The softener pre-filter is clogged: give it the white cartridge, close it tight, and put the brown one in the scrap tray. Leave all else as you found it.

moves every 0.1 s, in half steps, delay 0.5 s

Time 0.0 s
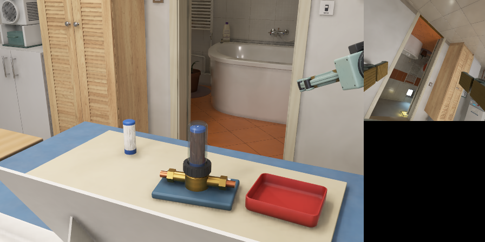C520 R608565524493533594405527484176e598421464

hold
R496500496496504504500
R492498492491508511492
R481496481481518521500
R470496472472530536492
R454492456467542550500
R447492449463552562492
R443490443464558568500
R441490445466562572492
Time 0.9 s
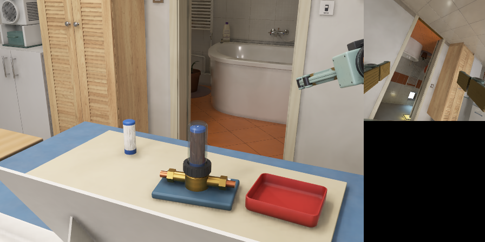C520 R607565523495537593403521486168e598419461

R441490445468564572500
R441490447470566570491
R441490447474566567500
R441490447476568567491
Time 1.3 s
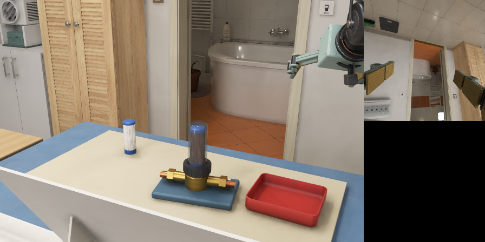C520 R598563514505555583403482518153e598401442

R441492445477572565500
R439490445477574563491
R437490443479576561500
R439490445481578559490
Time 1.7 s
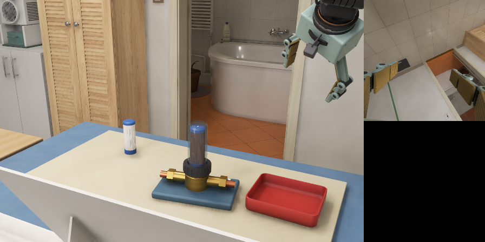C520 R586561502508574567442448563137e604387426

R439490441483580555500
R435492441485582551490
R435490439486586547500
R435490439486588543490
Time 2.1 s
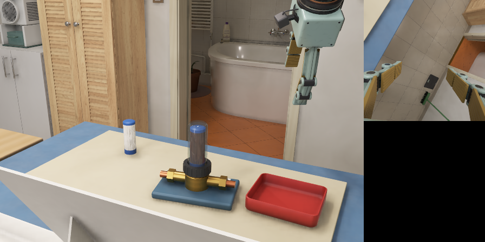C520 R573559490503585553510447584120e608380417

R435490439486588541500
R435492437486588539492
R437492437486590535500
R435492439486592533500
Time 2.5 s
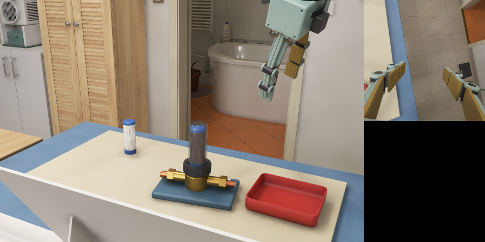C520 R559557477498590544573471562102e608377410

R437492439486594531500
R437492439484594529500
R439492441481592525500
R439492441479592523500
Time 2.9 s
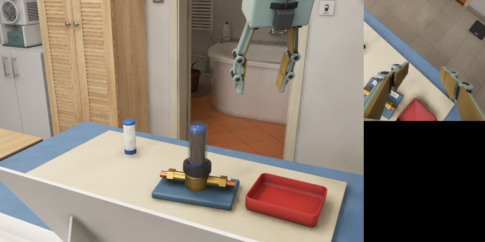C520 R543554463499593537600504495085e603377401

R439494441477594521500
R439494441475594519500
R443494447473586515500
R452494454475574511500
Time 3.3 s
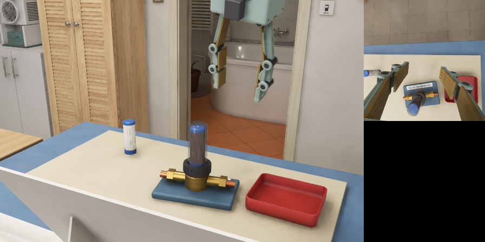C520 R529552450502596528571519432085e597380397

R466496466480554509500
R479498477484536505500
R491500488490518503500
R498502498494506500500
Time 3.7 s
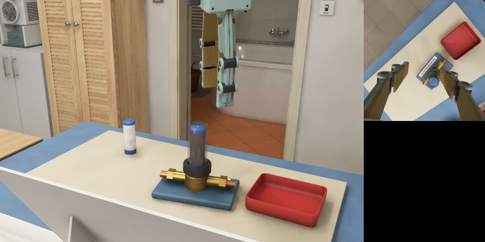C520 R518550439502599514517513402085e593382396

hold
hold
hold
hold
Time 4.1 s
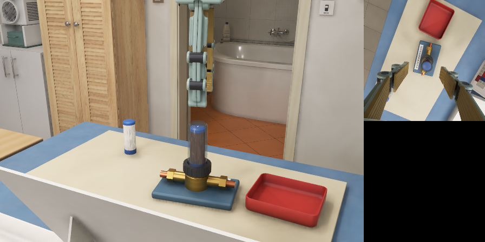C520 R511549432500600502480502402085e591384397

R498510498
R496526496500500500497
R494550494
R494572494500498500500
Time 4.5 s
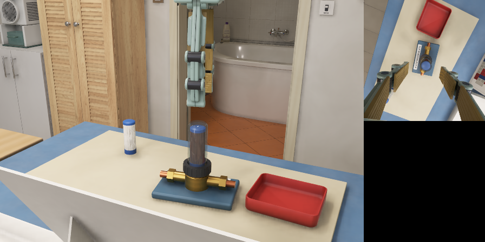C520 R511549432500600500480500402085e591385398

R496590496500498502495
R500598498500500502494
R502592500
R500584500500500502496
R500566500
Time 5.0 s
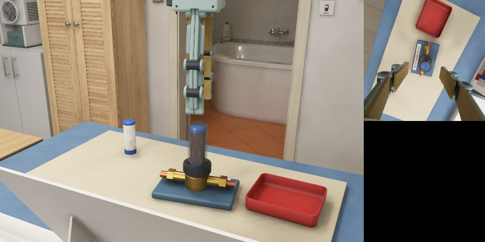C520 R510554431501600500480500402084e587387399

R500550500
R502534500
R502526498
R500516500
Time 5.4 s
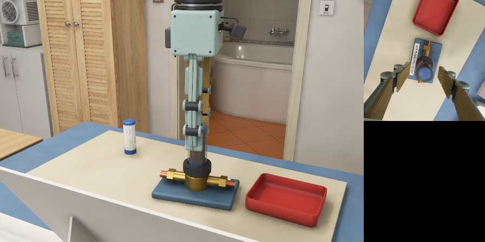C520 R509574431501600500480500402076e577397403

R500506500500500500497
hold
R500498500500500500460
R500498500500500500460
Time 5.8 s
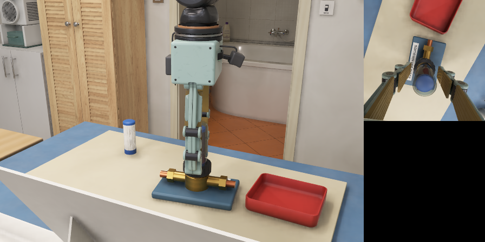C520 R510586431500600500480500402072e571405406

R500500500500500500460
R500500500500500500490
R500500500500500500490
R500500500500500500490
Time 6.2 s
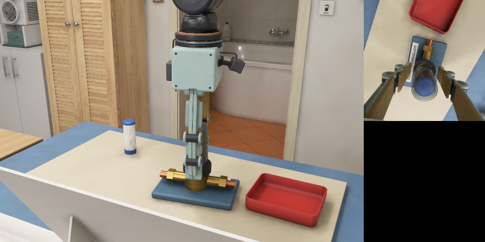C520 R510588431500600500480500402072e571405406

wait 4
R500502500
R500504500500498500500
R500506500500490500500
R500506500500476500500
R500506500500452500500
R500506500500434500500
R500506500500422500500
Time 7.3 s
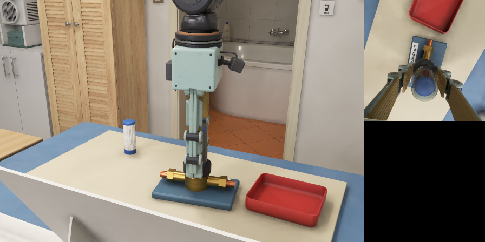C520 R510588431500600500480500402056e571405406

R500506500500416500500
R500506500500414500500
R500506500500416500500
R500506500500416500500
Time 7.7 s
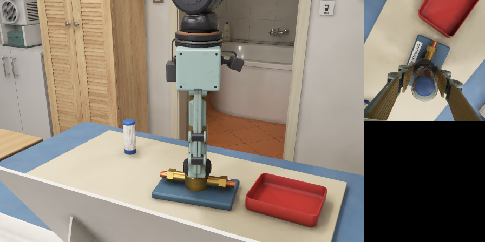C520 R510588431500600500503500400056e570405406

R500504500500414502500
R500504500500414502500
R500504500500416500500
R500504500502416500500
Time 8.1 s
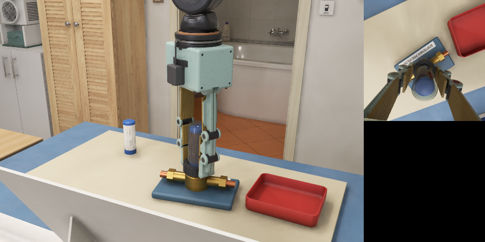C520 R510587431500600500565500424056e570405406

R500502500502416500500
R500502500500416500500
R500502500500416500500
R500502500500414500500
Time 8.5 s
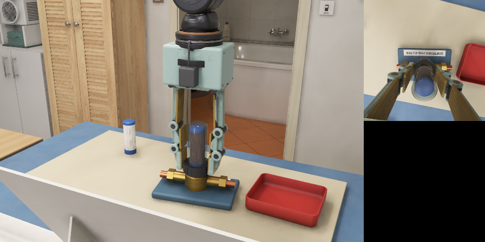C520 R510587431500600499597500475056e571405406

R500500500500414500500
R500500500500416500500
R500500500500416500500
R500500500500416500500
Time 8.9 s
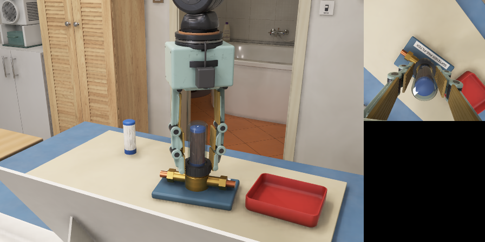C520 R510587431500600500593500536056e571405406

R500500500500418500500
R500500500500418500500
R500500500500416500500
R498500500500416500500
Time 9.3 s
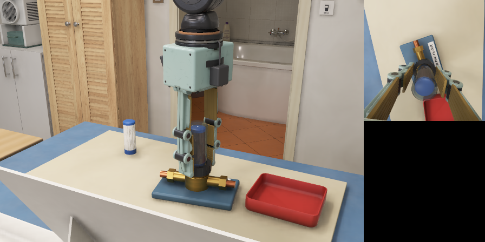C520 R510587431500600500561500579056e571405406

R498500500500418500500
R498500500500418500500
R500500500500416500500
R500500500500416500500
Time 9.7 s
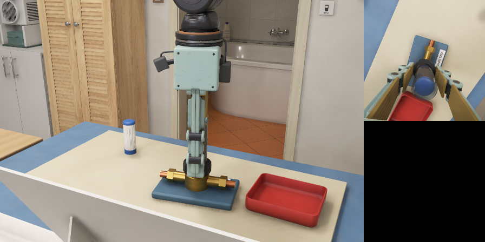C520 R510587431500600500505500600056e571405406

R500500500500416500500
R500500500500418500500
R500500500500418500500
R500500500500416500500
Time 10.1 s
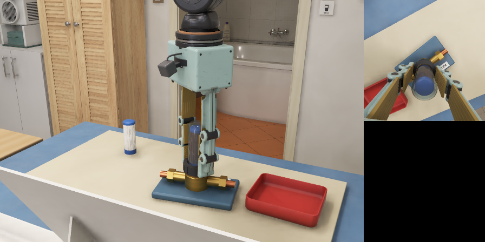C520 R510587431500600500446500584056e571405406

R500500500500416500500
R500500500500418500500
R500500500500418500500
R500500500500416500500
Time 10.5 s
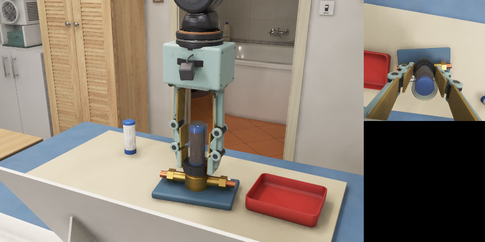C520 R510587431500600500408500538056e571405406

R500500500500416500500
R500500500500420500513
R500500500500434500500
R500500500500454500500
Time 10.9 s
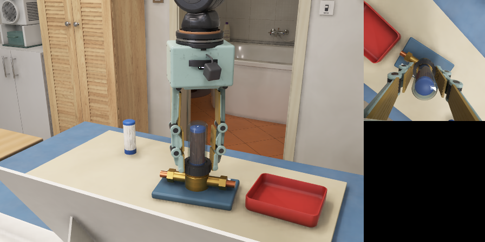C520 R510587431500600500402500478056e571405406

hold
R500500500500506500500
R500500500500532500500
R500500500500552500500
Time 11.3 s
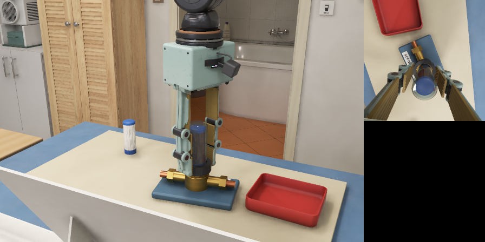C520 R510587431500600500432500427057e571405406

R500500500500568500500
R500500500500578500500
R500500500500582500500
R500500500500582500500
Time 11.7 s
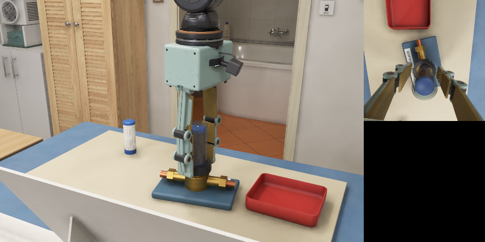C520 R510587431500600500439500421070e571405406

R500500500500582498500
R500500500500582498500
R500500498500582500500
R500500498500582500500
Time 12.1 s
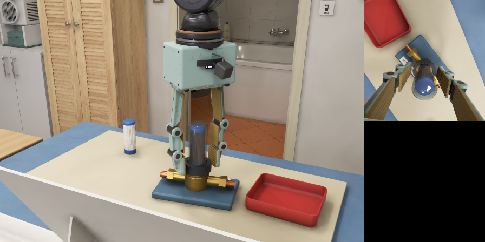C520 R510587431500600500408500461070e571405406

R500498500500580500500
R498500502500580500500
R500500500500582500500
R500500500500582500500
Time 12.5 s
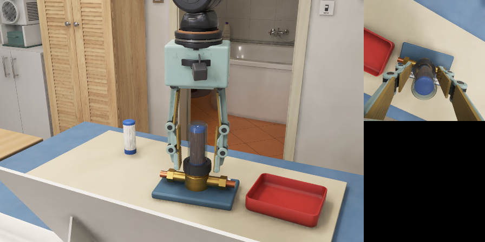C520 R510587431500600500402500521070e571405406

R500500500500582500500
R500500500500582500500
R500500500500582500500
R500500500500582500500
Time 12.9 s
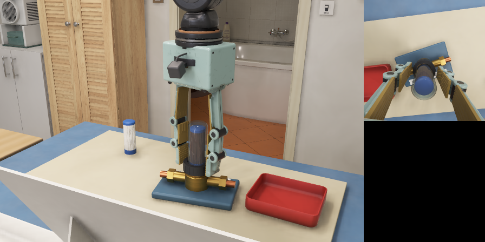C520 R509587431500600500431500573070e571405406

R500500500500580500500
R500500500500580500500
R500500500500582500500
R500500500500582500500
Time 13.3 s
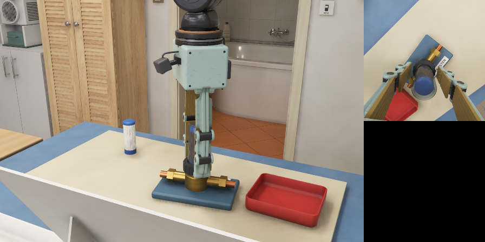C520 R509587431500600500485500599070e571405406

R500500500500582500500
R500500500500582500500
R500500498500582500500
R500500500500582500500
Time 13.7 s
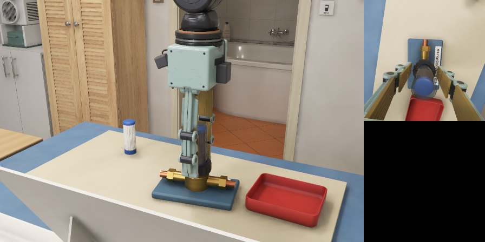C520 R509587431500600500544500590070e571405406

R500500500500582500500
R500500500500580500500
R500500500500580500500
R500500500500582500500
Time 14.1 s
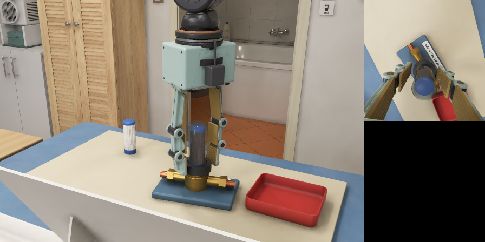C520 R510587431500600500587500549070e571405406

R500500500500582500500
R500500500500582500500
R500500500500582500500
R500500500500582500500
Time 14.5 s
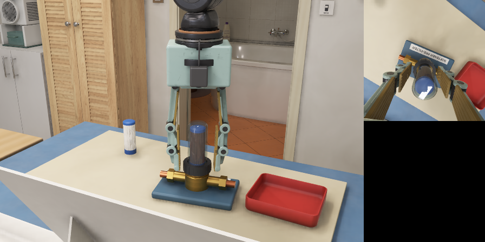C520 R509587431500600500600500491070e571405406

R500500500500580500500
R500500500500580500500
R500500500500582500500
R500500500500580500460
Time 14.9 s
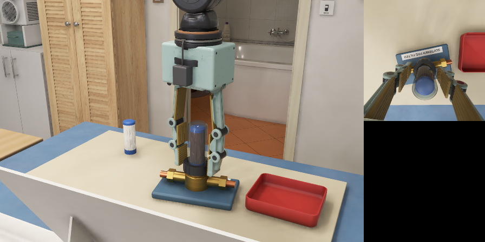C520 R509587431500600500576500435070e571405406

R500500500500568500460
R500498500500552502460
R500500500500530502460
R500502500500510500460
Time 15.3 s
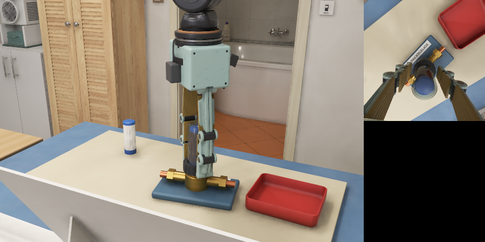C520 R510587431500600500527500404070e571405406

R500502500500500498490
R500502500500498500490
R500502500500498500490
hold
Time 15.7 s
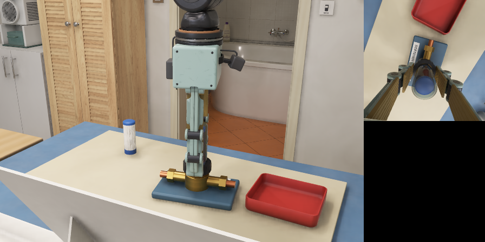C520 R509587431500600500481500402057e571405406

hold
R500502500500500500500
hold
hold
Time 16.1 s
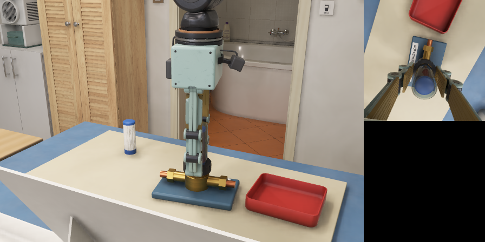C520 R509587431500600500479500402056e571404406

R500502500500480500500
R500502500500456500500
R500502500500434500500
R500502500500422500500
R500502500500416500500
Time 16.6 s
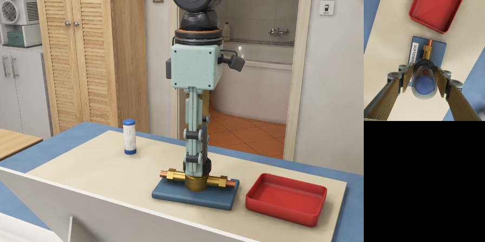C520 R509587431500600500480500402056e571405406

R500502500500416500500
R500502500500414500500
R500502500500414500500
R500502500500414500500
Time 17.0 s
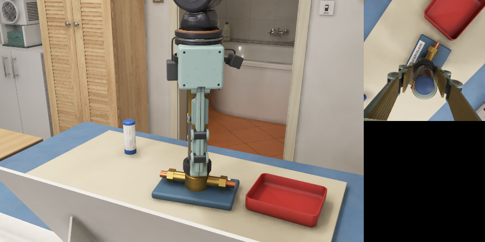C520 R509587431500600500522500402056e571405406

R500502500500414500500
R500502502500414500500
R500502502500416500500
R500502502500416500500
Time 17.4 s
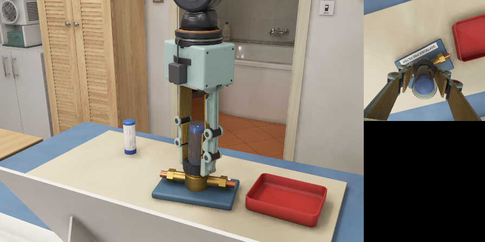C520 R509586431500600500569500428056e571404406

R500502500500414500500
R500502500500414500500
R498502500500414500500
R498502502500414500500
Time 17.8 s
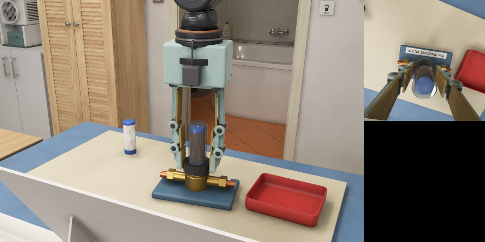C520 R510586431500600500599500488056e571404406

R498502502500414500500
R498502502500416500500
R498502500500416502500
R498502500500414502500
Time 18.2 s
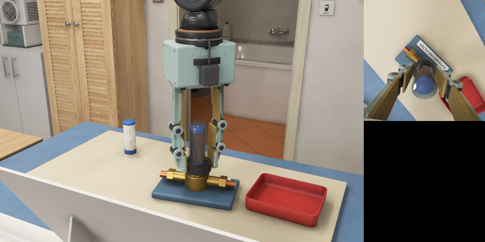C520 R510586431500600500591500541056e571404406

R498502500500414500500
R498502500500414500500
R498502500500414500500
R498502500500414502500
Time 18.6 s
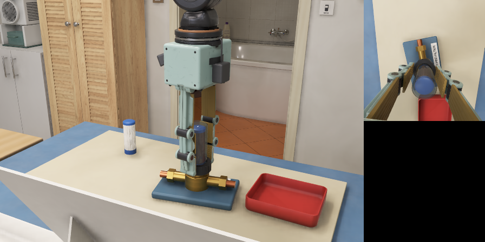C520 R510586431501600500551500586056e571404406

R498502500500416500500
R498502500500416500500
R498502500500414500500
R498502500500414500500
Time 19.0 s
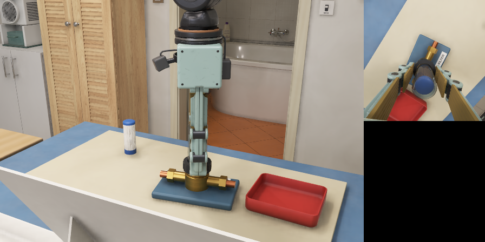C520 R510586431500600500483500598056e571404406

R498502500500416500500
R498502500500416500500
R498502500500414500500
R500502500500414500500
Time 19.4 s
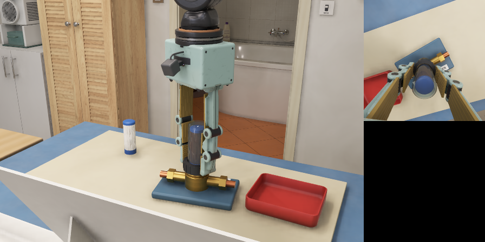C520 R510586431500600500429500570056e571404406

R500502500500414500500
R500502498500416500500
R500502498500416500500
R500502500500416500500
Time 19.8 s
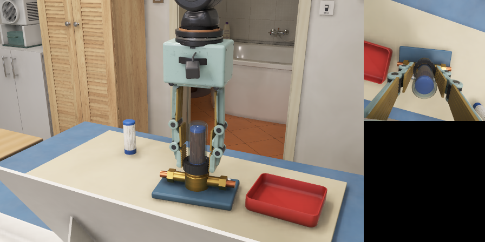C520 R510586431500600500403500524056e571404405

R500502500500418500513
R500502500500434500500
R500502500500454500500
R500502500500482500500
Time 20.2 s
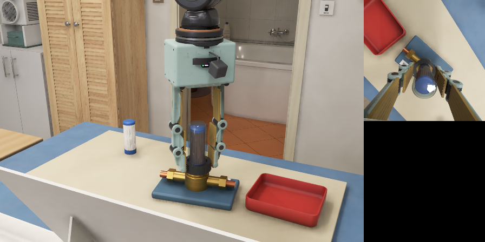C520 R510586431500600500407500463056e571404405

R500500500500506500500
R500498500500532500500
R500500500500552500500
R500500500500568500500
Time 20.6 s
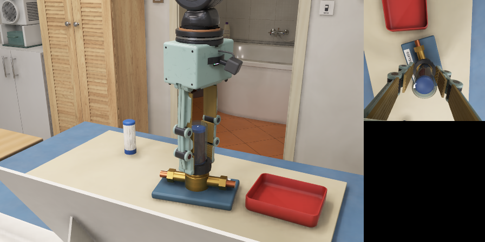C520 R510586431500600500442500419067e571404406

R500500500500578500500
R500500500500582500500
R500500500500582500500
R500500500500580500500
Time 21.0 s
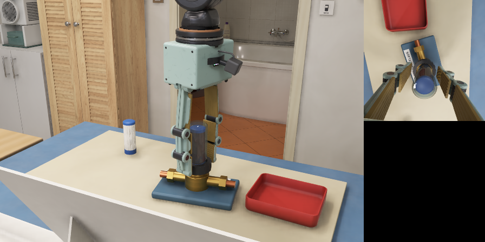C520 R510586431500600500432500427070e571404406

R500500498500580500500
R500500498500582500500
R500500500500582500500
R500500502500582500500
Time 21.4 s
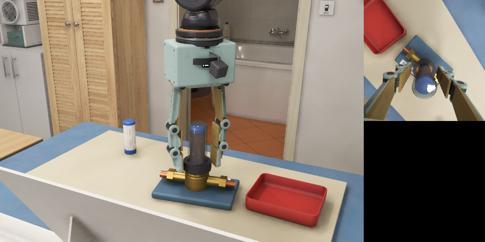C520 R510586431500600500403500475070e571404406

R500500500500582500500
R500500500498582500500
R500500500500580500500
R500500500500580500500
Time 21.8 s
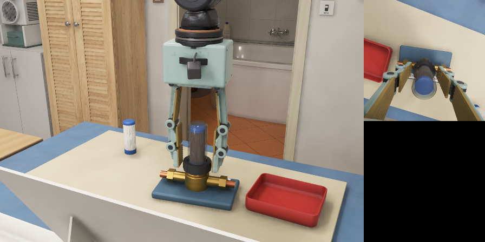C520 R510586431500600500406500535070e571404405

R500500498500582500500
R500500500500582500500
R500500500500582500500
R500500500500582500500
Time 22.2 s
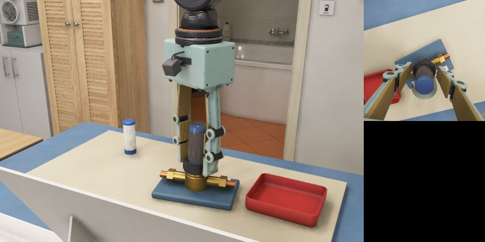C520 R510586431500600500443500582070e571404406

R500500500500582500500
R500500500500582500500
R500500500500580500500
R500500500500580500500
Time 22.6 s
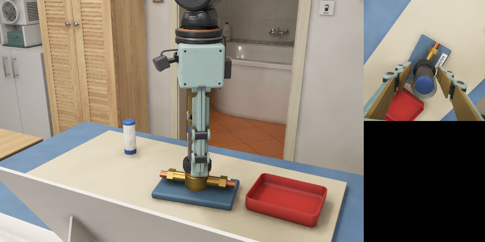C520 R510586431500600500499500600070e571404406

R500500500500582500500
R500500500500582500500
R500500500500582500500
R500500500500582500500
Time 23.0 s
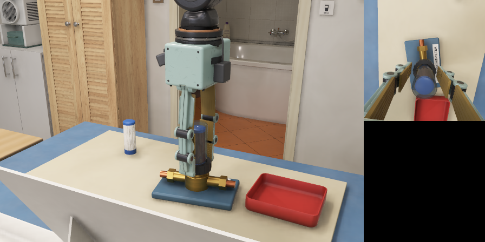C520 R510586431500600500557500582070e571404406

R500500500500582500500
R500500500500582500500
R500500500500582500500
R500502500500580500500
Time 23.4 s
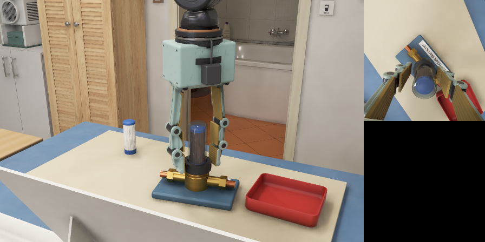C520 R510586431500600500596500529070e571404406

R500500500500580500500
R500500500500582500500
R500500500500582500500
R500500500500582500500
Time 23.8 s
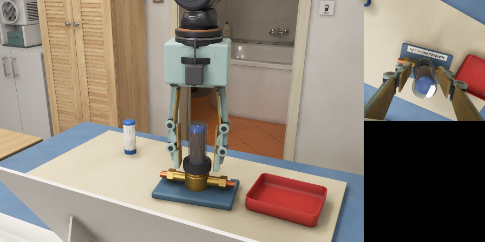C520 R510586431500600500597500476070e571404406

R500500500500582500500
R500500500500582500500
R500500500500578500460
R500500500500568500460
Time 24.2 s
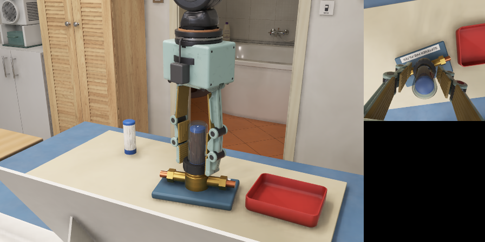C520 R510586431500600500566500425070e571404406

R500500500500552500460
R500500500500530500460
R500500500500510500490
R500500500500500500490
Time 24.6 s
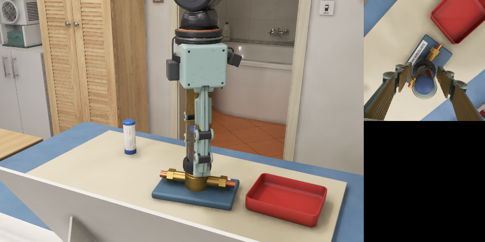C520 R510586431500600500512500401070e571404406

R500500500500498500490
hold
hold
hold
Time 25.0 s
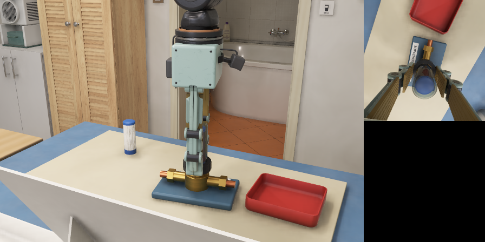C520 R510586431500600500480500402056e571404406

hold
R500500500500480500500
R500500500500458500500
R500498500500436500500
R500498500500424500500
R500498500500418500500
R500498500500416500500
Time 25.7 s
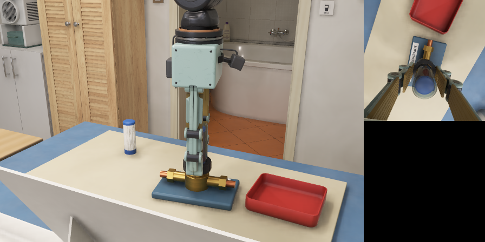C520 R510586431500600500482500402056e571404406

R500498500500416500500
R500498500500416500500
R500498500500416500500
R500498500500416500500
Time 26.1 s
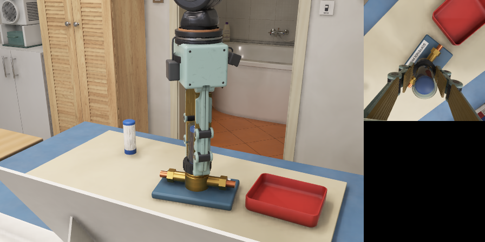C520 R510586431500600500530500405056e571404406

R500498500500418500500
R500498500500418500500
R500498500500416500500
R500498500500416500500
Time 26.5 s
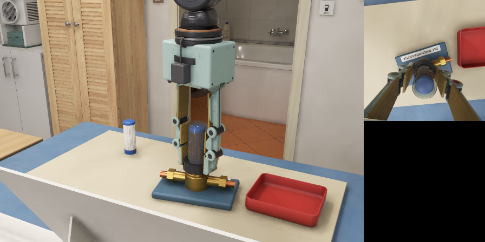C520 R510586431500600500580500440056e571404406

R500498500500416500500
R500498500500416500500
R500498500500416500500
R500498500500416500500
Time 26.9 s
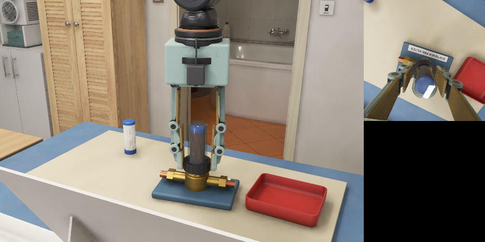C520 R510586431500600500600500497056e571404405

R500498500500416500500
R500498500498418500500
R500498500498416500500
R500498500500416500500
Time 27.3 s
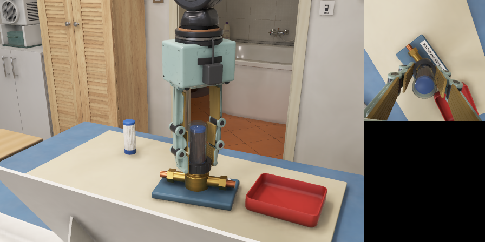C520 R510586431500600500583500556056e571404405

R500498500500416502500
R500498500500418500500
R500498500500418500500
R500498500500416500500
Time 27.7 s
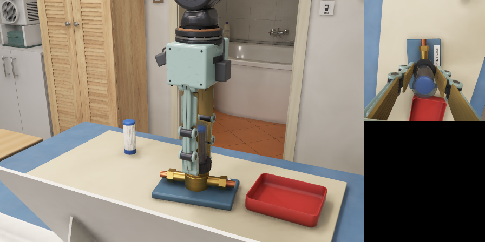C520 R510586431500600500536500593056e571404405

R500498500500416500500
R500498500500416500500
R500498500500416500500
R500498500500416500500
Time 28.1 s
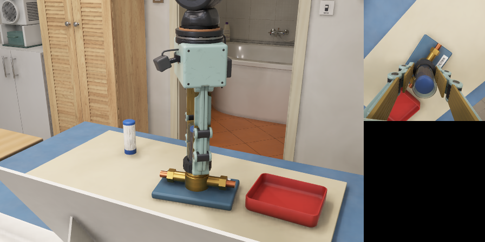C520 R510586431500600500475500597056e571404405

R500498500500416500500
R500498500500416500500
R500498500500418500500
R500498500500418500500
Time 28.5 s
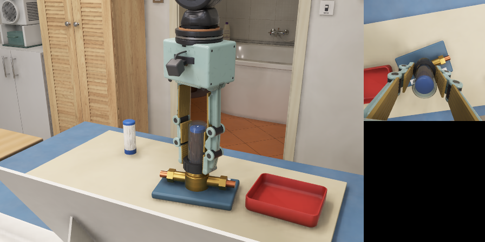C520 R510586431500600500424500564056e572404405

R500498500500416500500
R500498500500416500500
R500498500500416500500
R500500500500420500514
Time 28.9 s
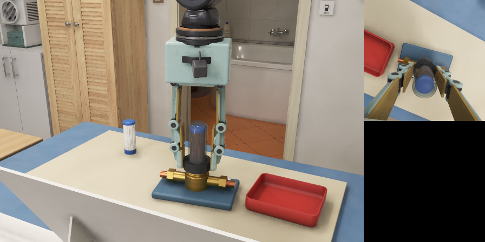C520 R510586431500600500400500508056e572404406

R500500500500434500500
R500500500502454500500
R500500500500482500500
R500498500500506500500
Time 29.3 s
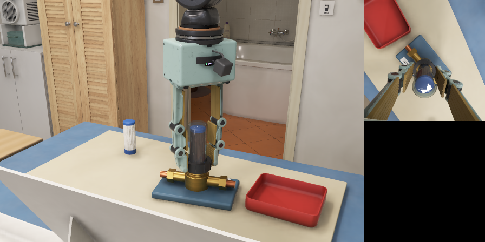C520 R510586431500600500414500449056e572404406

R500500500500532500500
R500500498500552500500
R500500500500570500500
R500500500500580500500
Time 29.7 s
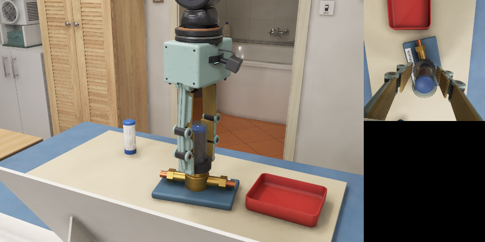C520 R510585431500600500442500418070e572404405

R500500500500584500500
R500500500500582500500
R500500500500582500500
R500500500500584500500
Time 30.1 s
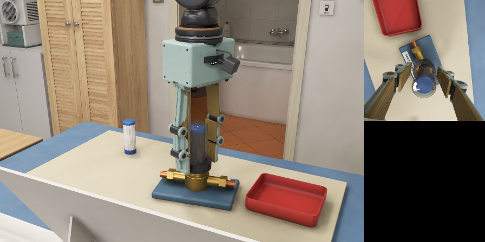C520 R510585431500600500423500437070e572404405

R500500500500584500500
R500500500500582500500
R500500500500582500500
R500500500500584500500
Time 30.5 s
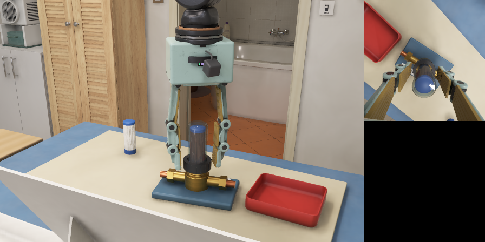C520 R510585431500600500400500492070e572404406

R500500500500584500500
R500500500500582500500
R500500500500582500500
R500500500500582500500
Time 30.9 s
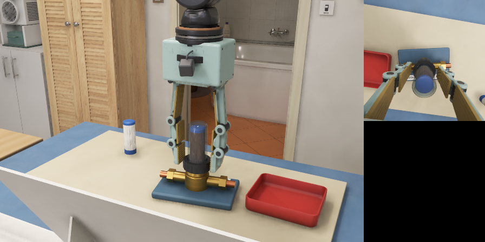C520 R510585431500600500414500551070e572404406

R500500500500584500500
R500500500500584500500
R500500500500584500500
R500500500500582500500
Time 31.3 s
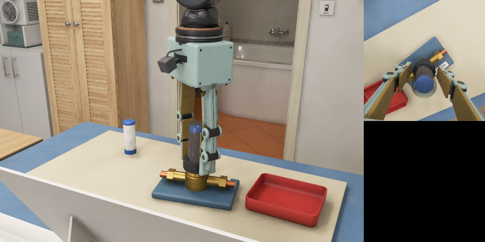C520 R510585431500600500460500591070e572404405

R500500500500582500500
R500500500500582500500
R500500500498584500500
R500500500498584500500
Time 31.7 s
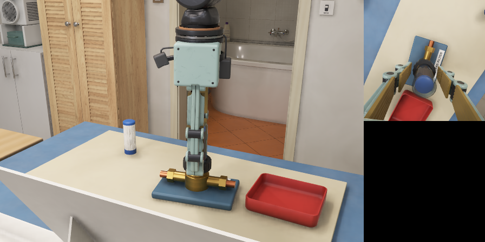C520 R510585431500600500520500598070e572404405

R500500500500582500500
R500500500500582500500
R500500500500582500500
R500500500500582500500
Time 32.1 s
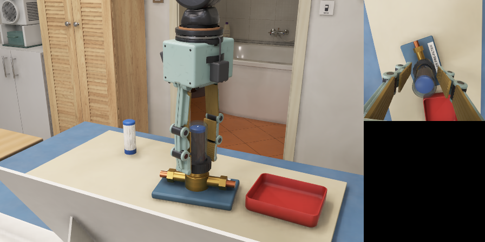C520 R510585431500600500573500569070e572404405

R500500498500584500500
R500500500500584500500
R500500500500582500500
R500500500500582500500
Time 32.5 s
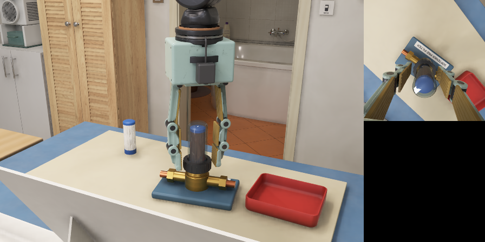C520 R510585431500600500600500506070e572404406

R500500500500584500500
R500500500500584500500
R500500500500582500500
R500500500500576500460
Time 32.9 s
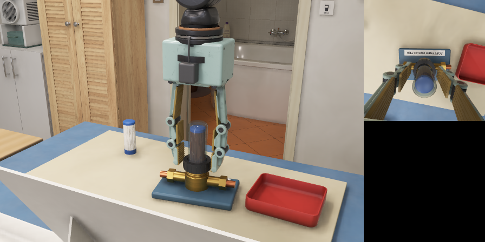C520 R510585431500600500589500454070e572404405

R500500500500564500460
R500500500500544500460
R500500500500522500460
R500500500500506500490
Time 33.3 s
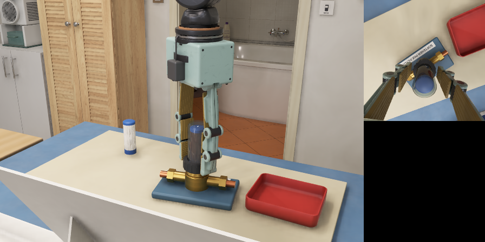C520 R510585431500600500539500408070e572404405

R500500500500500500490
R500500500500498500490
hold
hold
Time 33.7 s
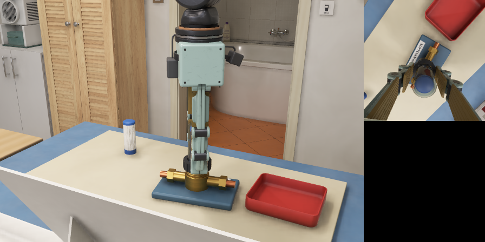C520 R510585431500600500507500400057e572404405

hold
R500500500500480500500
R500500500500456500500
R500500500500434500500
R500500500500422500500
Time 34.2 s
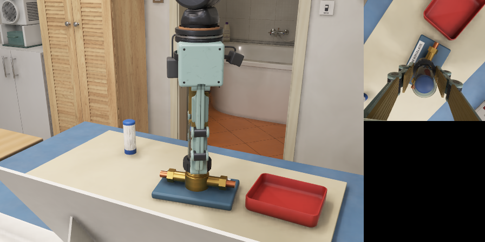C520 R510585431500600500506500400056e572404405

R500500500500418500500
R500500500500416500500
R500500500500416500500
R500500500500416500500
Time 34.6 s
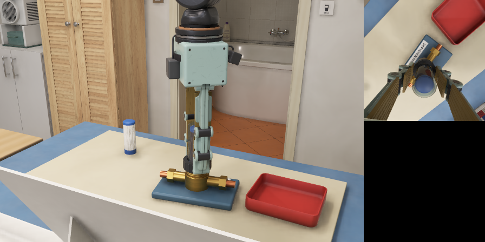C520 R510585431500600500534500406056e572404405

R500500500500416500500
R500500500500414500500
R500500500500414500500
R500498500500416500500
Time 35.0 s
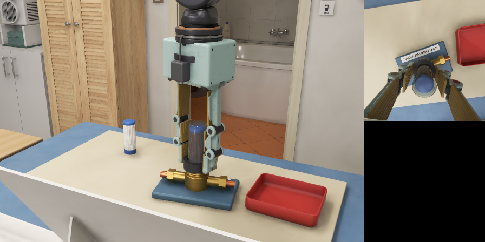C520 R510585431500600500577500437056e572404405

R500498500500416500500
R500498500500416500500
R500496500500416500500
R500498500500416500500
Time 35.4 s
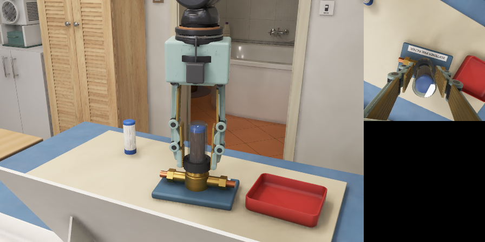C520 R510585431500600500600500494056e572404405

R500498500500426500500
R500498500500444500500
R500498500500466500500
hold
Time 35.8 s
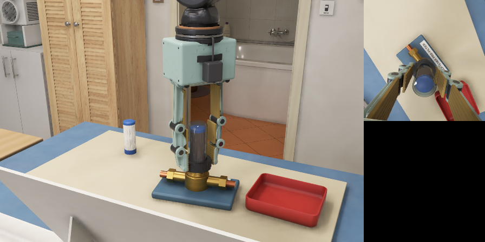C520 R510585431500600500580500560056e572403405

hold
R500500500500500500500
R500504500500492500500
R500506500500486500517
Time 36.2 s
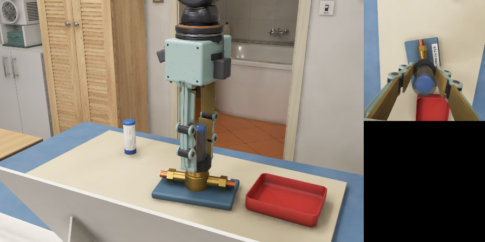C520 R510584431500600500548500588056e572403405

R500506500500486500500
R500502500500490500500
hold
hold
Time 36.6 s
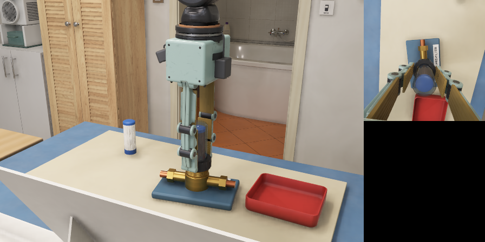C520 R510584431500600500547500588056e572403405

hold
hold
hold
R500496500502500504500
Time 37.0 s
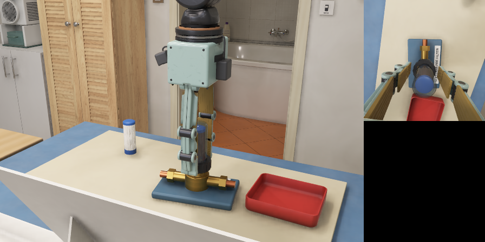C520 R510585431500600500539500592074e572404405

R500492500505500510497
R502486500507500520500
R500482500511500527496
R502478500514498531500
R502476498514498533500
R502476500514500533500
R502476500514500531491
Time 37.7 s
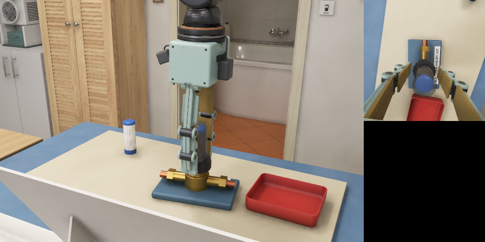C520 R509584431495600502539500592073e575400404

R500480500514500531500
R500482500512500529494
R500486500509500524500
R500490500505500514500
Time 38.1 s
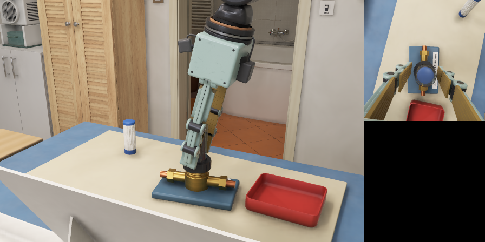C520 R510581431476596510538500593070e580394402

R500496500502500506500
hold
hold
R500502500500500500474
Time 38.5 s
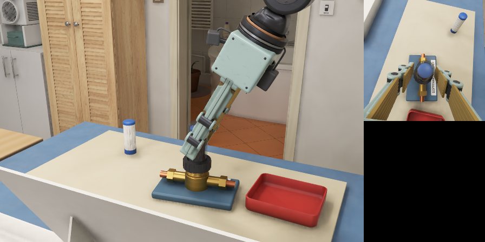C520 R510576431455587519538500593055e584391400

hold
R500500500
hold
hold
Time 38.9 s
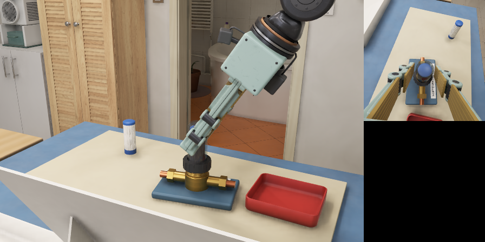C520 R510574431449583521538500593055e584391401

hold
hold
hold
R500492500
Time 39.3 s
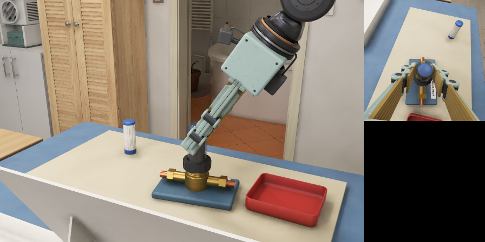C520 R510575431449583521538500593039e584391401

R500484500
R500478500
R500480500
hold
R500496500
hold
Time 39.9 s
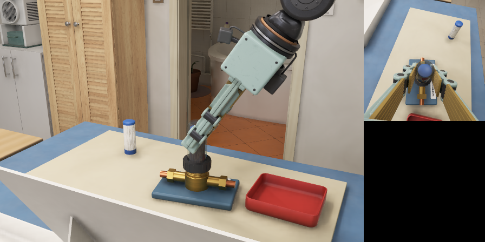C520 R510574431449583521538500593039e584391400

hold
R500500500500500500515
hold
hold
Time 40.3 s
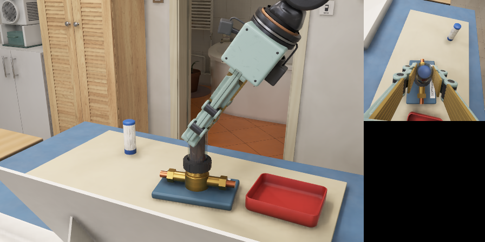C520 R510571431449583521538500593040e587388399

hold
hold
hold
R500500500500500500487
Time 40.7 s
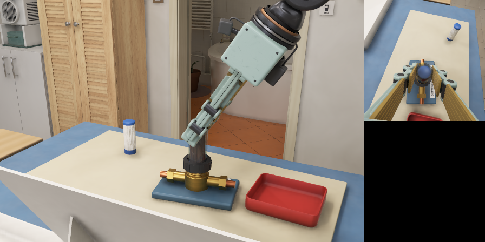C520 R510571431449583521538500593039e587388399

R500508500
R500516500
R500522500
R500520500500500500512
R500512500
hold
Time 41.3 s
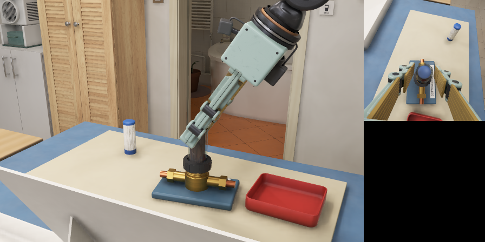C520 R510571431449583521538500593054e587388399

hold
R500498500500500500475
R500500500
hold
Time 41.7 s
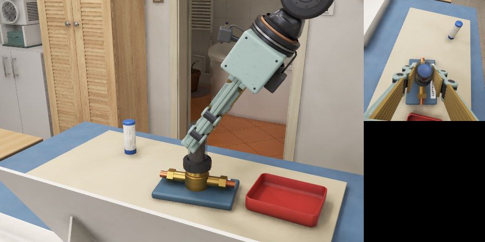C520 R510574431449583521538500593041e584391401

hold
hold
hold
hold
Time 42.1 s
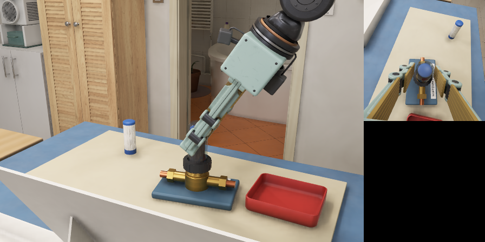C520 R510575431449583521538500593054e584391401

hold
R500492500
R500484500
R500478500
R500480500
hold
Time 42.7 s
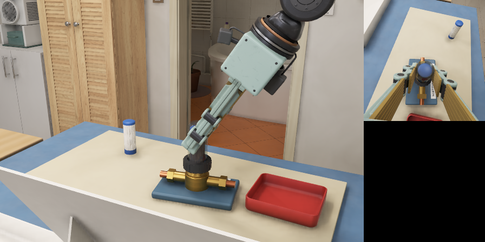C520 R510575431449583521538500593039e584391401

R500496500
hold
hold
R500486500
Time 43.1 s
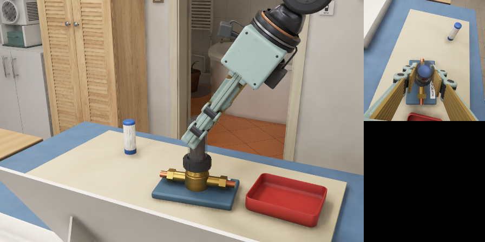C520 R510571431449583521538500593039e586389400

R500468500
R502438498
R500416500
R500402502
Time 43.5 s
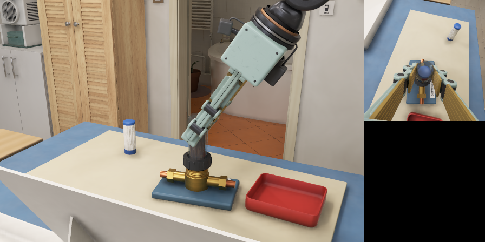C520 R510571431449583521538500593039e587388399

R500400504
R507418518500504500500
R514440533500506500500
R521466561500510502500
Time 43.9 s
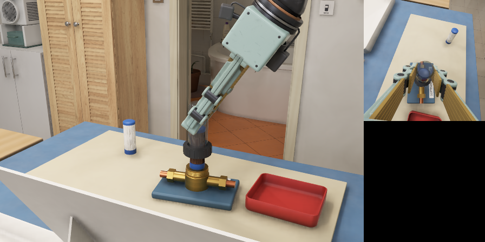C520 R510562431449583521538500593039e592383397

R530486583500512502500
R535498594502514502500
R535506594502516500500
R530520579502514500500
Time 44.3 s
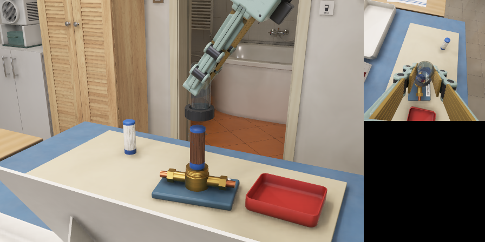C520 R511543433450584522540500592039e608372391

R523540559502510500500
R514568535502506500500
R507592516
R502608506
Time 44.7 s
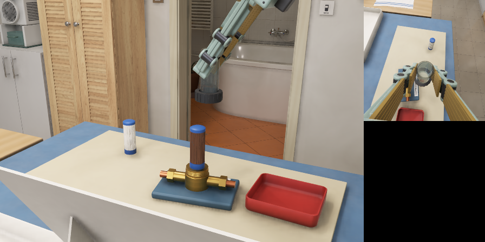C520 R517540449451583525547501588039e614370396

R502612500502502500500
R502610498
R500608498
R500590498
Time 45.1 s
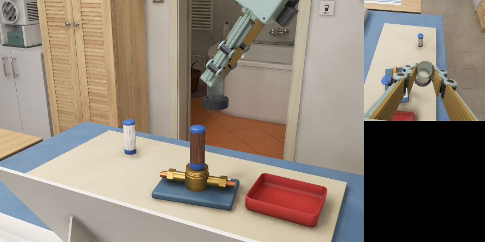C520 R521553460453583528552501585039e607377408

R502566498
R502544498
R500532500
R500526500
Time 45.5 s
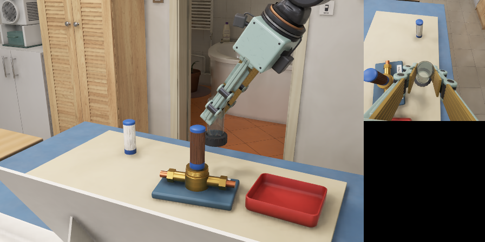C520 R521576460453583529553500585039e590393418

R500520500
R500512500
hold
hold
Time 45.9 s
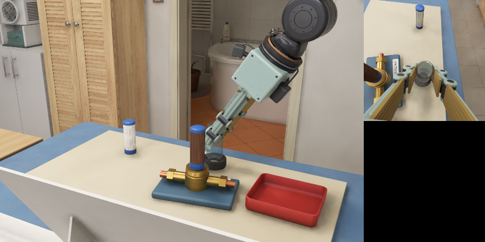C520 R521587460453583529553500585039e583400422

R500502500
hold
hold
R500500500500500500531
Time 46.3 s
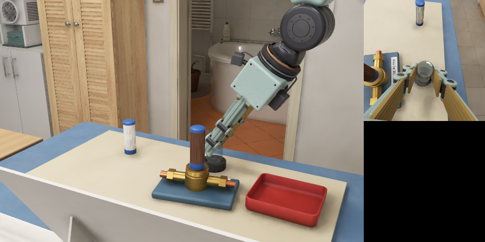C520 R521590460453583529553500585039e581404423

hold
hold
hold
hold
hold
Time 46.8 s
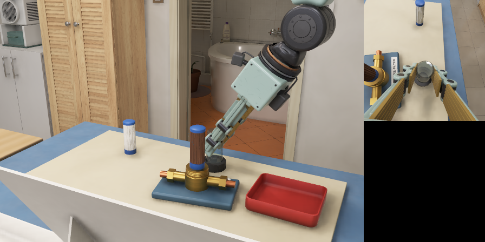C520 R521590460453583529553500585039e580404423

hold
hold
hold
hold
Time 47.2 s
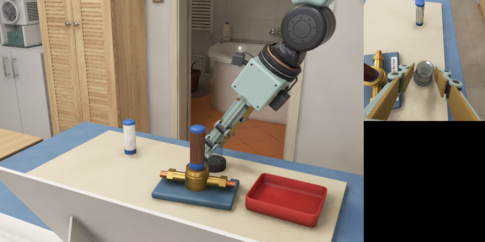C520 R521590460453583529553500585063e580404423

R506490496
R514478491500500500503
R523454483
R529434476500500498505
R528416464498498498500
R518408457498494496500
R499412450496492492500
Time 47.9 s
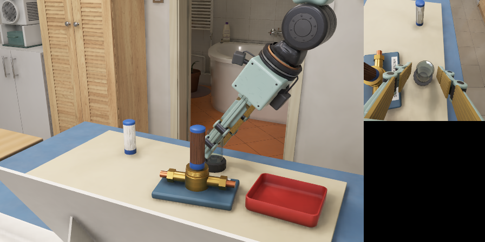C520 R522589460453583529553500585070e581404423

R481416443493490490500
R467436438493490488500
R460458432493488488500
R458486428493486488500
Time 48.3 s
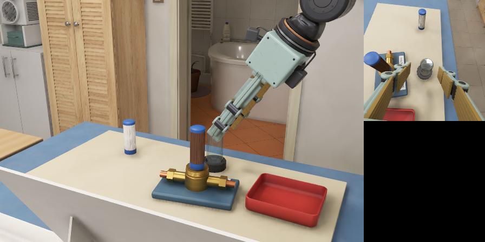C520 R528574454452583529552500585075e590392416

R462504434493486488500
R469514450496490492500
R478512465496494496500
R491506480
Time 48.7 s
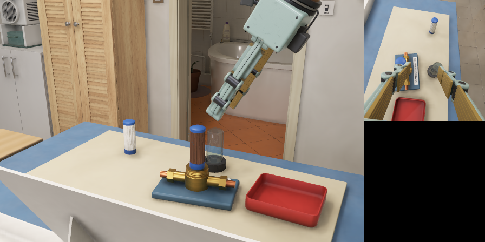C520 R524559442457587523546499589075e602378402

hold
hold
hold
hold
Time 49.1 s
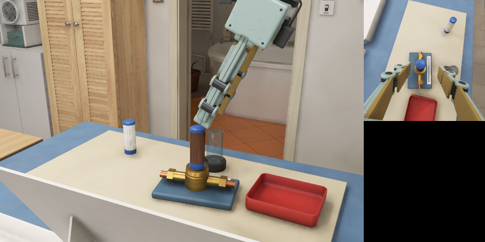C520 R517560430462591516539500592075e599378395

hold
R496510500500500500497
R490520503500500500488
R482536507
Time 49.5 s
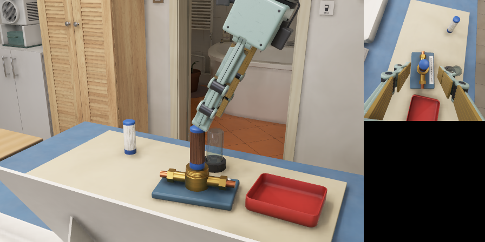C520 R516560429462591516538500592075e599378395

R480546507500500500480
R480550509
R482546507500500500495
R486534507
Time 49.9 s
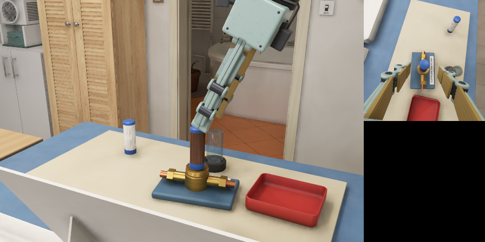C520 R516561429462591516538500592075e598378395

R490524505
R494510502
hold
hold
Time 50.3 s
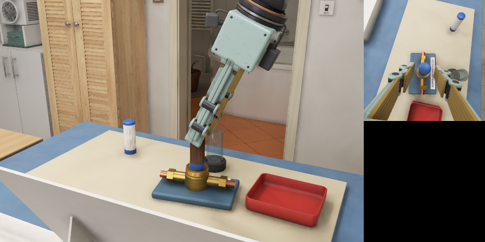C520 R512570430462591516538500592052e590385398

R502500500500500500460
R500500500500500500460
R500500500500500500460
R500500500500500500460
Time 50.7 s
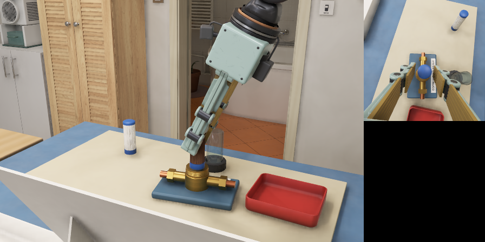C520 R510575431462591516538500592050e585389400

R500500500500500500467
hold
hold
hold
R500494500
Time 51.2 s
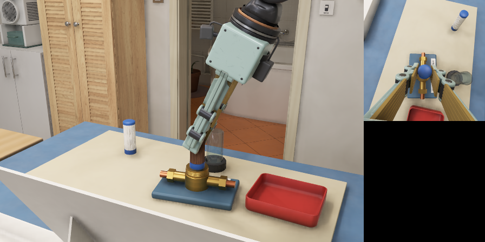C520 R510575431462591516538500592030e585389400

R500488500
R500478500
R500472500
R502474500
R502474498
R502486498
R500498500
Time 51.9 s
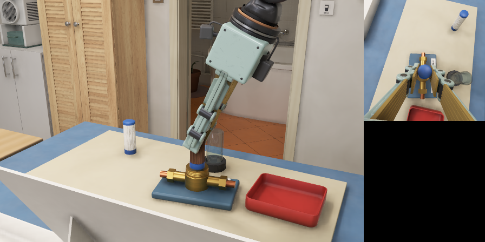C520 R510574431462591515538500592029e586389400

R498508502
hold
R502500500
R508492498
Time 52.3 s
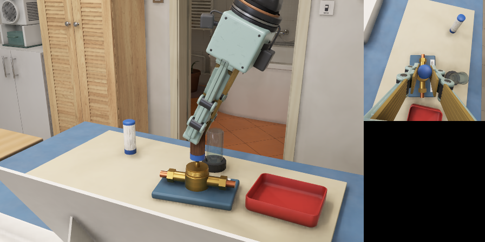C520 R510569431462591516538500592029e589386398

R516484495
R538480490
R559482487500502500500
R581488482
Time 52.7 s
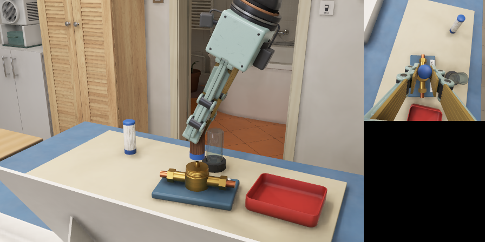C520 R510569431462591516538500592029e589386398

R593496479500502498500
R597504479500504498500
R595510479
R587524481500504496500
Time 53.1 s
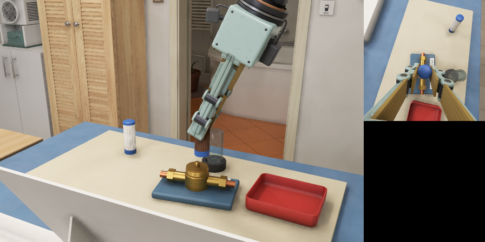C520 R514567430462591516538500592029e593383397

R573538484
R554554489
R536560494498502496500
R518550497
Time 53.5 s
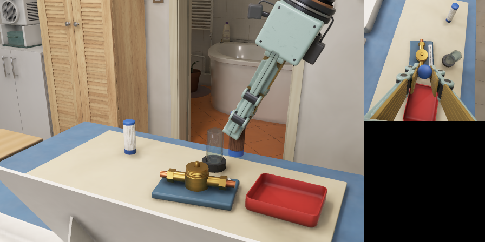C520 R532565426461590517540500592029e600377396

R506532500
R502514500
hold
hold
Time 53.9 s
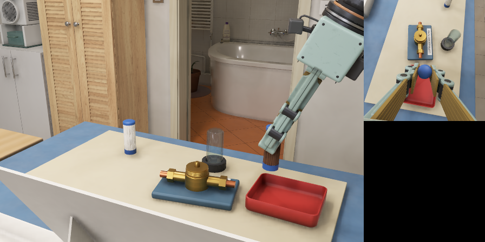C520 R548572422461590518541500591029e598379399

hold
R500512500
R500524500
R498534500
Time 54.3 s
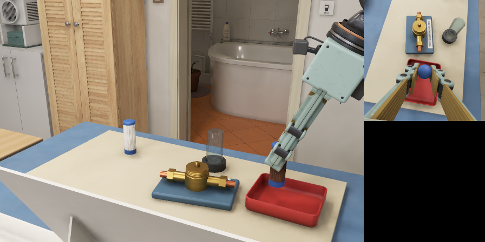C520 R550580422462591517542500591029e592385403

R500534500
R500530500
R500522500
hold
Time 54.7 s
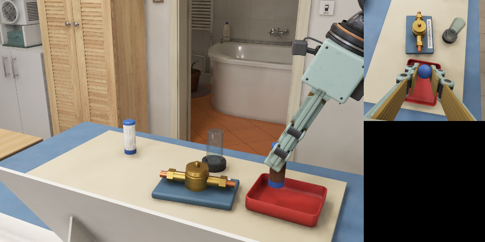C520 R550582422463591517542500591029e589388404

hold
hold
R500500500
R500502500500500500534
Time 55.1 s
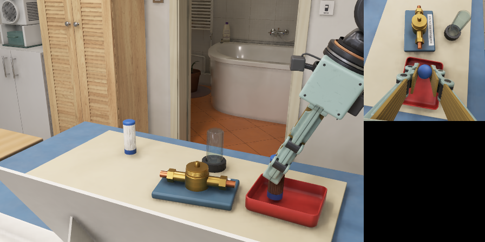C520 R550588422462591517542500591029e584393406

hold
hold
hold
hold
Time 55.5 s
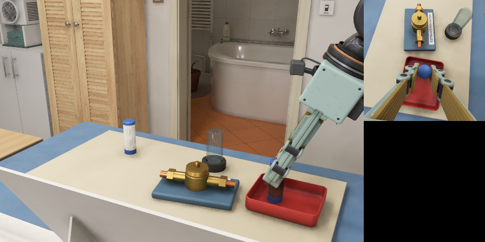C520 R550589422462591517542500591029e583394407

hold
hold
hold
R498486500
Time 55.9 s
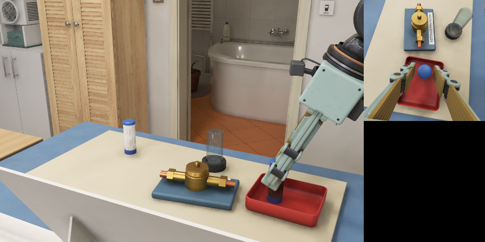C520 R550589422462591517542500591057e582394407

R496470502500500500506
R490444507
R481428513500500500509
R465426524502502500500
R450440535502502502500
R429462550502502506500
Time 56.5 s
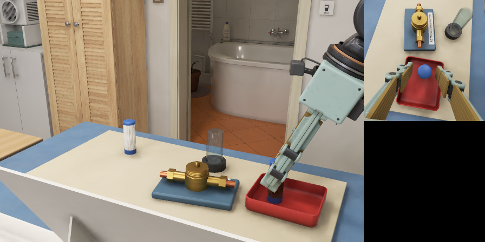C520 R550588422462591517542500591064e583393406

R419478560502504508500
R413488565505504510500
R409494567505502510500
R409494567507502510500
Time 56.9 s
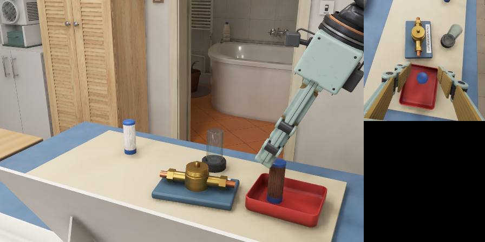C520 R544573426462591518543500590072e598380400

R409498567507504510503
R409502567507504512500
R411506567507502512500
R409510567507502512500
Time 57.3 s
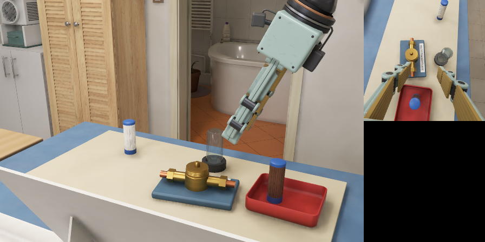C520 R530569436460589520545500589073e597381403

R409516565505502510500
R411520565504502508500
R413524565504502508500
R419526558
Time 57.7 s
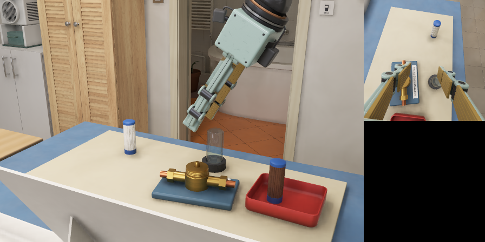C520 R508568452455586523547500588075e589390410

R429528554504502506500
R448522539504502506500
R467516522
R486508509
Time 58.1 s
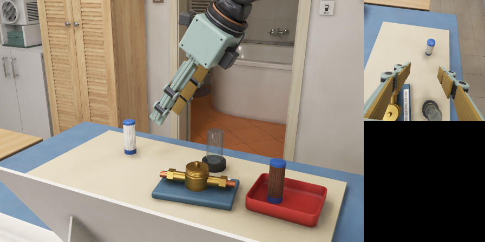C520 R492571464453584525548500588076e583397415

hold
R500502500
hold
R498502500500500502496
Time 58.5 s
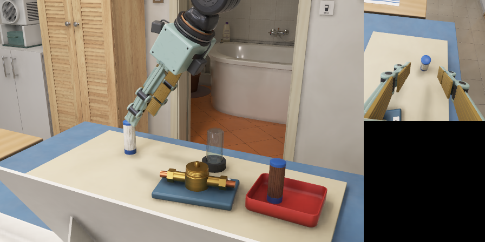C520 R477576475452583527549500587076e575407420

R496508502
R490516507500500500488
R481532511
R475544515500500500491
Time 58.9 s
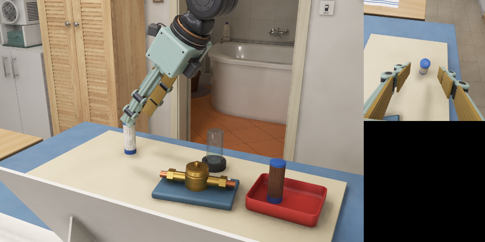C520 R475577476450582528549500587076e574409421

R473546517
R477540515500500502495
R481530511
R488522507
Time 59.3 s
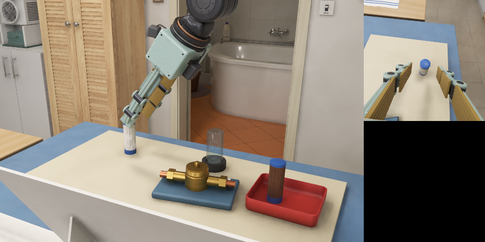C520 R474578477450582528549500587064e573411422

R494510502
hold
R500500500
R500500500502500500471
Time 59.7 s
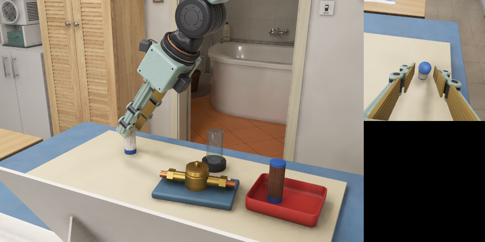C520 R469587480450582528549500587050e568419425

hold
hold
hold
hold
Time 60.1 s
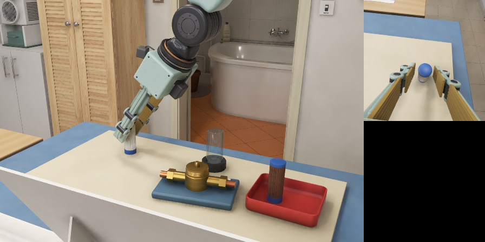C520 R467590481450582528549500587050e566422426

hold
hold
hold
R500488500
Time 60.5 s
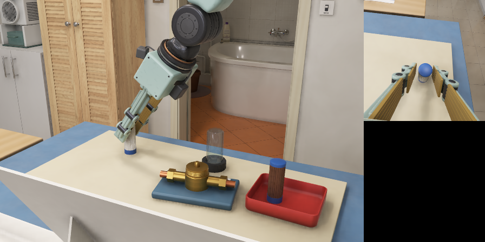C520 R467590481450582528549500587037e566422426

R500472500
R506446494
R511430487
R524426471498498498500
R540434454
R553448437500496498500
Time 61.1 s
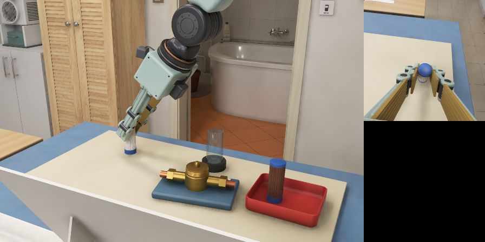C520 R467589481450582528549500587029e567420425

R562462425500496500500
R566480420498496498500
R568490418498494498500
R570498416498494496500
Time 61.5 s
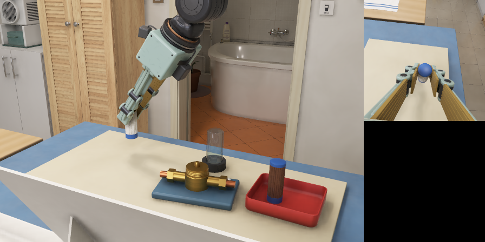C520 R470577478449582528548500588029e572411421

R570502416498494496500
R570504414498494496500
R568506416498492498500
R564508423498492498500
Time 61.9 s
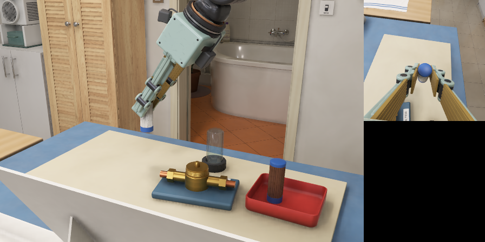C520 R482568464448581527546500589029e580398413

R557510433496494498500
R540512452496496496500
R524512471498496496500
R509510485
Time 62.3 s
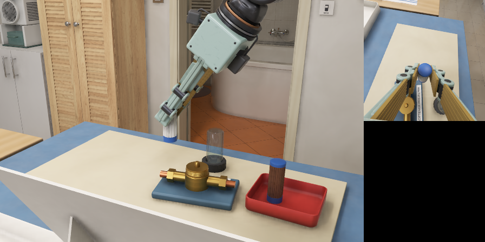C520 R497567446447581525543499590029e585391405

hold
hold
hold
R500506500
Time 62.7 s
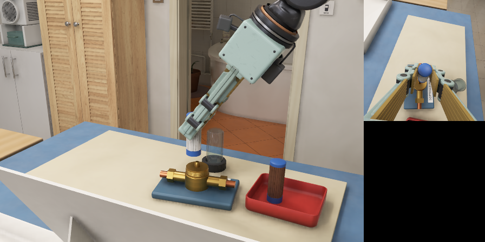C520 R509569433446581523539500592029e587388399

R500512500
R500516500500500502500
R500518500
R500518500
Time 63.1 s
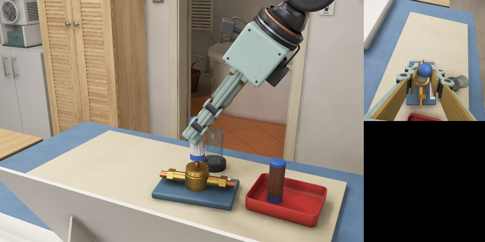C520 R510570431447582522538500592029e587388399

R500518500
R500516500
R500520500
hold
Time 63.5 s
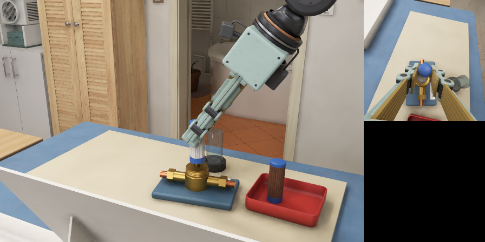C520 R510572431447582522538500593029e585389400

hold
R500510500
R500506500
R500502500
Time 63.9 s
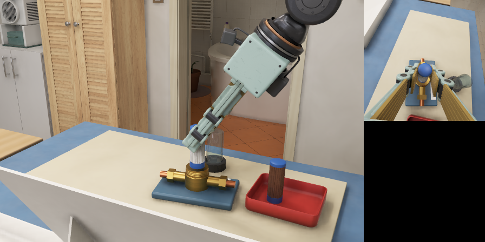C520 R510575431446581522538500593030e582392401

R500498500
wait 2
R500498500500500500534
R500500500
hold
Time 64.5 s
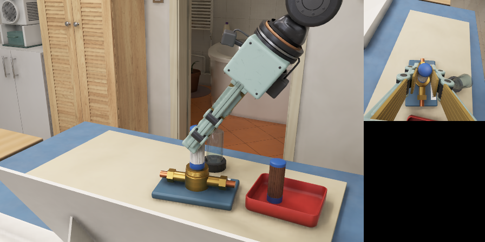C520 R510575431446581522538500592029e583392401

hold
hold
hold
hold
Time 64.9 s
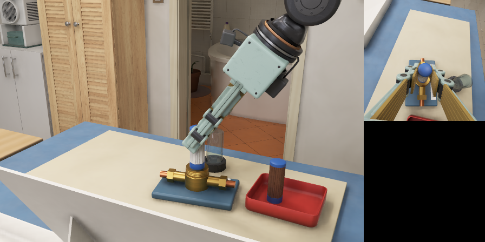C520 R510575431447582522538500593030e583392401

hold
R506490496500500500503
R514478493500500500514
R528456493
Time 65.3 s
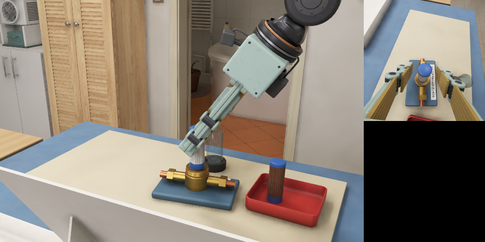C520 R510575431447582522538500593064e583392401

R536444496500500498517
R534446504502496492500
R525456513503490486500
R515472521505484478500
R509476526507478474500
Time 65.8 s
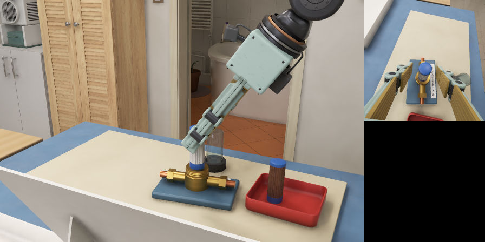C520 R512572430446581522538500593070e585390400

R504484532505476474500
R502488538505476474500
R504496544503476474500
R504502542503474474500
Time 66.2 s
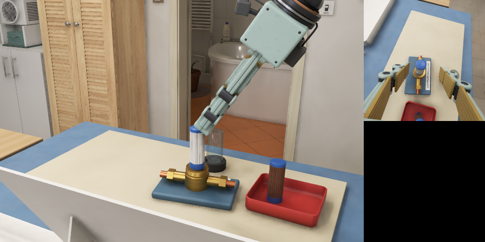C520 R518561431451584521533496594082e596380397

R504508546501474476500
R504514544499474476500
R502522542499474478500
R502528542497474478500
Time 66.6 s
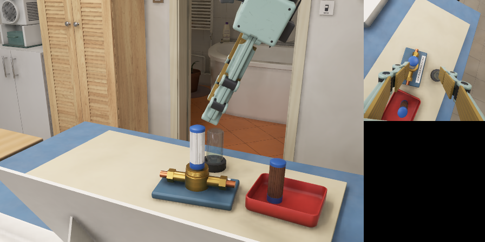C520 R519558438464592517515487598082e601377398

R504532542497474478500
R502536542495472480500
R502538538495474482500
R504534534495478484500
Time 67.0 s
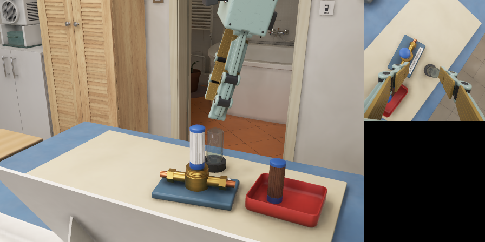C520 R520560447479597510493488599082e599381404

R501526526495484488500
R501518516498488492500
hold
hold
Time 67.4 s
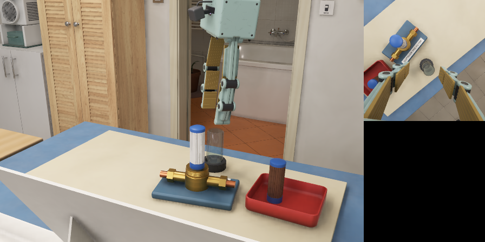C520 R520567455492600503471494596082e592389413

hold
R498500500
hold
hold
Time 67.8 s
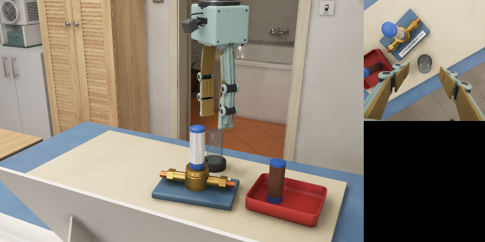C520 R521572460500600499460501592082e586397420

R500510500500500500497
R500524500500500500489
R500544500
R502556500500500500484
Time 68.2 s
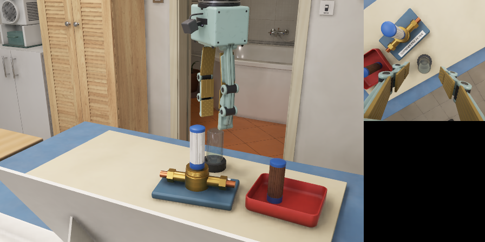C520 R521572460500600500460500592082e586397420

R502562500
R500556500500500500494
R502542500
R500528500
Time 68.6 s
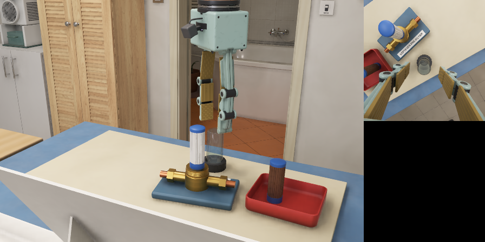C520 R521575460500600500460500592074e585399421

R502514500
R500506500
hold
R500500500500500502471
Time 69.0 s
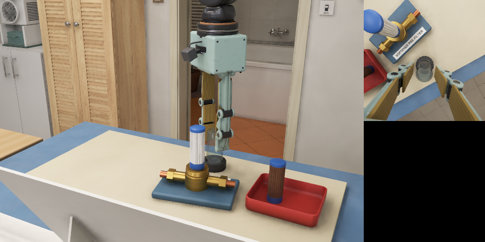C520 R521587460501600500460501592058e579406424

hold
hold
hold
hold
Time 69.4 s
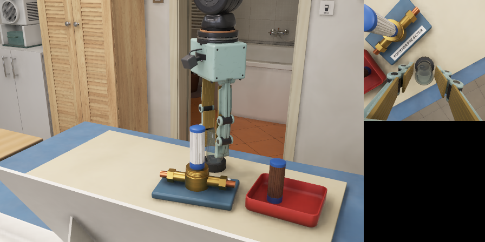C520 R521590460501600500460500592058e577408425

hold
hold
hold
R500490500500496500500
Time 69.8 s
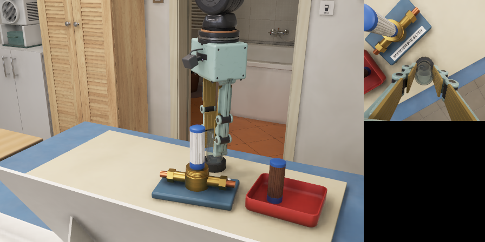C520 R521590460500600500460500592039e578408425

R500480500500492500500
R500462500500484500500
R500448500500474498500
R500432500500468498500
R500424500500466500500
R500424500500464500500
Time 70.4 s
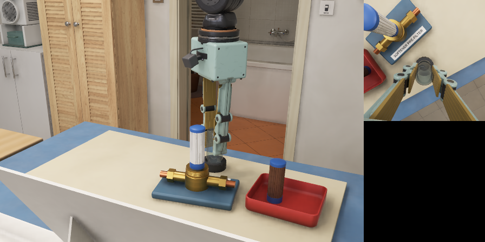C520 R521589460500600500459500591038e578408425

R500424500500464498500
R500426498500464498500
R498428498498464498500
R496436494498464500500
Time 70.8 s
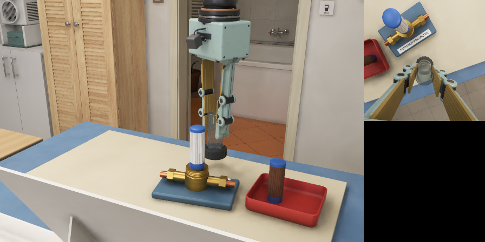C520 R521577460500600500442500581038e583401422

R493446488500466500500
R493456480500466498500
R491460474500464498500
R486470469500464498500
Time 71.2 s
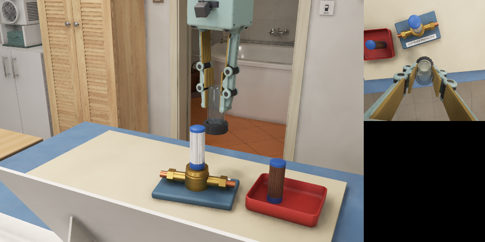C520 R521561460500600501422499563038e590392417

R484476461498464500500
R482484455498464500500
R481490451498464500500
R479496451500464500500
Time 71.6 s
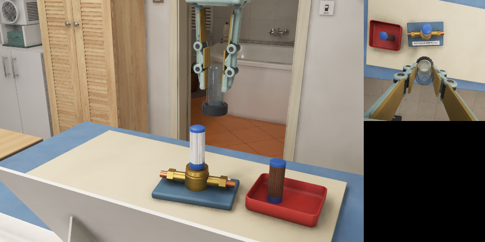C520 R520550457500600500409500541038e595387413

R479500453500464500500
R482500459498464500500
R486502463498466502500
R486504461498470502500
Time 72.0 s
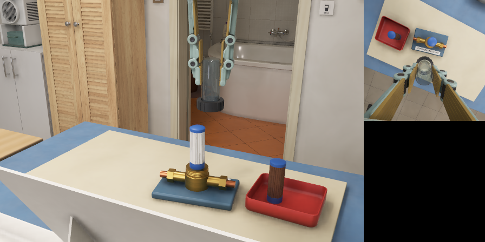C520 R516545449500600500401500515038e595384407

R484506459498474500500
R486510467498480500500
R493512480498488500500
R498508492
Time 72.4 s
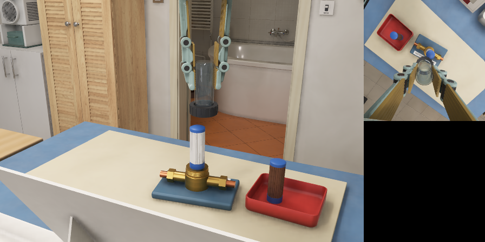C520 R512545439501600501401501488038e593384401

hold
R500500500500500500500
hold
hold
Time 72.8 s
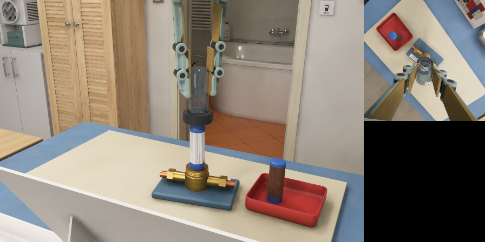C520 R509547431500600500405500470038e591384398

R500506500
R500516500
R500522500
R500526500
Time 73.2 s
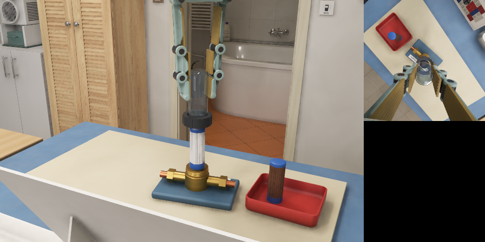C520 R509548431500600500405500470038e591384398

R500528500
R500532500
R500544500
R500554500
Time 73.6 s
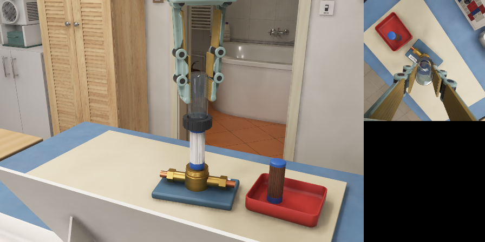C520 R509550431500600500405500470038e590385398

R500560500
R502554498
R502542498
R500530500
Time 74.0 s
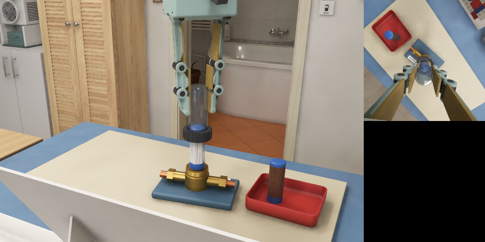C520 R509556431500600500405500470038e587388399

R500520500
R500516500
R500510500
R500502500
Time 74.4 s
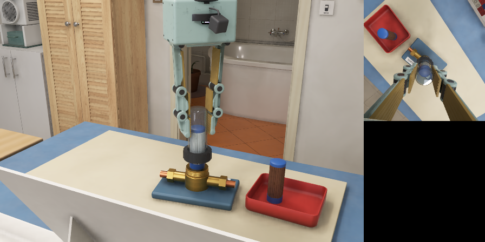C520 R510568431500600500405500470038e581393402

hold
hold
R500504500
R500508500
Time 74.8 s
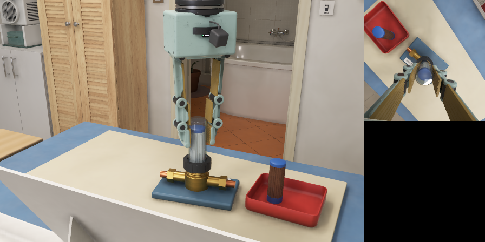C520 R510573431500600500405500470038e578396403

R500510500
R500508500500500500535
hold
hold
R500500500
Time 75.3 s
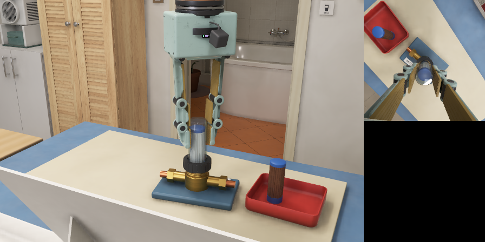C520 R510573431500600500405500470038e578397403

hold
hold
hold
hold
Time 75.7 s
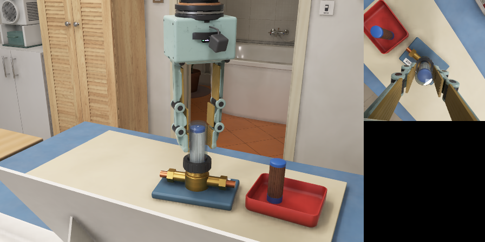C520 R510575431500600500405500470053e577398403

R500502500500496500500
R500506500500490500503
R500512500500480500500
R500516500500472500500
R500518500500468500500
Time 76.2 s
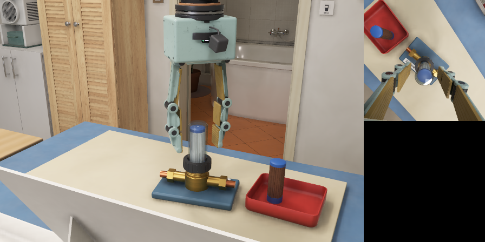C520 R510575431500600500405500470073e577398403

R500518500500468500500
R500518500500468500500
R500518500500466500497
R500518500500466500500
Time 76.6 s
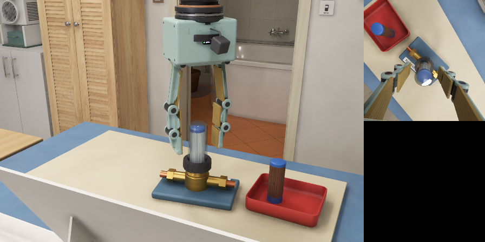C520 R510576431500600500407500462076e576398404

R500518500500468502500
R500516500500468502500
R502516500500470500500
R500512500500478500500
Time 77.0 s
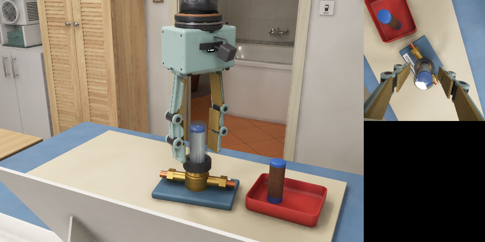C520 R510580431500600500419500442076e574401404

R500508500500486500500
hold
R500502500
hold
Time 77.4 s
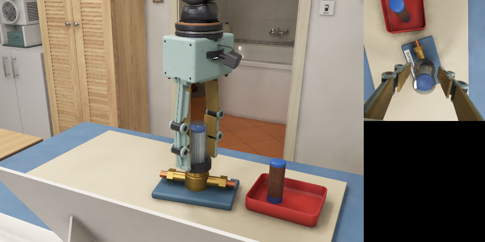C520 R510584431500600500435500424073e573403405

R500500500500500500460
R500500500500500500460
R500500500500500500460
hold
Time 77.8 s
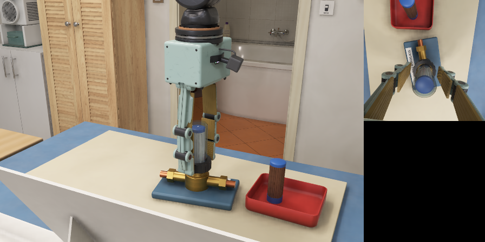C520 R510585431500600500445500416073e572404406

R500500500500500500460
R500500500500500500490
R500500500500500500490
R500500500500500500490
hold
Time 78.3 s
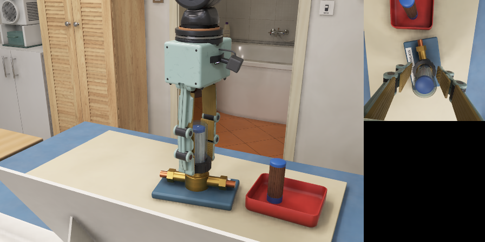C520 R510586431500600500445500417062e572404406

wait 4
R500500500500520500500
R500500500500544500500
R500500500500564500500
R500500500500576500500
R500500500500582500500
R500500500500584500500
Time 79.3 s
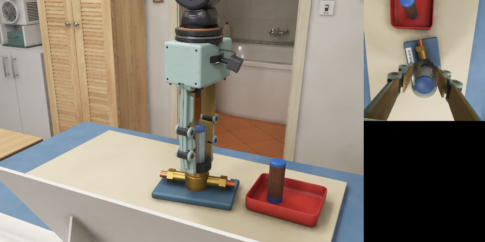C520 R510586431500600500441500419056e572404406

R500500500500584500500
R500500500500584500500
R500500500500584500500
R500500500500584500500
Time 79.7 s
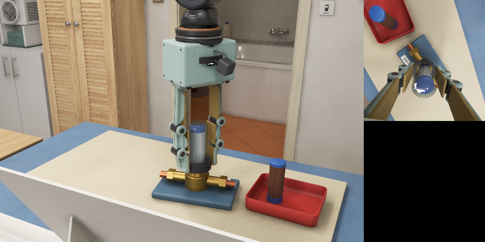C520 R510586431500600500411500454056e572404406

R500500500500584500500
R500500500500584500500
R500500500500582500500
R500500500500582500500
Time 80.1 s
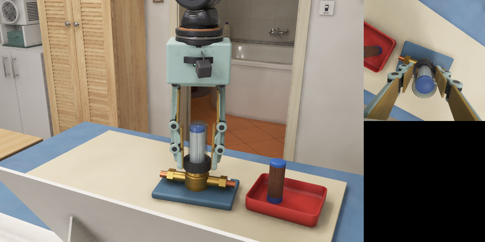C520 R510586431500600500401500514056e572404406

R500500500500584500500
R500500500500584500500
R500500500500584500500
R500500500500584500500
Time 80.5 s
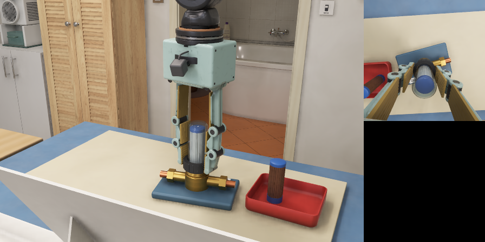C520 R510586431500600500433500574056e572404406

R500500500500584500500
R500500500500584500500
R500500500500584500500
R500500500500584500500
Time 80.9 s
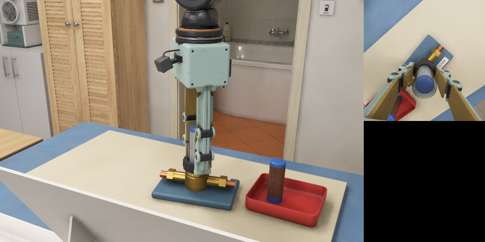C520 R510586431500600500480500598056e572404406

R500500500500584500500
R500500500500584500500
R500500500500584500500
R500500500500582500500
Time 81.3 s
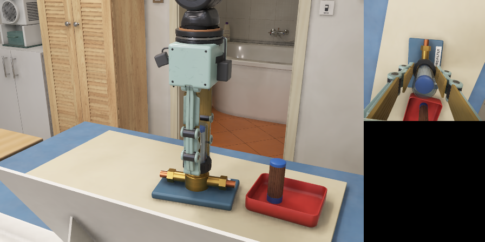C520 R510586431500600500541500591056e571404405

R500500500500584500500
R500500500500584500500
R500500500500584500500
R500500500500584500500
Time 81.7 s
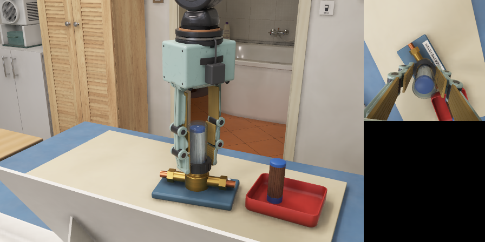C520 R510586431500600500586500550056e571404405

R500500500500584500500
R500500500500584500500
R500500500500584500500
R500500500500584500500
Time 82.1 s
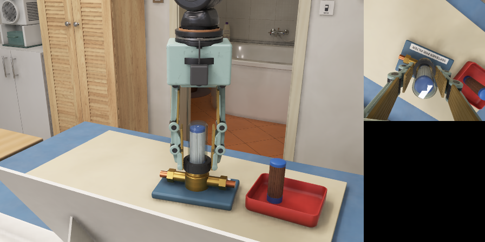C520 R510586431500600500600500491056e571404405

R500500500500582500500
R500500500500582500500
R500500500500584500500
R500500500500582500513
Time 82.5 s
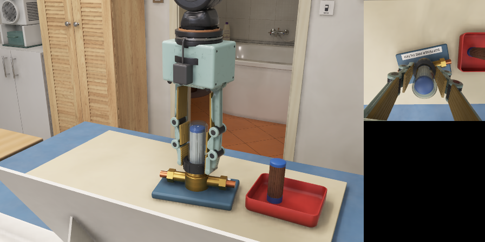C520 R510586431500600500576500435056e571404406

R500500500500566500500
R500500500500546500500
R500500500500518500500
R500500500500494500500
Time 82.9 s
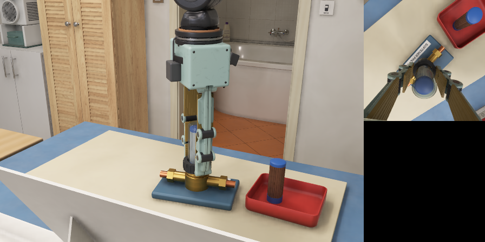C520 R510586431500600500525500403056e571404406

R500500500500468500500
R500500500500448500500
R500500500500432500500
R500500500500422500500
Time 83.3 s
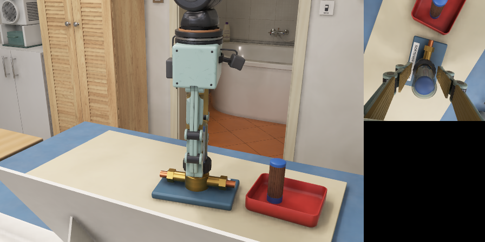C520 R510586431500600500482500402070e571404406

R500500500500418500500
R500500500500418500500
R500500500500418500500
R500500500500418500500
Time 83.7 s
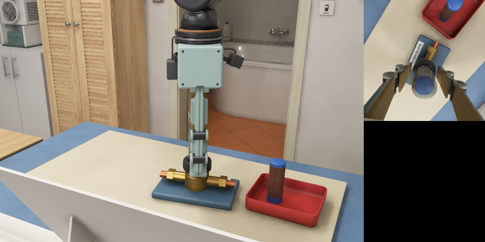C520 R510586431500600500509500400070e571404406

R500500500500418500500
R500500500500418500500
R500500500500420500500
R500500500500420500500
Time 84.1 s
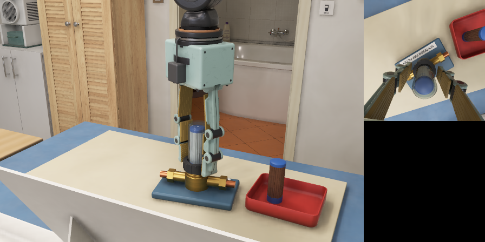C520 R510586431500600500564500423070e571404406

R500500500500418500500
R500500500500418500500
R500500500500418500500
R500500500500418500500
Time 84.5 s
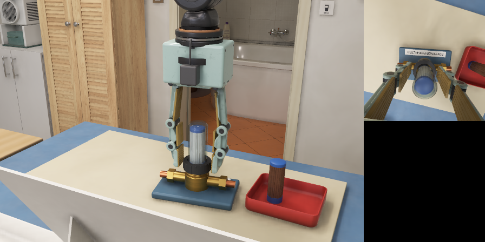C520 R510586431500600500598500480070e571404406

R500500500500418500500
R500500500500418500500
R500500500500418500500
R500500500500420500500
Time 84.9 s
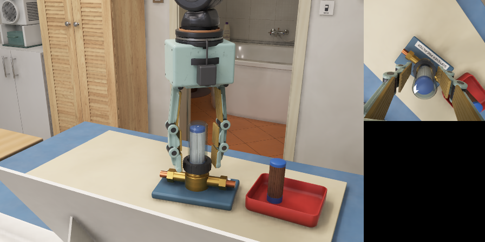C520 R509586431500600500595500532070e571404406

R500500500500420500500
R500500500500418500500
R500500500500418500500
R500500500500418500500
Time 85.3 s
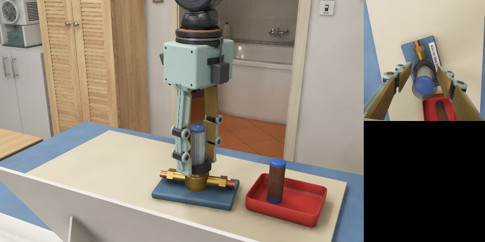C520 R509586431500600500559500581070e571404406

R500500500502418500500
R500500500502418500500
R500500500500418500500
R500500500500418500500
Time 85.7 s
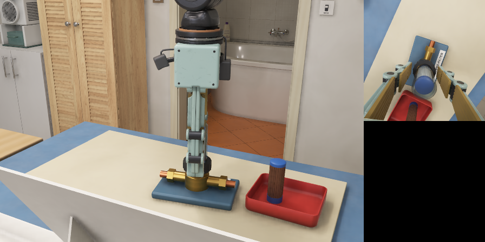C520 R509586431500600500503500600070e571404406

R500500500500420500500
R500500498500420500500
R500500500500418500500
R500500500500418500500
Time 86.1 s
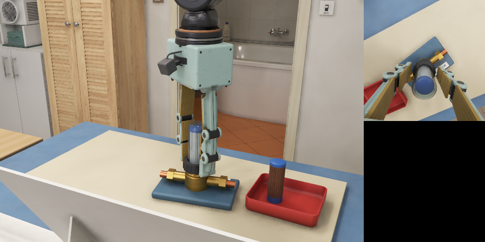C520 R509586431500600500439500579070e571404406

R500500500500418500500
R500500500500418500500
R500500500500418500500
R500500500500418500500
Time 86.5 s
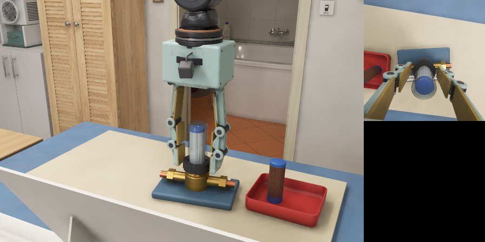C520 R509586431500600500408500538070e571404406

R500500500500420500500
R500500500500422500460
R500500500500432500460
R500500500500446500460
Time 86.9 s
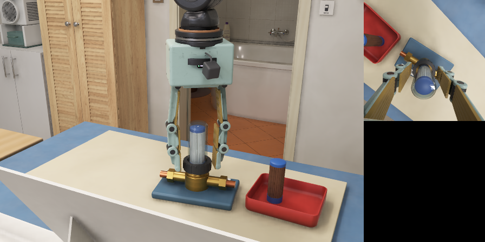C520 R509586431500600500402500479070e571404406

R500500500500470500460
R500500500500490500490
R500500500500500500490
R500500500500502500490
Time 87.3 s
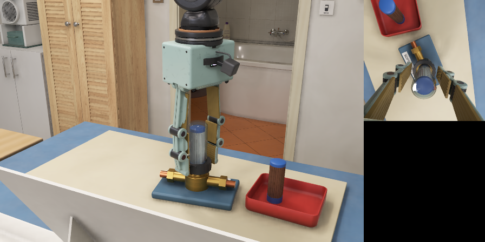C520 R509586431500600500430500428068e571404406

hold
R500500500500500500500
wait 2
R500500500500520500500
R500500500500544500500
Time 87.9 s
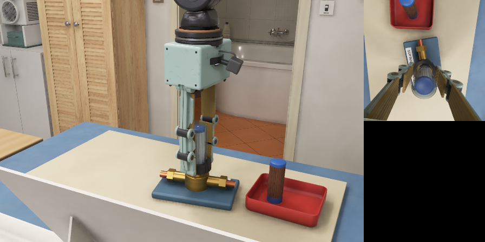C520 R510586431500600500445500417057e571404406

R500500500500564500500
R500500500500576500500
R500500500500582500500
R500500500500584500500
R500500500500584500500
R500500500500584500500
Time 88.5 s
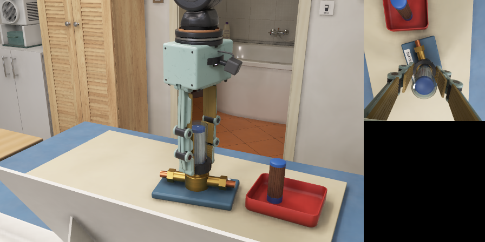C520 R510586431500600500433500426057e571404406

R500500500500584500500
R500500500500584500500
R500500500500582500500
R500500500500582500500
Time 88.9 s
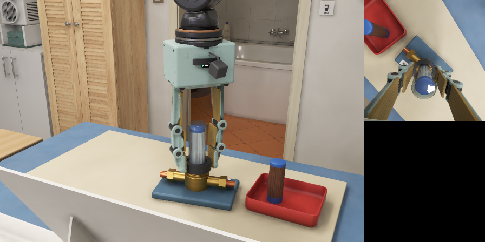C520 R510586431500600500401500483057e571404406

R500500500500584500500
R500500500500584500500
R500500500500584500500
R500500500500584500500
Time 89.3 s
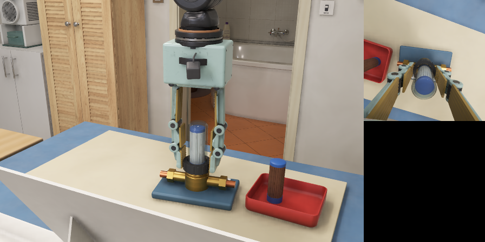C520 R510586431500600500407500536057e571404406

R500500500500584500500
R500500500500584500500
R500500500500582500500
R500500500500582500500
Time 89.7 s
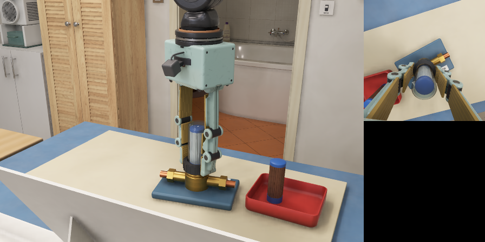C520 R510586431500600500445500583057e571404406

R500500500500584500500
R500500500500584500500
R500500500500584500500
R500500500500584500500
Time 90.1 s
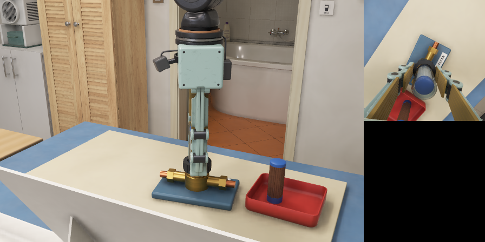C520 R510587431500600500503500600057e571404406

R500500500500584500500
R500500500500582500500
R500500500500582500500
R500500500500584500500
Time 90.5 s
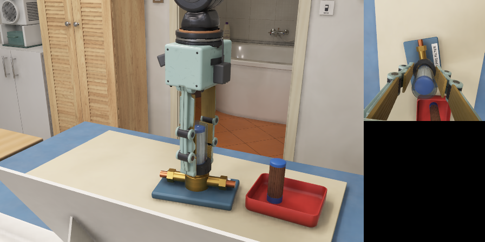C520 R510587431500600500566500575057e571404406

R500500500500584500500
R500500500500584500500
R500500500500584500500
R500500500500584500500
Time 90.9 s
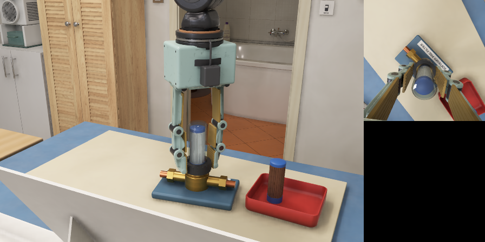C520 R510587431500600500595500530057e571404406

R500500500500584500500
R500500500500582500500
R500500500500582500500
R500500500500584500500
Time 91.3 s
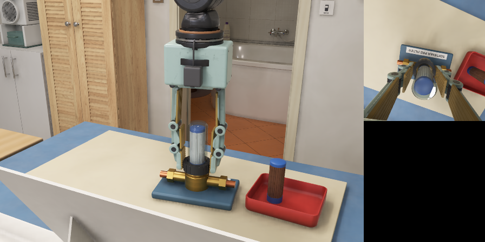C520 R510587431500600500595500469057e571404406

R500500500500584500500
R500500500500582500513
R500500500500566500500
R500500500500546500500
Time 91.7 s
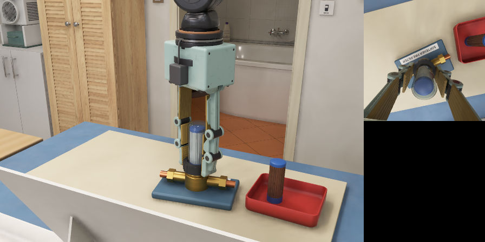C520 R510587431500600500560500420057e571404406

R500500500500518500500
R500500500500494500500
R500500500500468500500
R500500500500448500500
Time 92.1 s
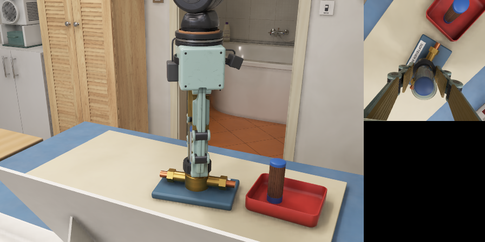C520 R510587431500600500503500400057e571405406

R500500500500432500500
R500500500500422500500
R500500500500418500500
R500500500498418500500
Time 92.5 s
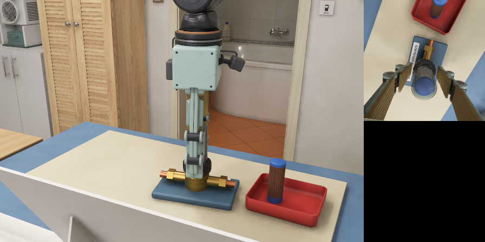C520 R510587431500600500485500401070e571405406

R500500500498418500500
R500500500500418500500
R500500500500418500500
R500500500500418500500
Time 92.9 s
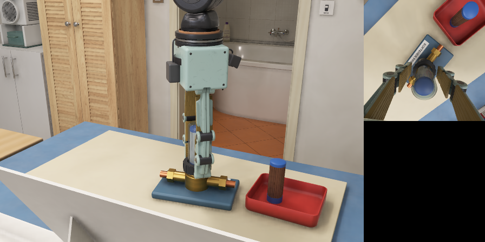C520 R510587431500600500531500405070e571405406

R500500500500418500500
R500500500500420500500
R500500500500420500500
R500500500500418500500
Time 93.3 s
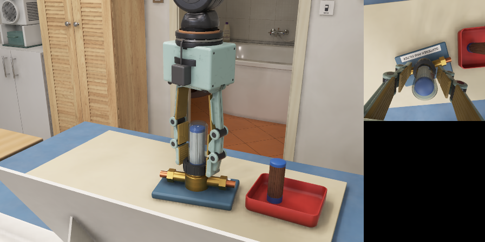C520 R510587431500600500580500440070e571405406

R500500500500418500500
R500500500500418500500
R500500500500418500500
R500500500500418500500
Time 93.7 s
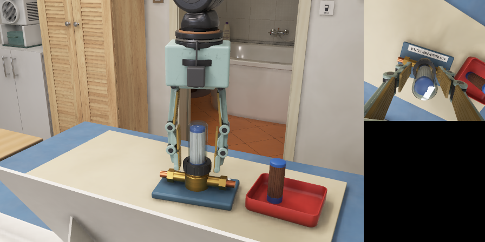C520 R510587431500600500600500496070e571405406

R500500500500418500500
R500500500500420500500
R500500500500420500500
R500500500500418500500
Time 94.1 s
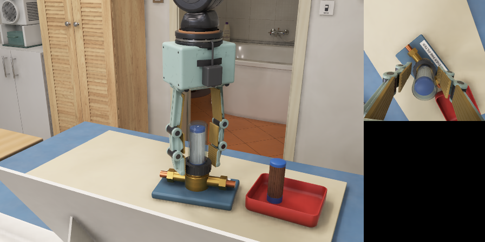C520 R510587431500600500584500554070e571405406

R500500500500418500500
R500500500500418500500
R500500500500418500500
R500500500500418500500
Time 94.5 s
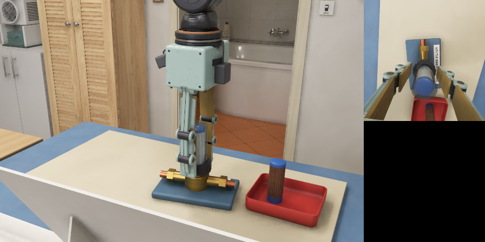C520 R510587431500600500539500592070e571405406

R500500500500420500500
R500500500500418500500
R500500500500418500500
R500500500500418500500
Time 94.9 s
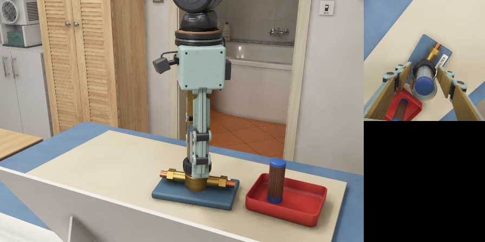C520 R510587431500600500472500596070e571405406

R500500500500420500500
R500500500500418500500
R500500500500418500500
R500500500500418500500
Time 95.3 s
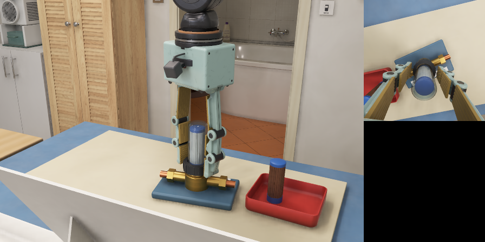C520 R510587431500600500428500569070e571405406

R500500500500418500500
R500500500500418500500
R500500500500420500500
R500500500500422500460
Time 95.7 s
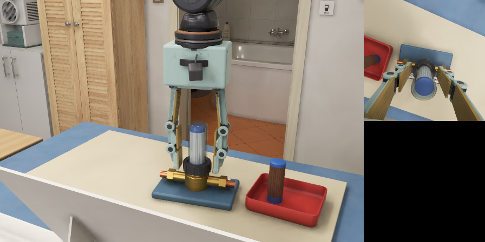C520 R510587431500600500401500516070e571405406

R500500500500432500460
R500500500500446500460
R500500500500470500500
R500500500498490500460
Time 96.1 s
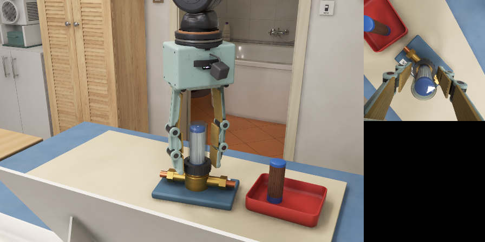C520 R510587431500600500410500456070e571405406

R500500500498500500490
R500500500500502500490
R500500500500500500490
hold
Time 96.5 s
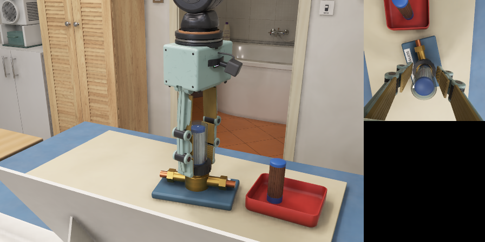C520 R509587431500600500442500419058e571405406

hold
hold
R500500500500522500500
R500500500500544500500
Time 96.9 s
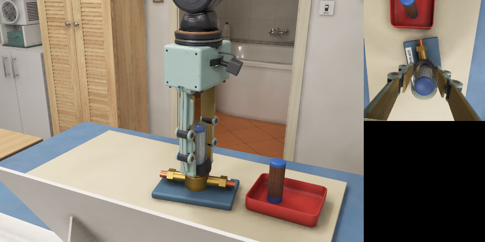C520 R509587431500600500446500416056e571405406

R500500500500564500500
R500500500500576500500
R500500500500582500500
R500500500500584500500
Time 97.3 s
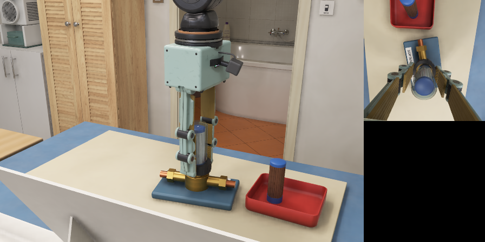C520 R509587431500600500445500417056e571405406

R500500500500584500500
R500500500500584500500
R500500498500584500500
R500500498500584500500
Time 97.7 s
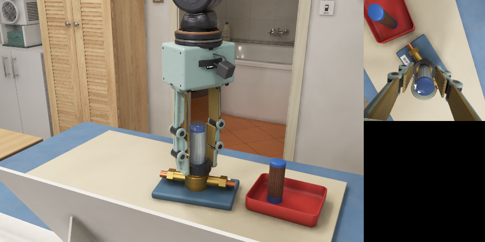C520 R510587431500600500412500453056e571405406

R500500500500584500500
R500500500500584500500
R500500500500584500500
R500500498500582500500
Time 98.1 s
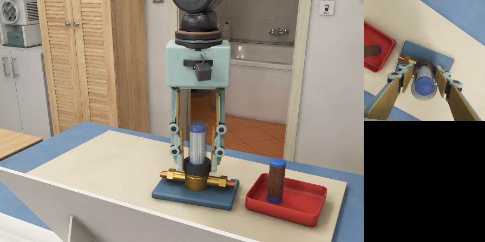C520 R510587431500600500401500513056e571405406

R500500500500582500500
R500500500500584500500
R500500500500584500500
R498500500500584500500
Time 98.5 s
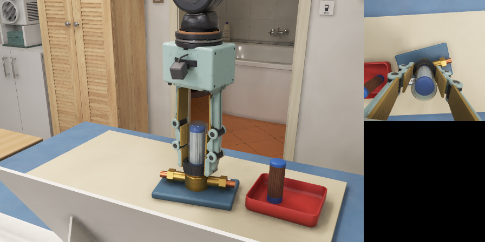C520 R510587431500600500427500568056e571405406

R498500500500584500500
R498500500500584500500
R498500500500584500500
R500500500500584500500
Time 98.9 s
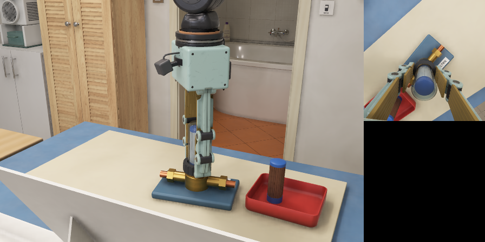C520 R510587431500600500480500598056e571405406

R500500500500584500500
R500500500500584500500
R500500500500582500500
R500500500500582500500
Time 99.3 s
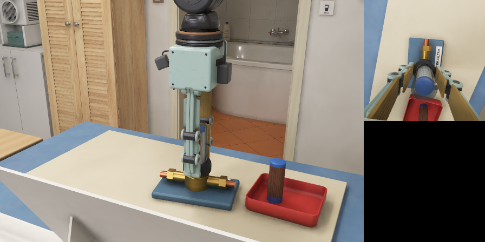C520 R510587431500600500540500592056e571405406

R500500500500584500500
R500500500500584500500
R500500500500584500500
R500500500500584500500
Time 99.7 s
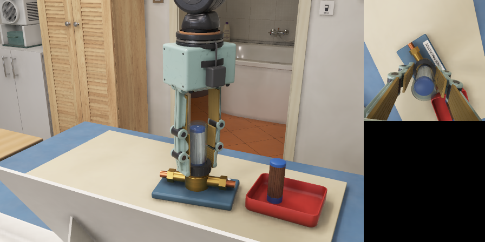C520 R510587431500600500586500551056e571405406

R500500500500584500500
R500500500500584500500
R500500500500584500500
R500500500500584500500
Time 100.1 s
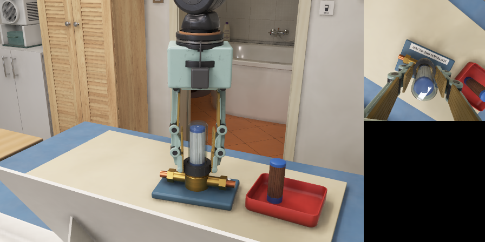C520 R510587431500600500600500492056e571405406

R500500500498584500500
R500500500498584500500
R500500500500582500500
R500500500500580498513
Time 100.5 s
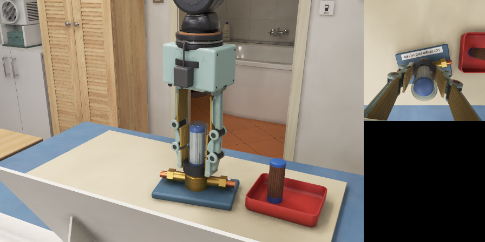C520 R510587431500600500576501436056e571405406

R500500500500566500500
R500500500500546500500
hold
R500500500498494500500
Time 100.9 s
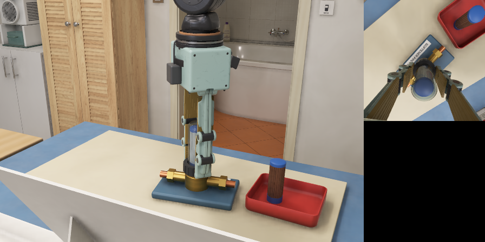C520 R510588431500600500525500403056e571405406

R502500500498470500500
R500500500500450500500
R500500500500432500500
R500500500500422500500
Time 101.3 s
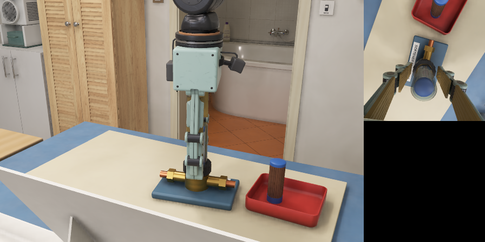C520 R510587431500600501482500402070e571405406

R500500500500418500500
R500500500500416500500
R500500500500416500500
R500500500500416500500
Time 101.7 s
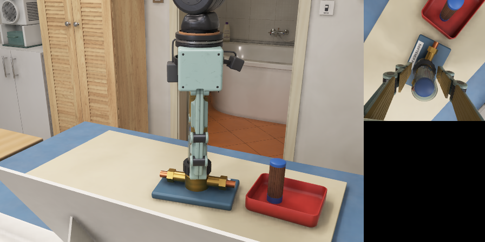C520 R509588431500600500508500400070e571405406

R500500500500416500500
R500500500500416500500
R500500500500416500500
R500500500500416500500
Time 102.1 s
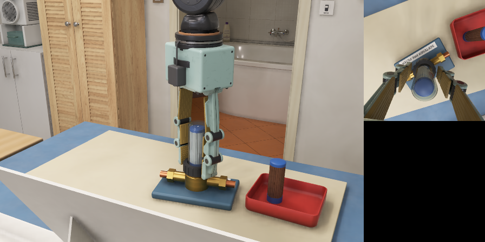C520 R510588431500600500564500423070e571405406

R500500500500416500500
R500500500500418500500
R500500500500418500500
R500500500500416500500
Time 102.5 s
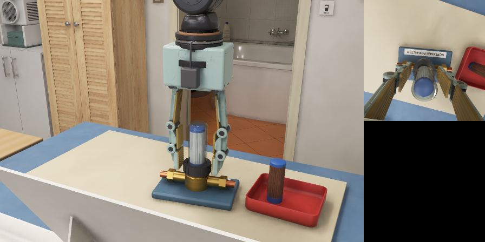C520 R510588431500600500597500475070e571405406

R500500500500416500500
R500500500500416500500
R500500500500416500500
R500500500500416500500
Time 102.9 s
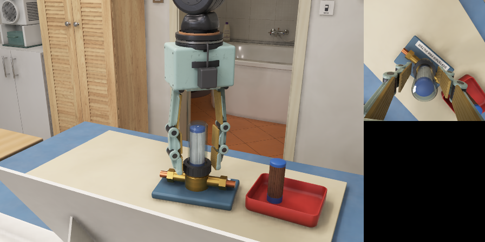C520 R510588431500600500594500535070e571405406

R500500500500416500500
R500500500500422500460
R500500500500436500460
R500500500500454500460
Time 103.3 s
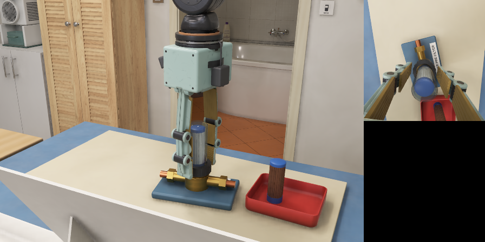C520 R510588431500600500555500583070e571405406

R500500500500476500460
R500500500500492500490
R500500500500500500490
R500500500500502500490
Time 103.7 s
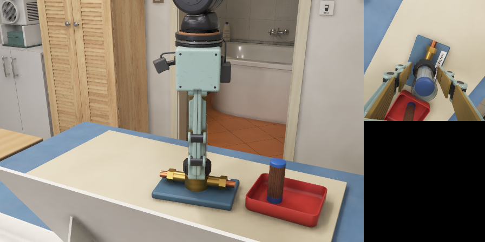C520 R510588431500600500499500600069e571405406

hold
hold
hold
R500500500500520500500
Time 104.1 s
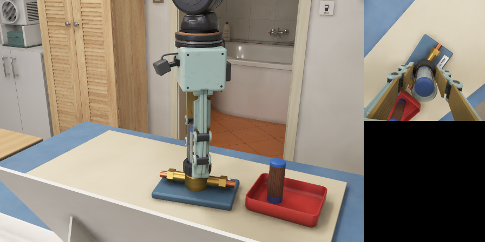C520 R510588431500600500483500599057e571405406

R500500500500542500500
R500500500500562500500
R500500500500574500500
R500500500500580500500
R500500500500582500500
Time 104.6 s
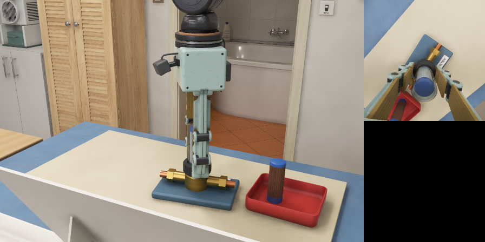C520 R510588431500600500485500599057e571405406

R500500500500582500500
R500500500500582500500
R500500500500578500500
R500500500500564500500
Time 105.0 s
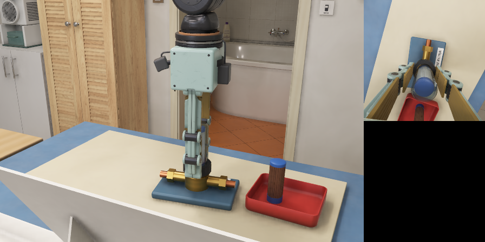C520 R510588431500600500532500595057e571405406

R500500500500544500500
R500500500500522500500
hold
hold
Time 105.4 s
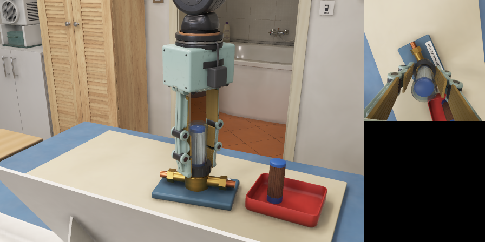C520 R510588431500600500584500554057e571405406

R500500500500510500500
R500500500500522500500
R500500500500532500500
R500500500500538500500
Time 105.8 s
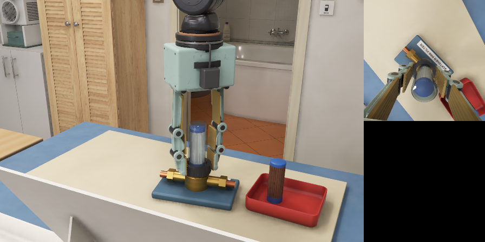C520 R510588431500600500593500536057e571405406

R500500500500540500500
R500500500500542500500
R500500500500544500500
R500500500500542500500
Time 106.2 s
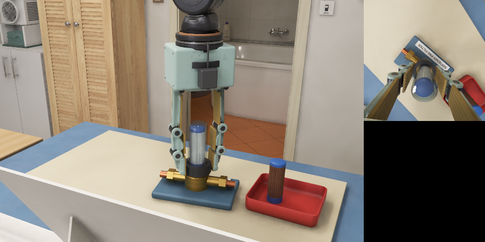C520 R510588431500600500597500526057e571405406

R500500500500530500500
R500500500500520500500
R500500500500514500500
R500500500500514500500
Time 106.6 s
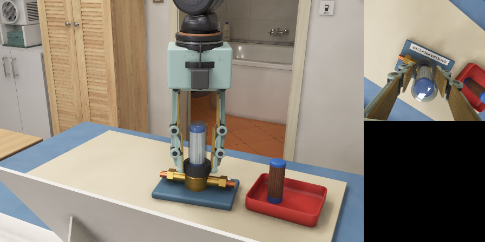C520 R510588431500600500600500497057e571405406

R500500500500514500500
R500500500500516500500
R500500500500528500500
R500500500500538500500
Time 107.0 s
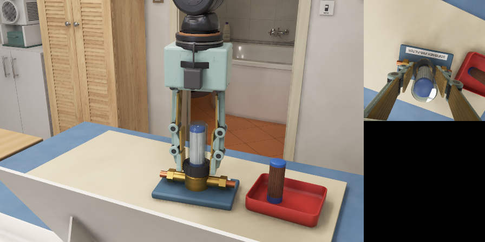C520 R510588431500600500597500475057e570405406

R500500500500488500500
hold
hold
hold
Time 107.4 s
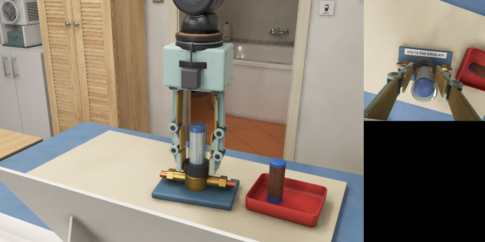C520 R510588431500600500594500467057e570405406

hold
R500500500500512500500
R500500500500522500500
R500500500500524500500
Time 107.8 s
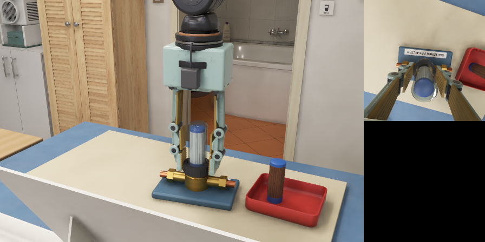C520 R510588431500600500595500469056e570405406

R500500500500522500500
R500500500500518500500
R500500500500516500500
R500500500500514500500
hold
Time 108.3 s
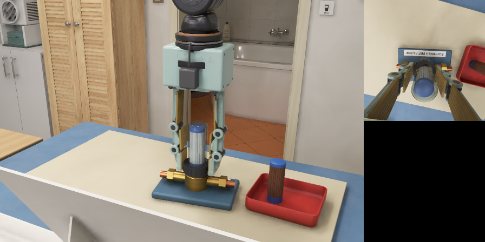C520 R510588431500600500592500461056e570405406

hold
hold
R500500502500506500528
hold
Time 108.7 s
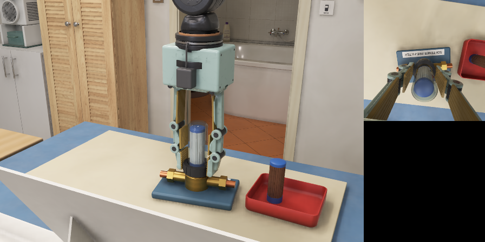C520 R510588431500600500588500452057e570405406

hold
hold
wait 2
R500498498500502500505
R500490498
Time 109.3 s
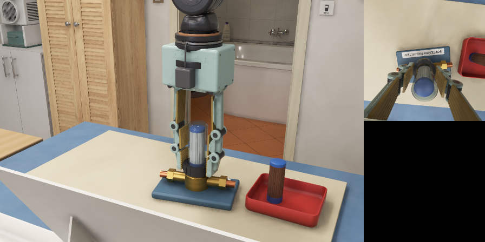C520 R510588431500600500587500450057e570405406

R500478500
R500458500
R500438500
R500420500
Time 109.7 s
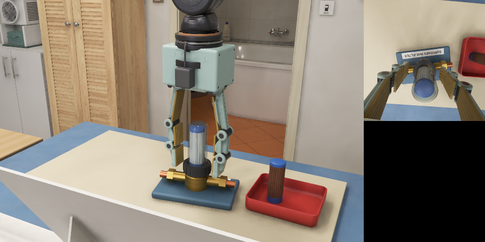C520 R510588431500600500585500448087e570405406

R500410500
R500406500
R500406500
R500416500
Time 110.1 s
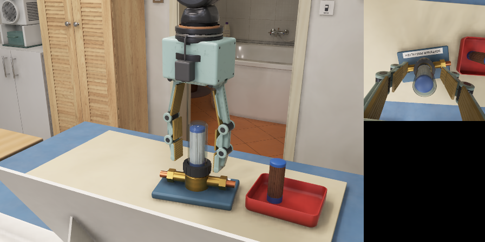C520 R510582431500600500585500448090e575400404

R500428500
R500450500
R498470500
R498488502
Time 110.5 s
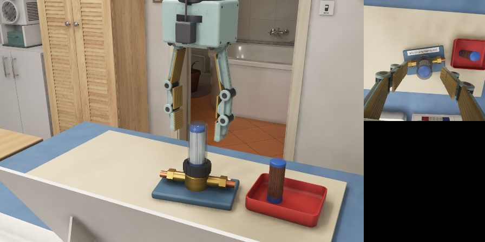C520 R510565431499600500585501448090e582392401

hold
hold
hold
hold
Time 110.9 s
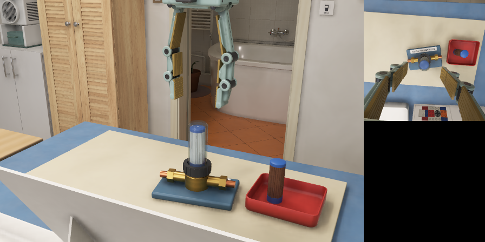C520 R510549431500600500585500448090e591384398

hold
hold
hold
hold
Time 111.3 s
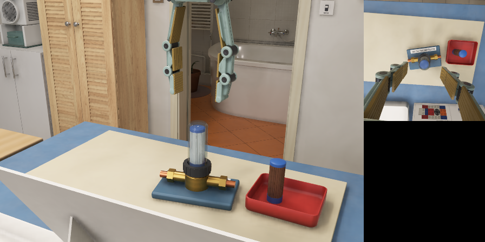C520 R510548431500600500585500448090e591384398

hold
hold
hold
hold
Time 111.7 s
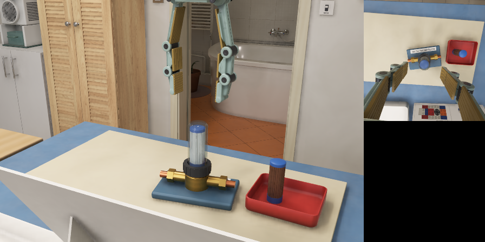C520 R510548431500600500585500448090e591384398

hold
hold
hold
hold
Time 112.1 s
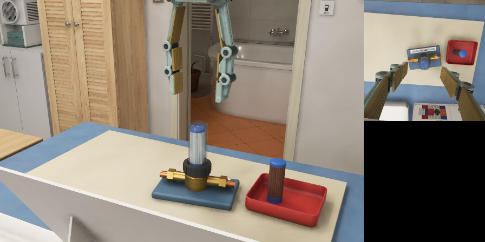C520 R510548431500600500585500448090e591384398

done
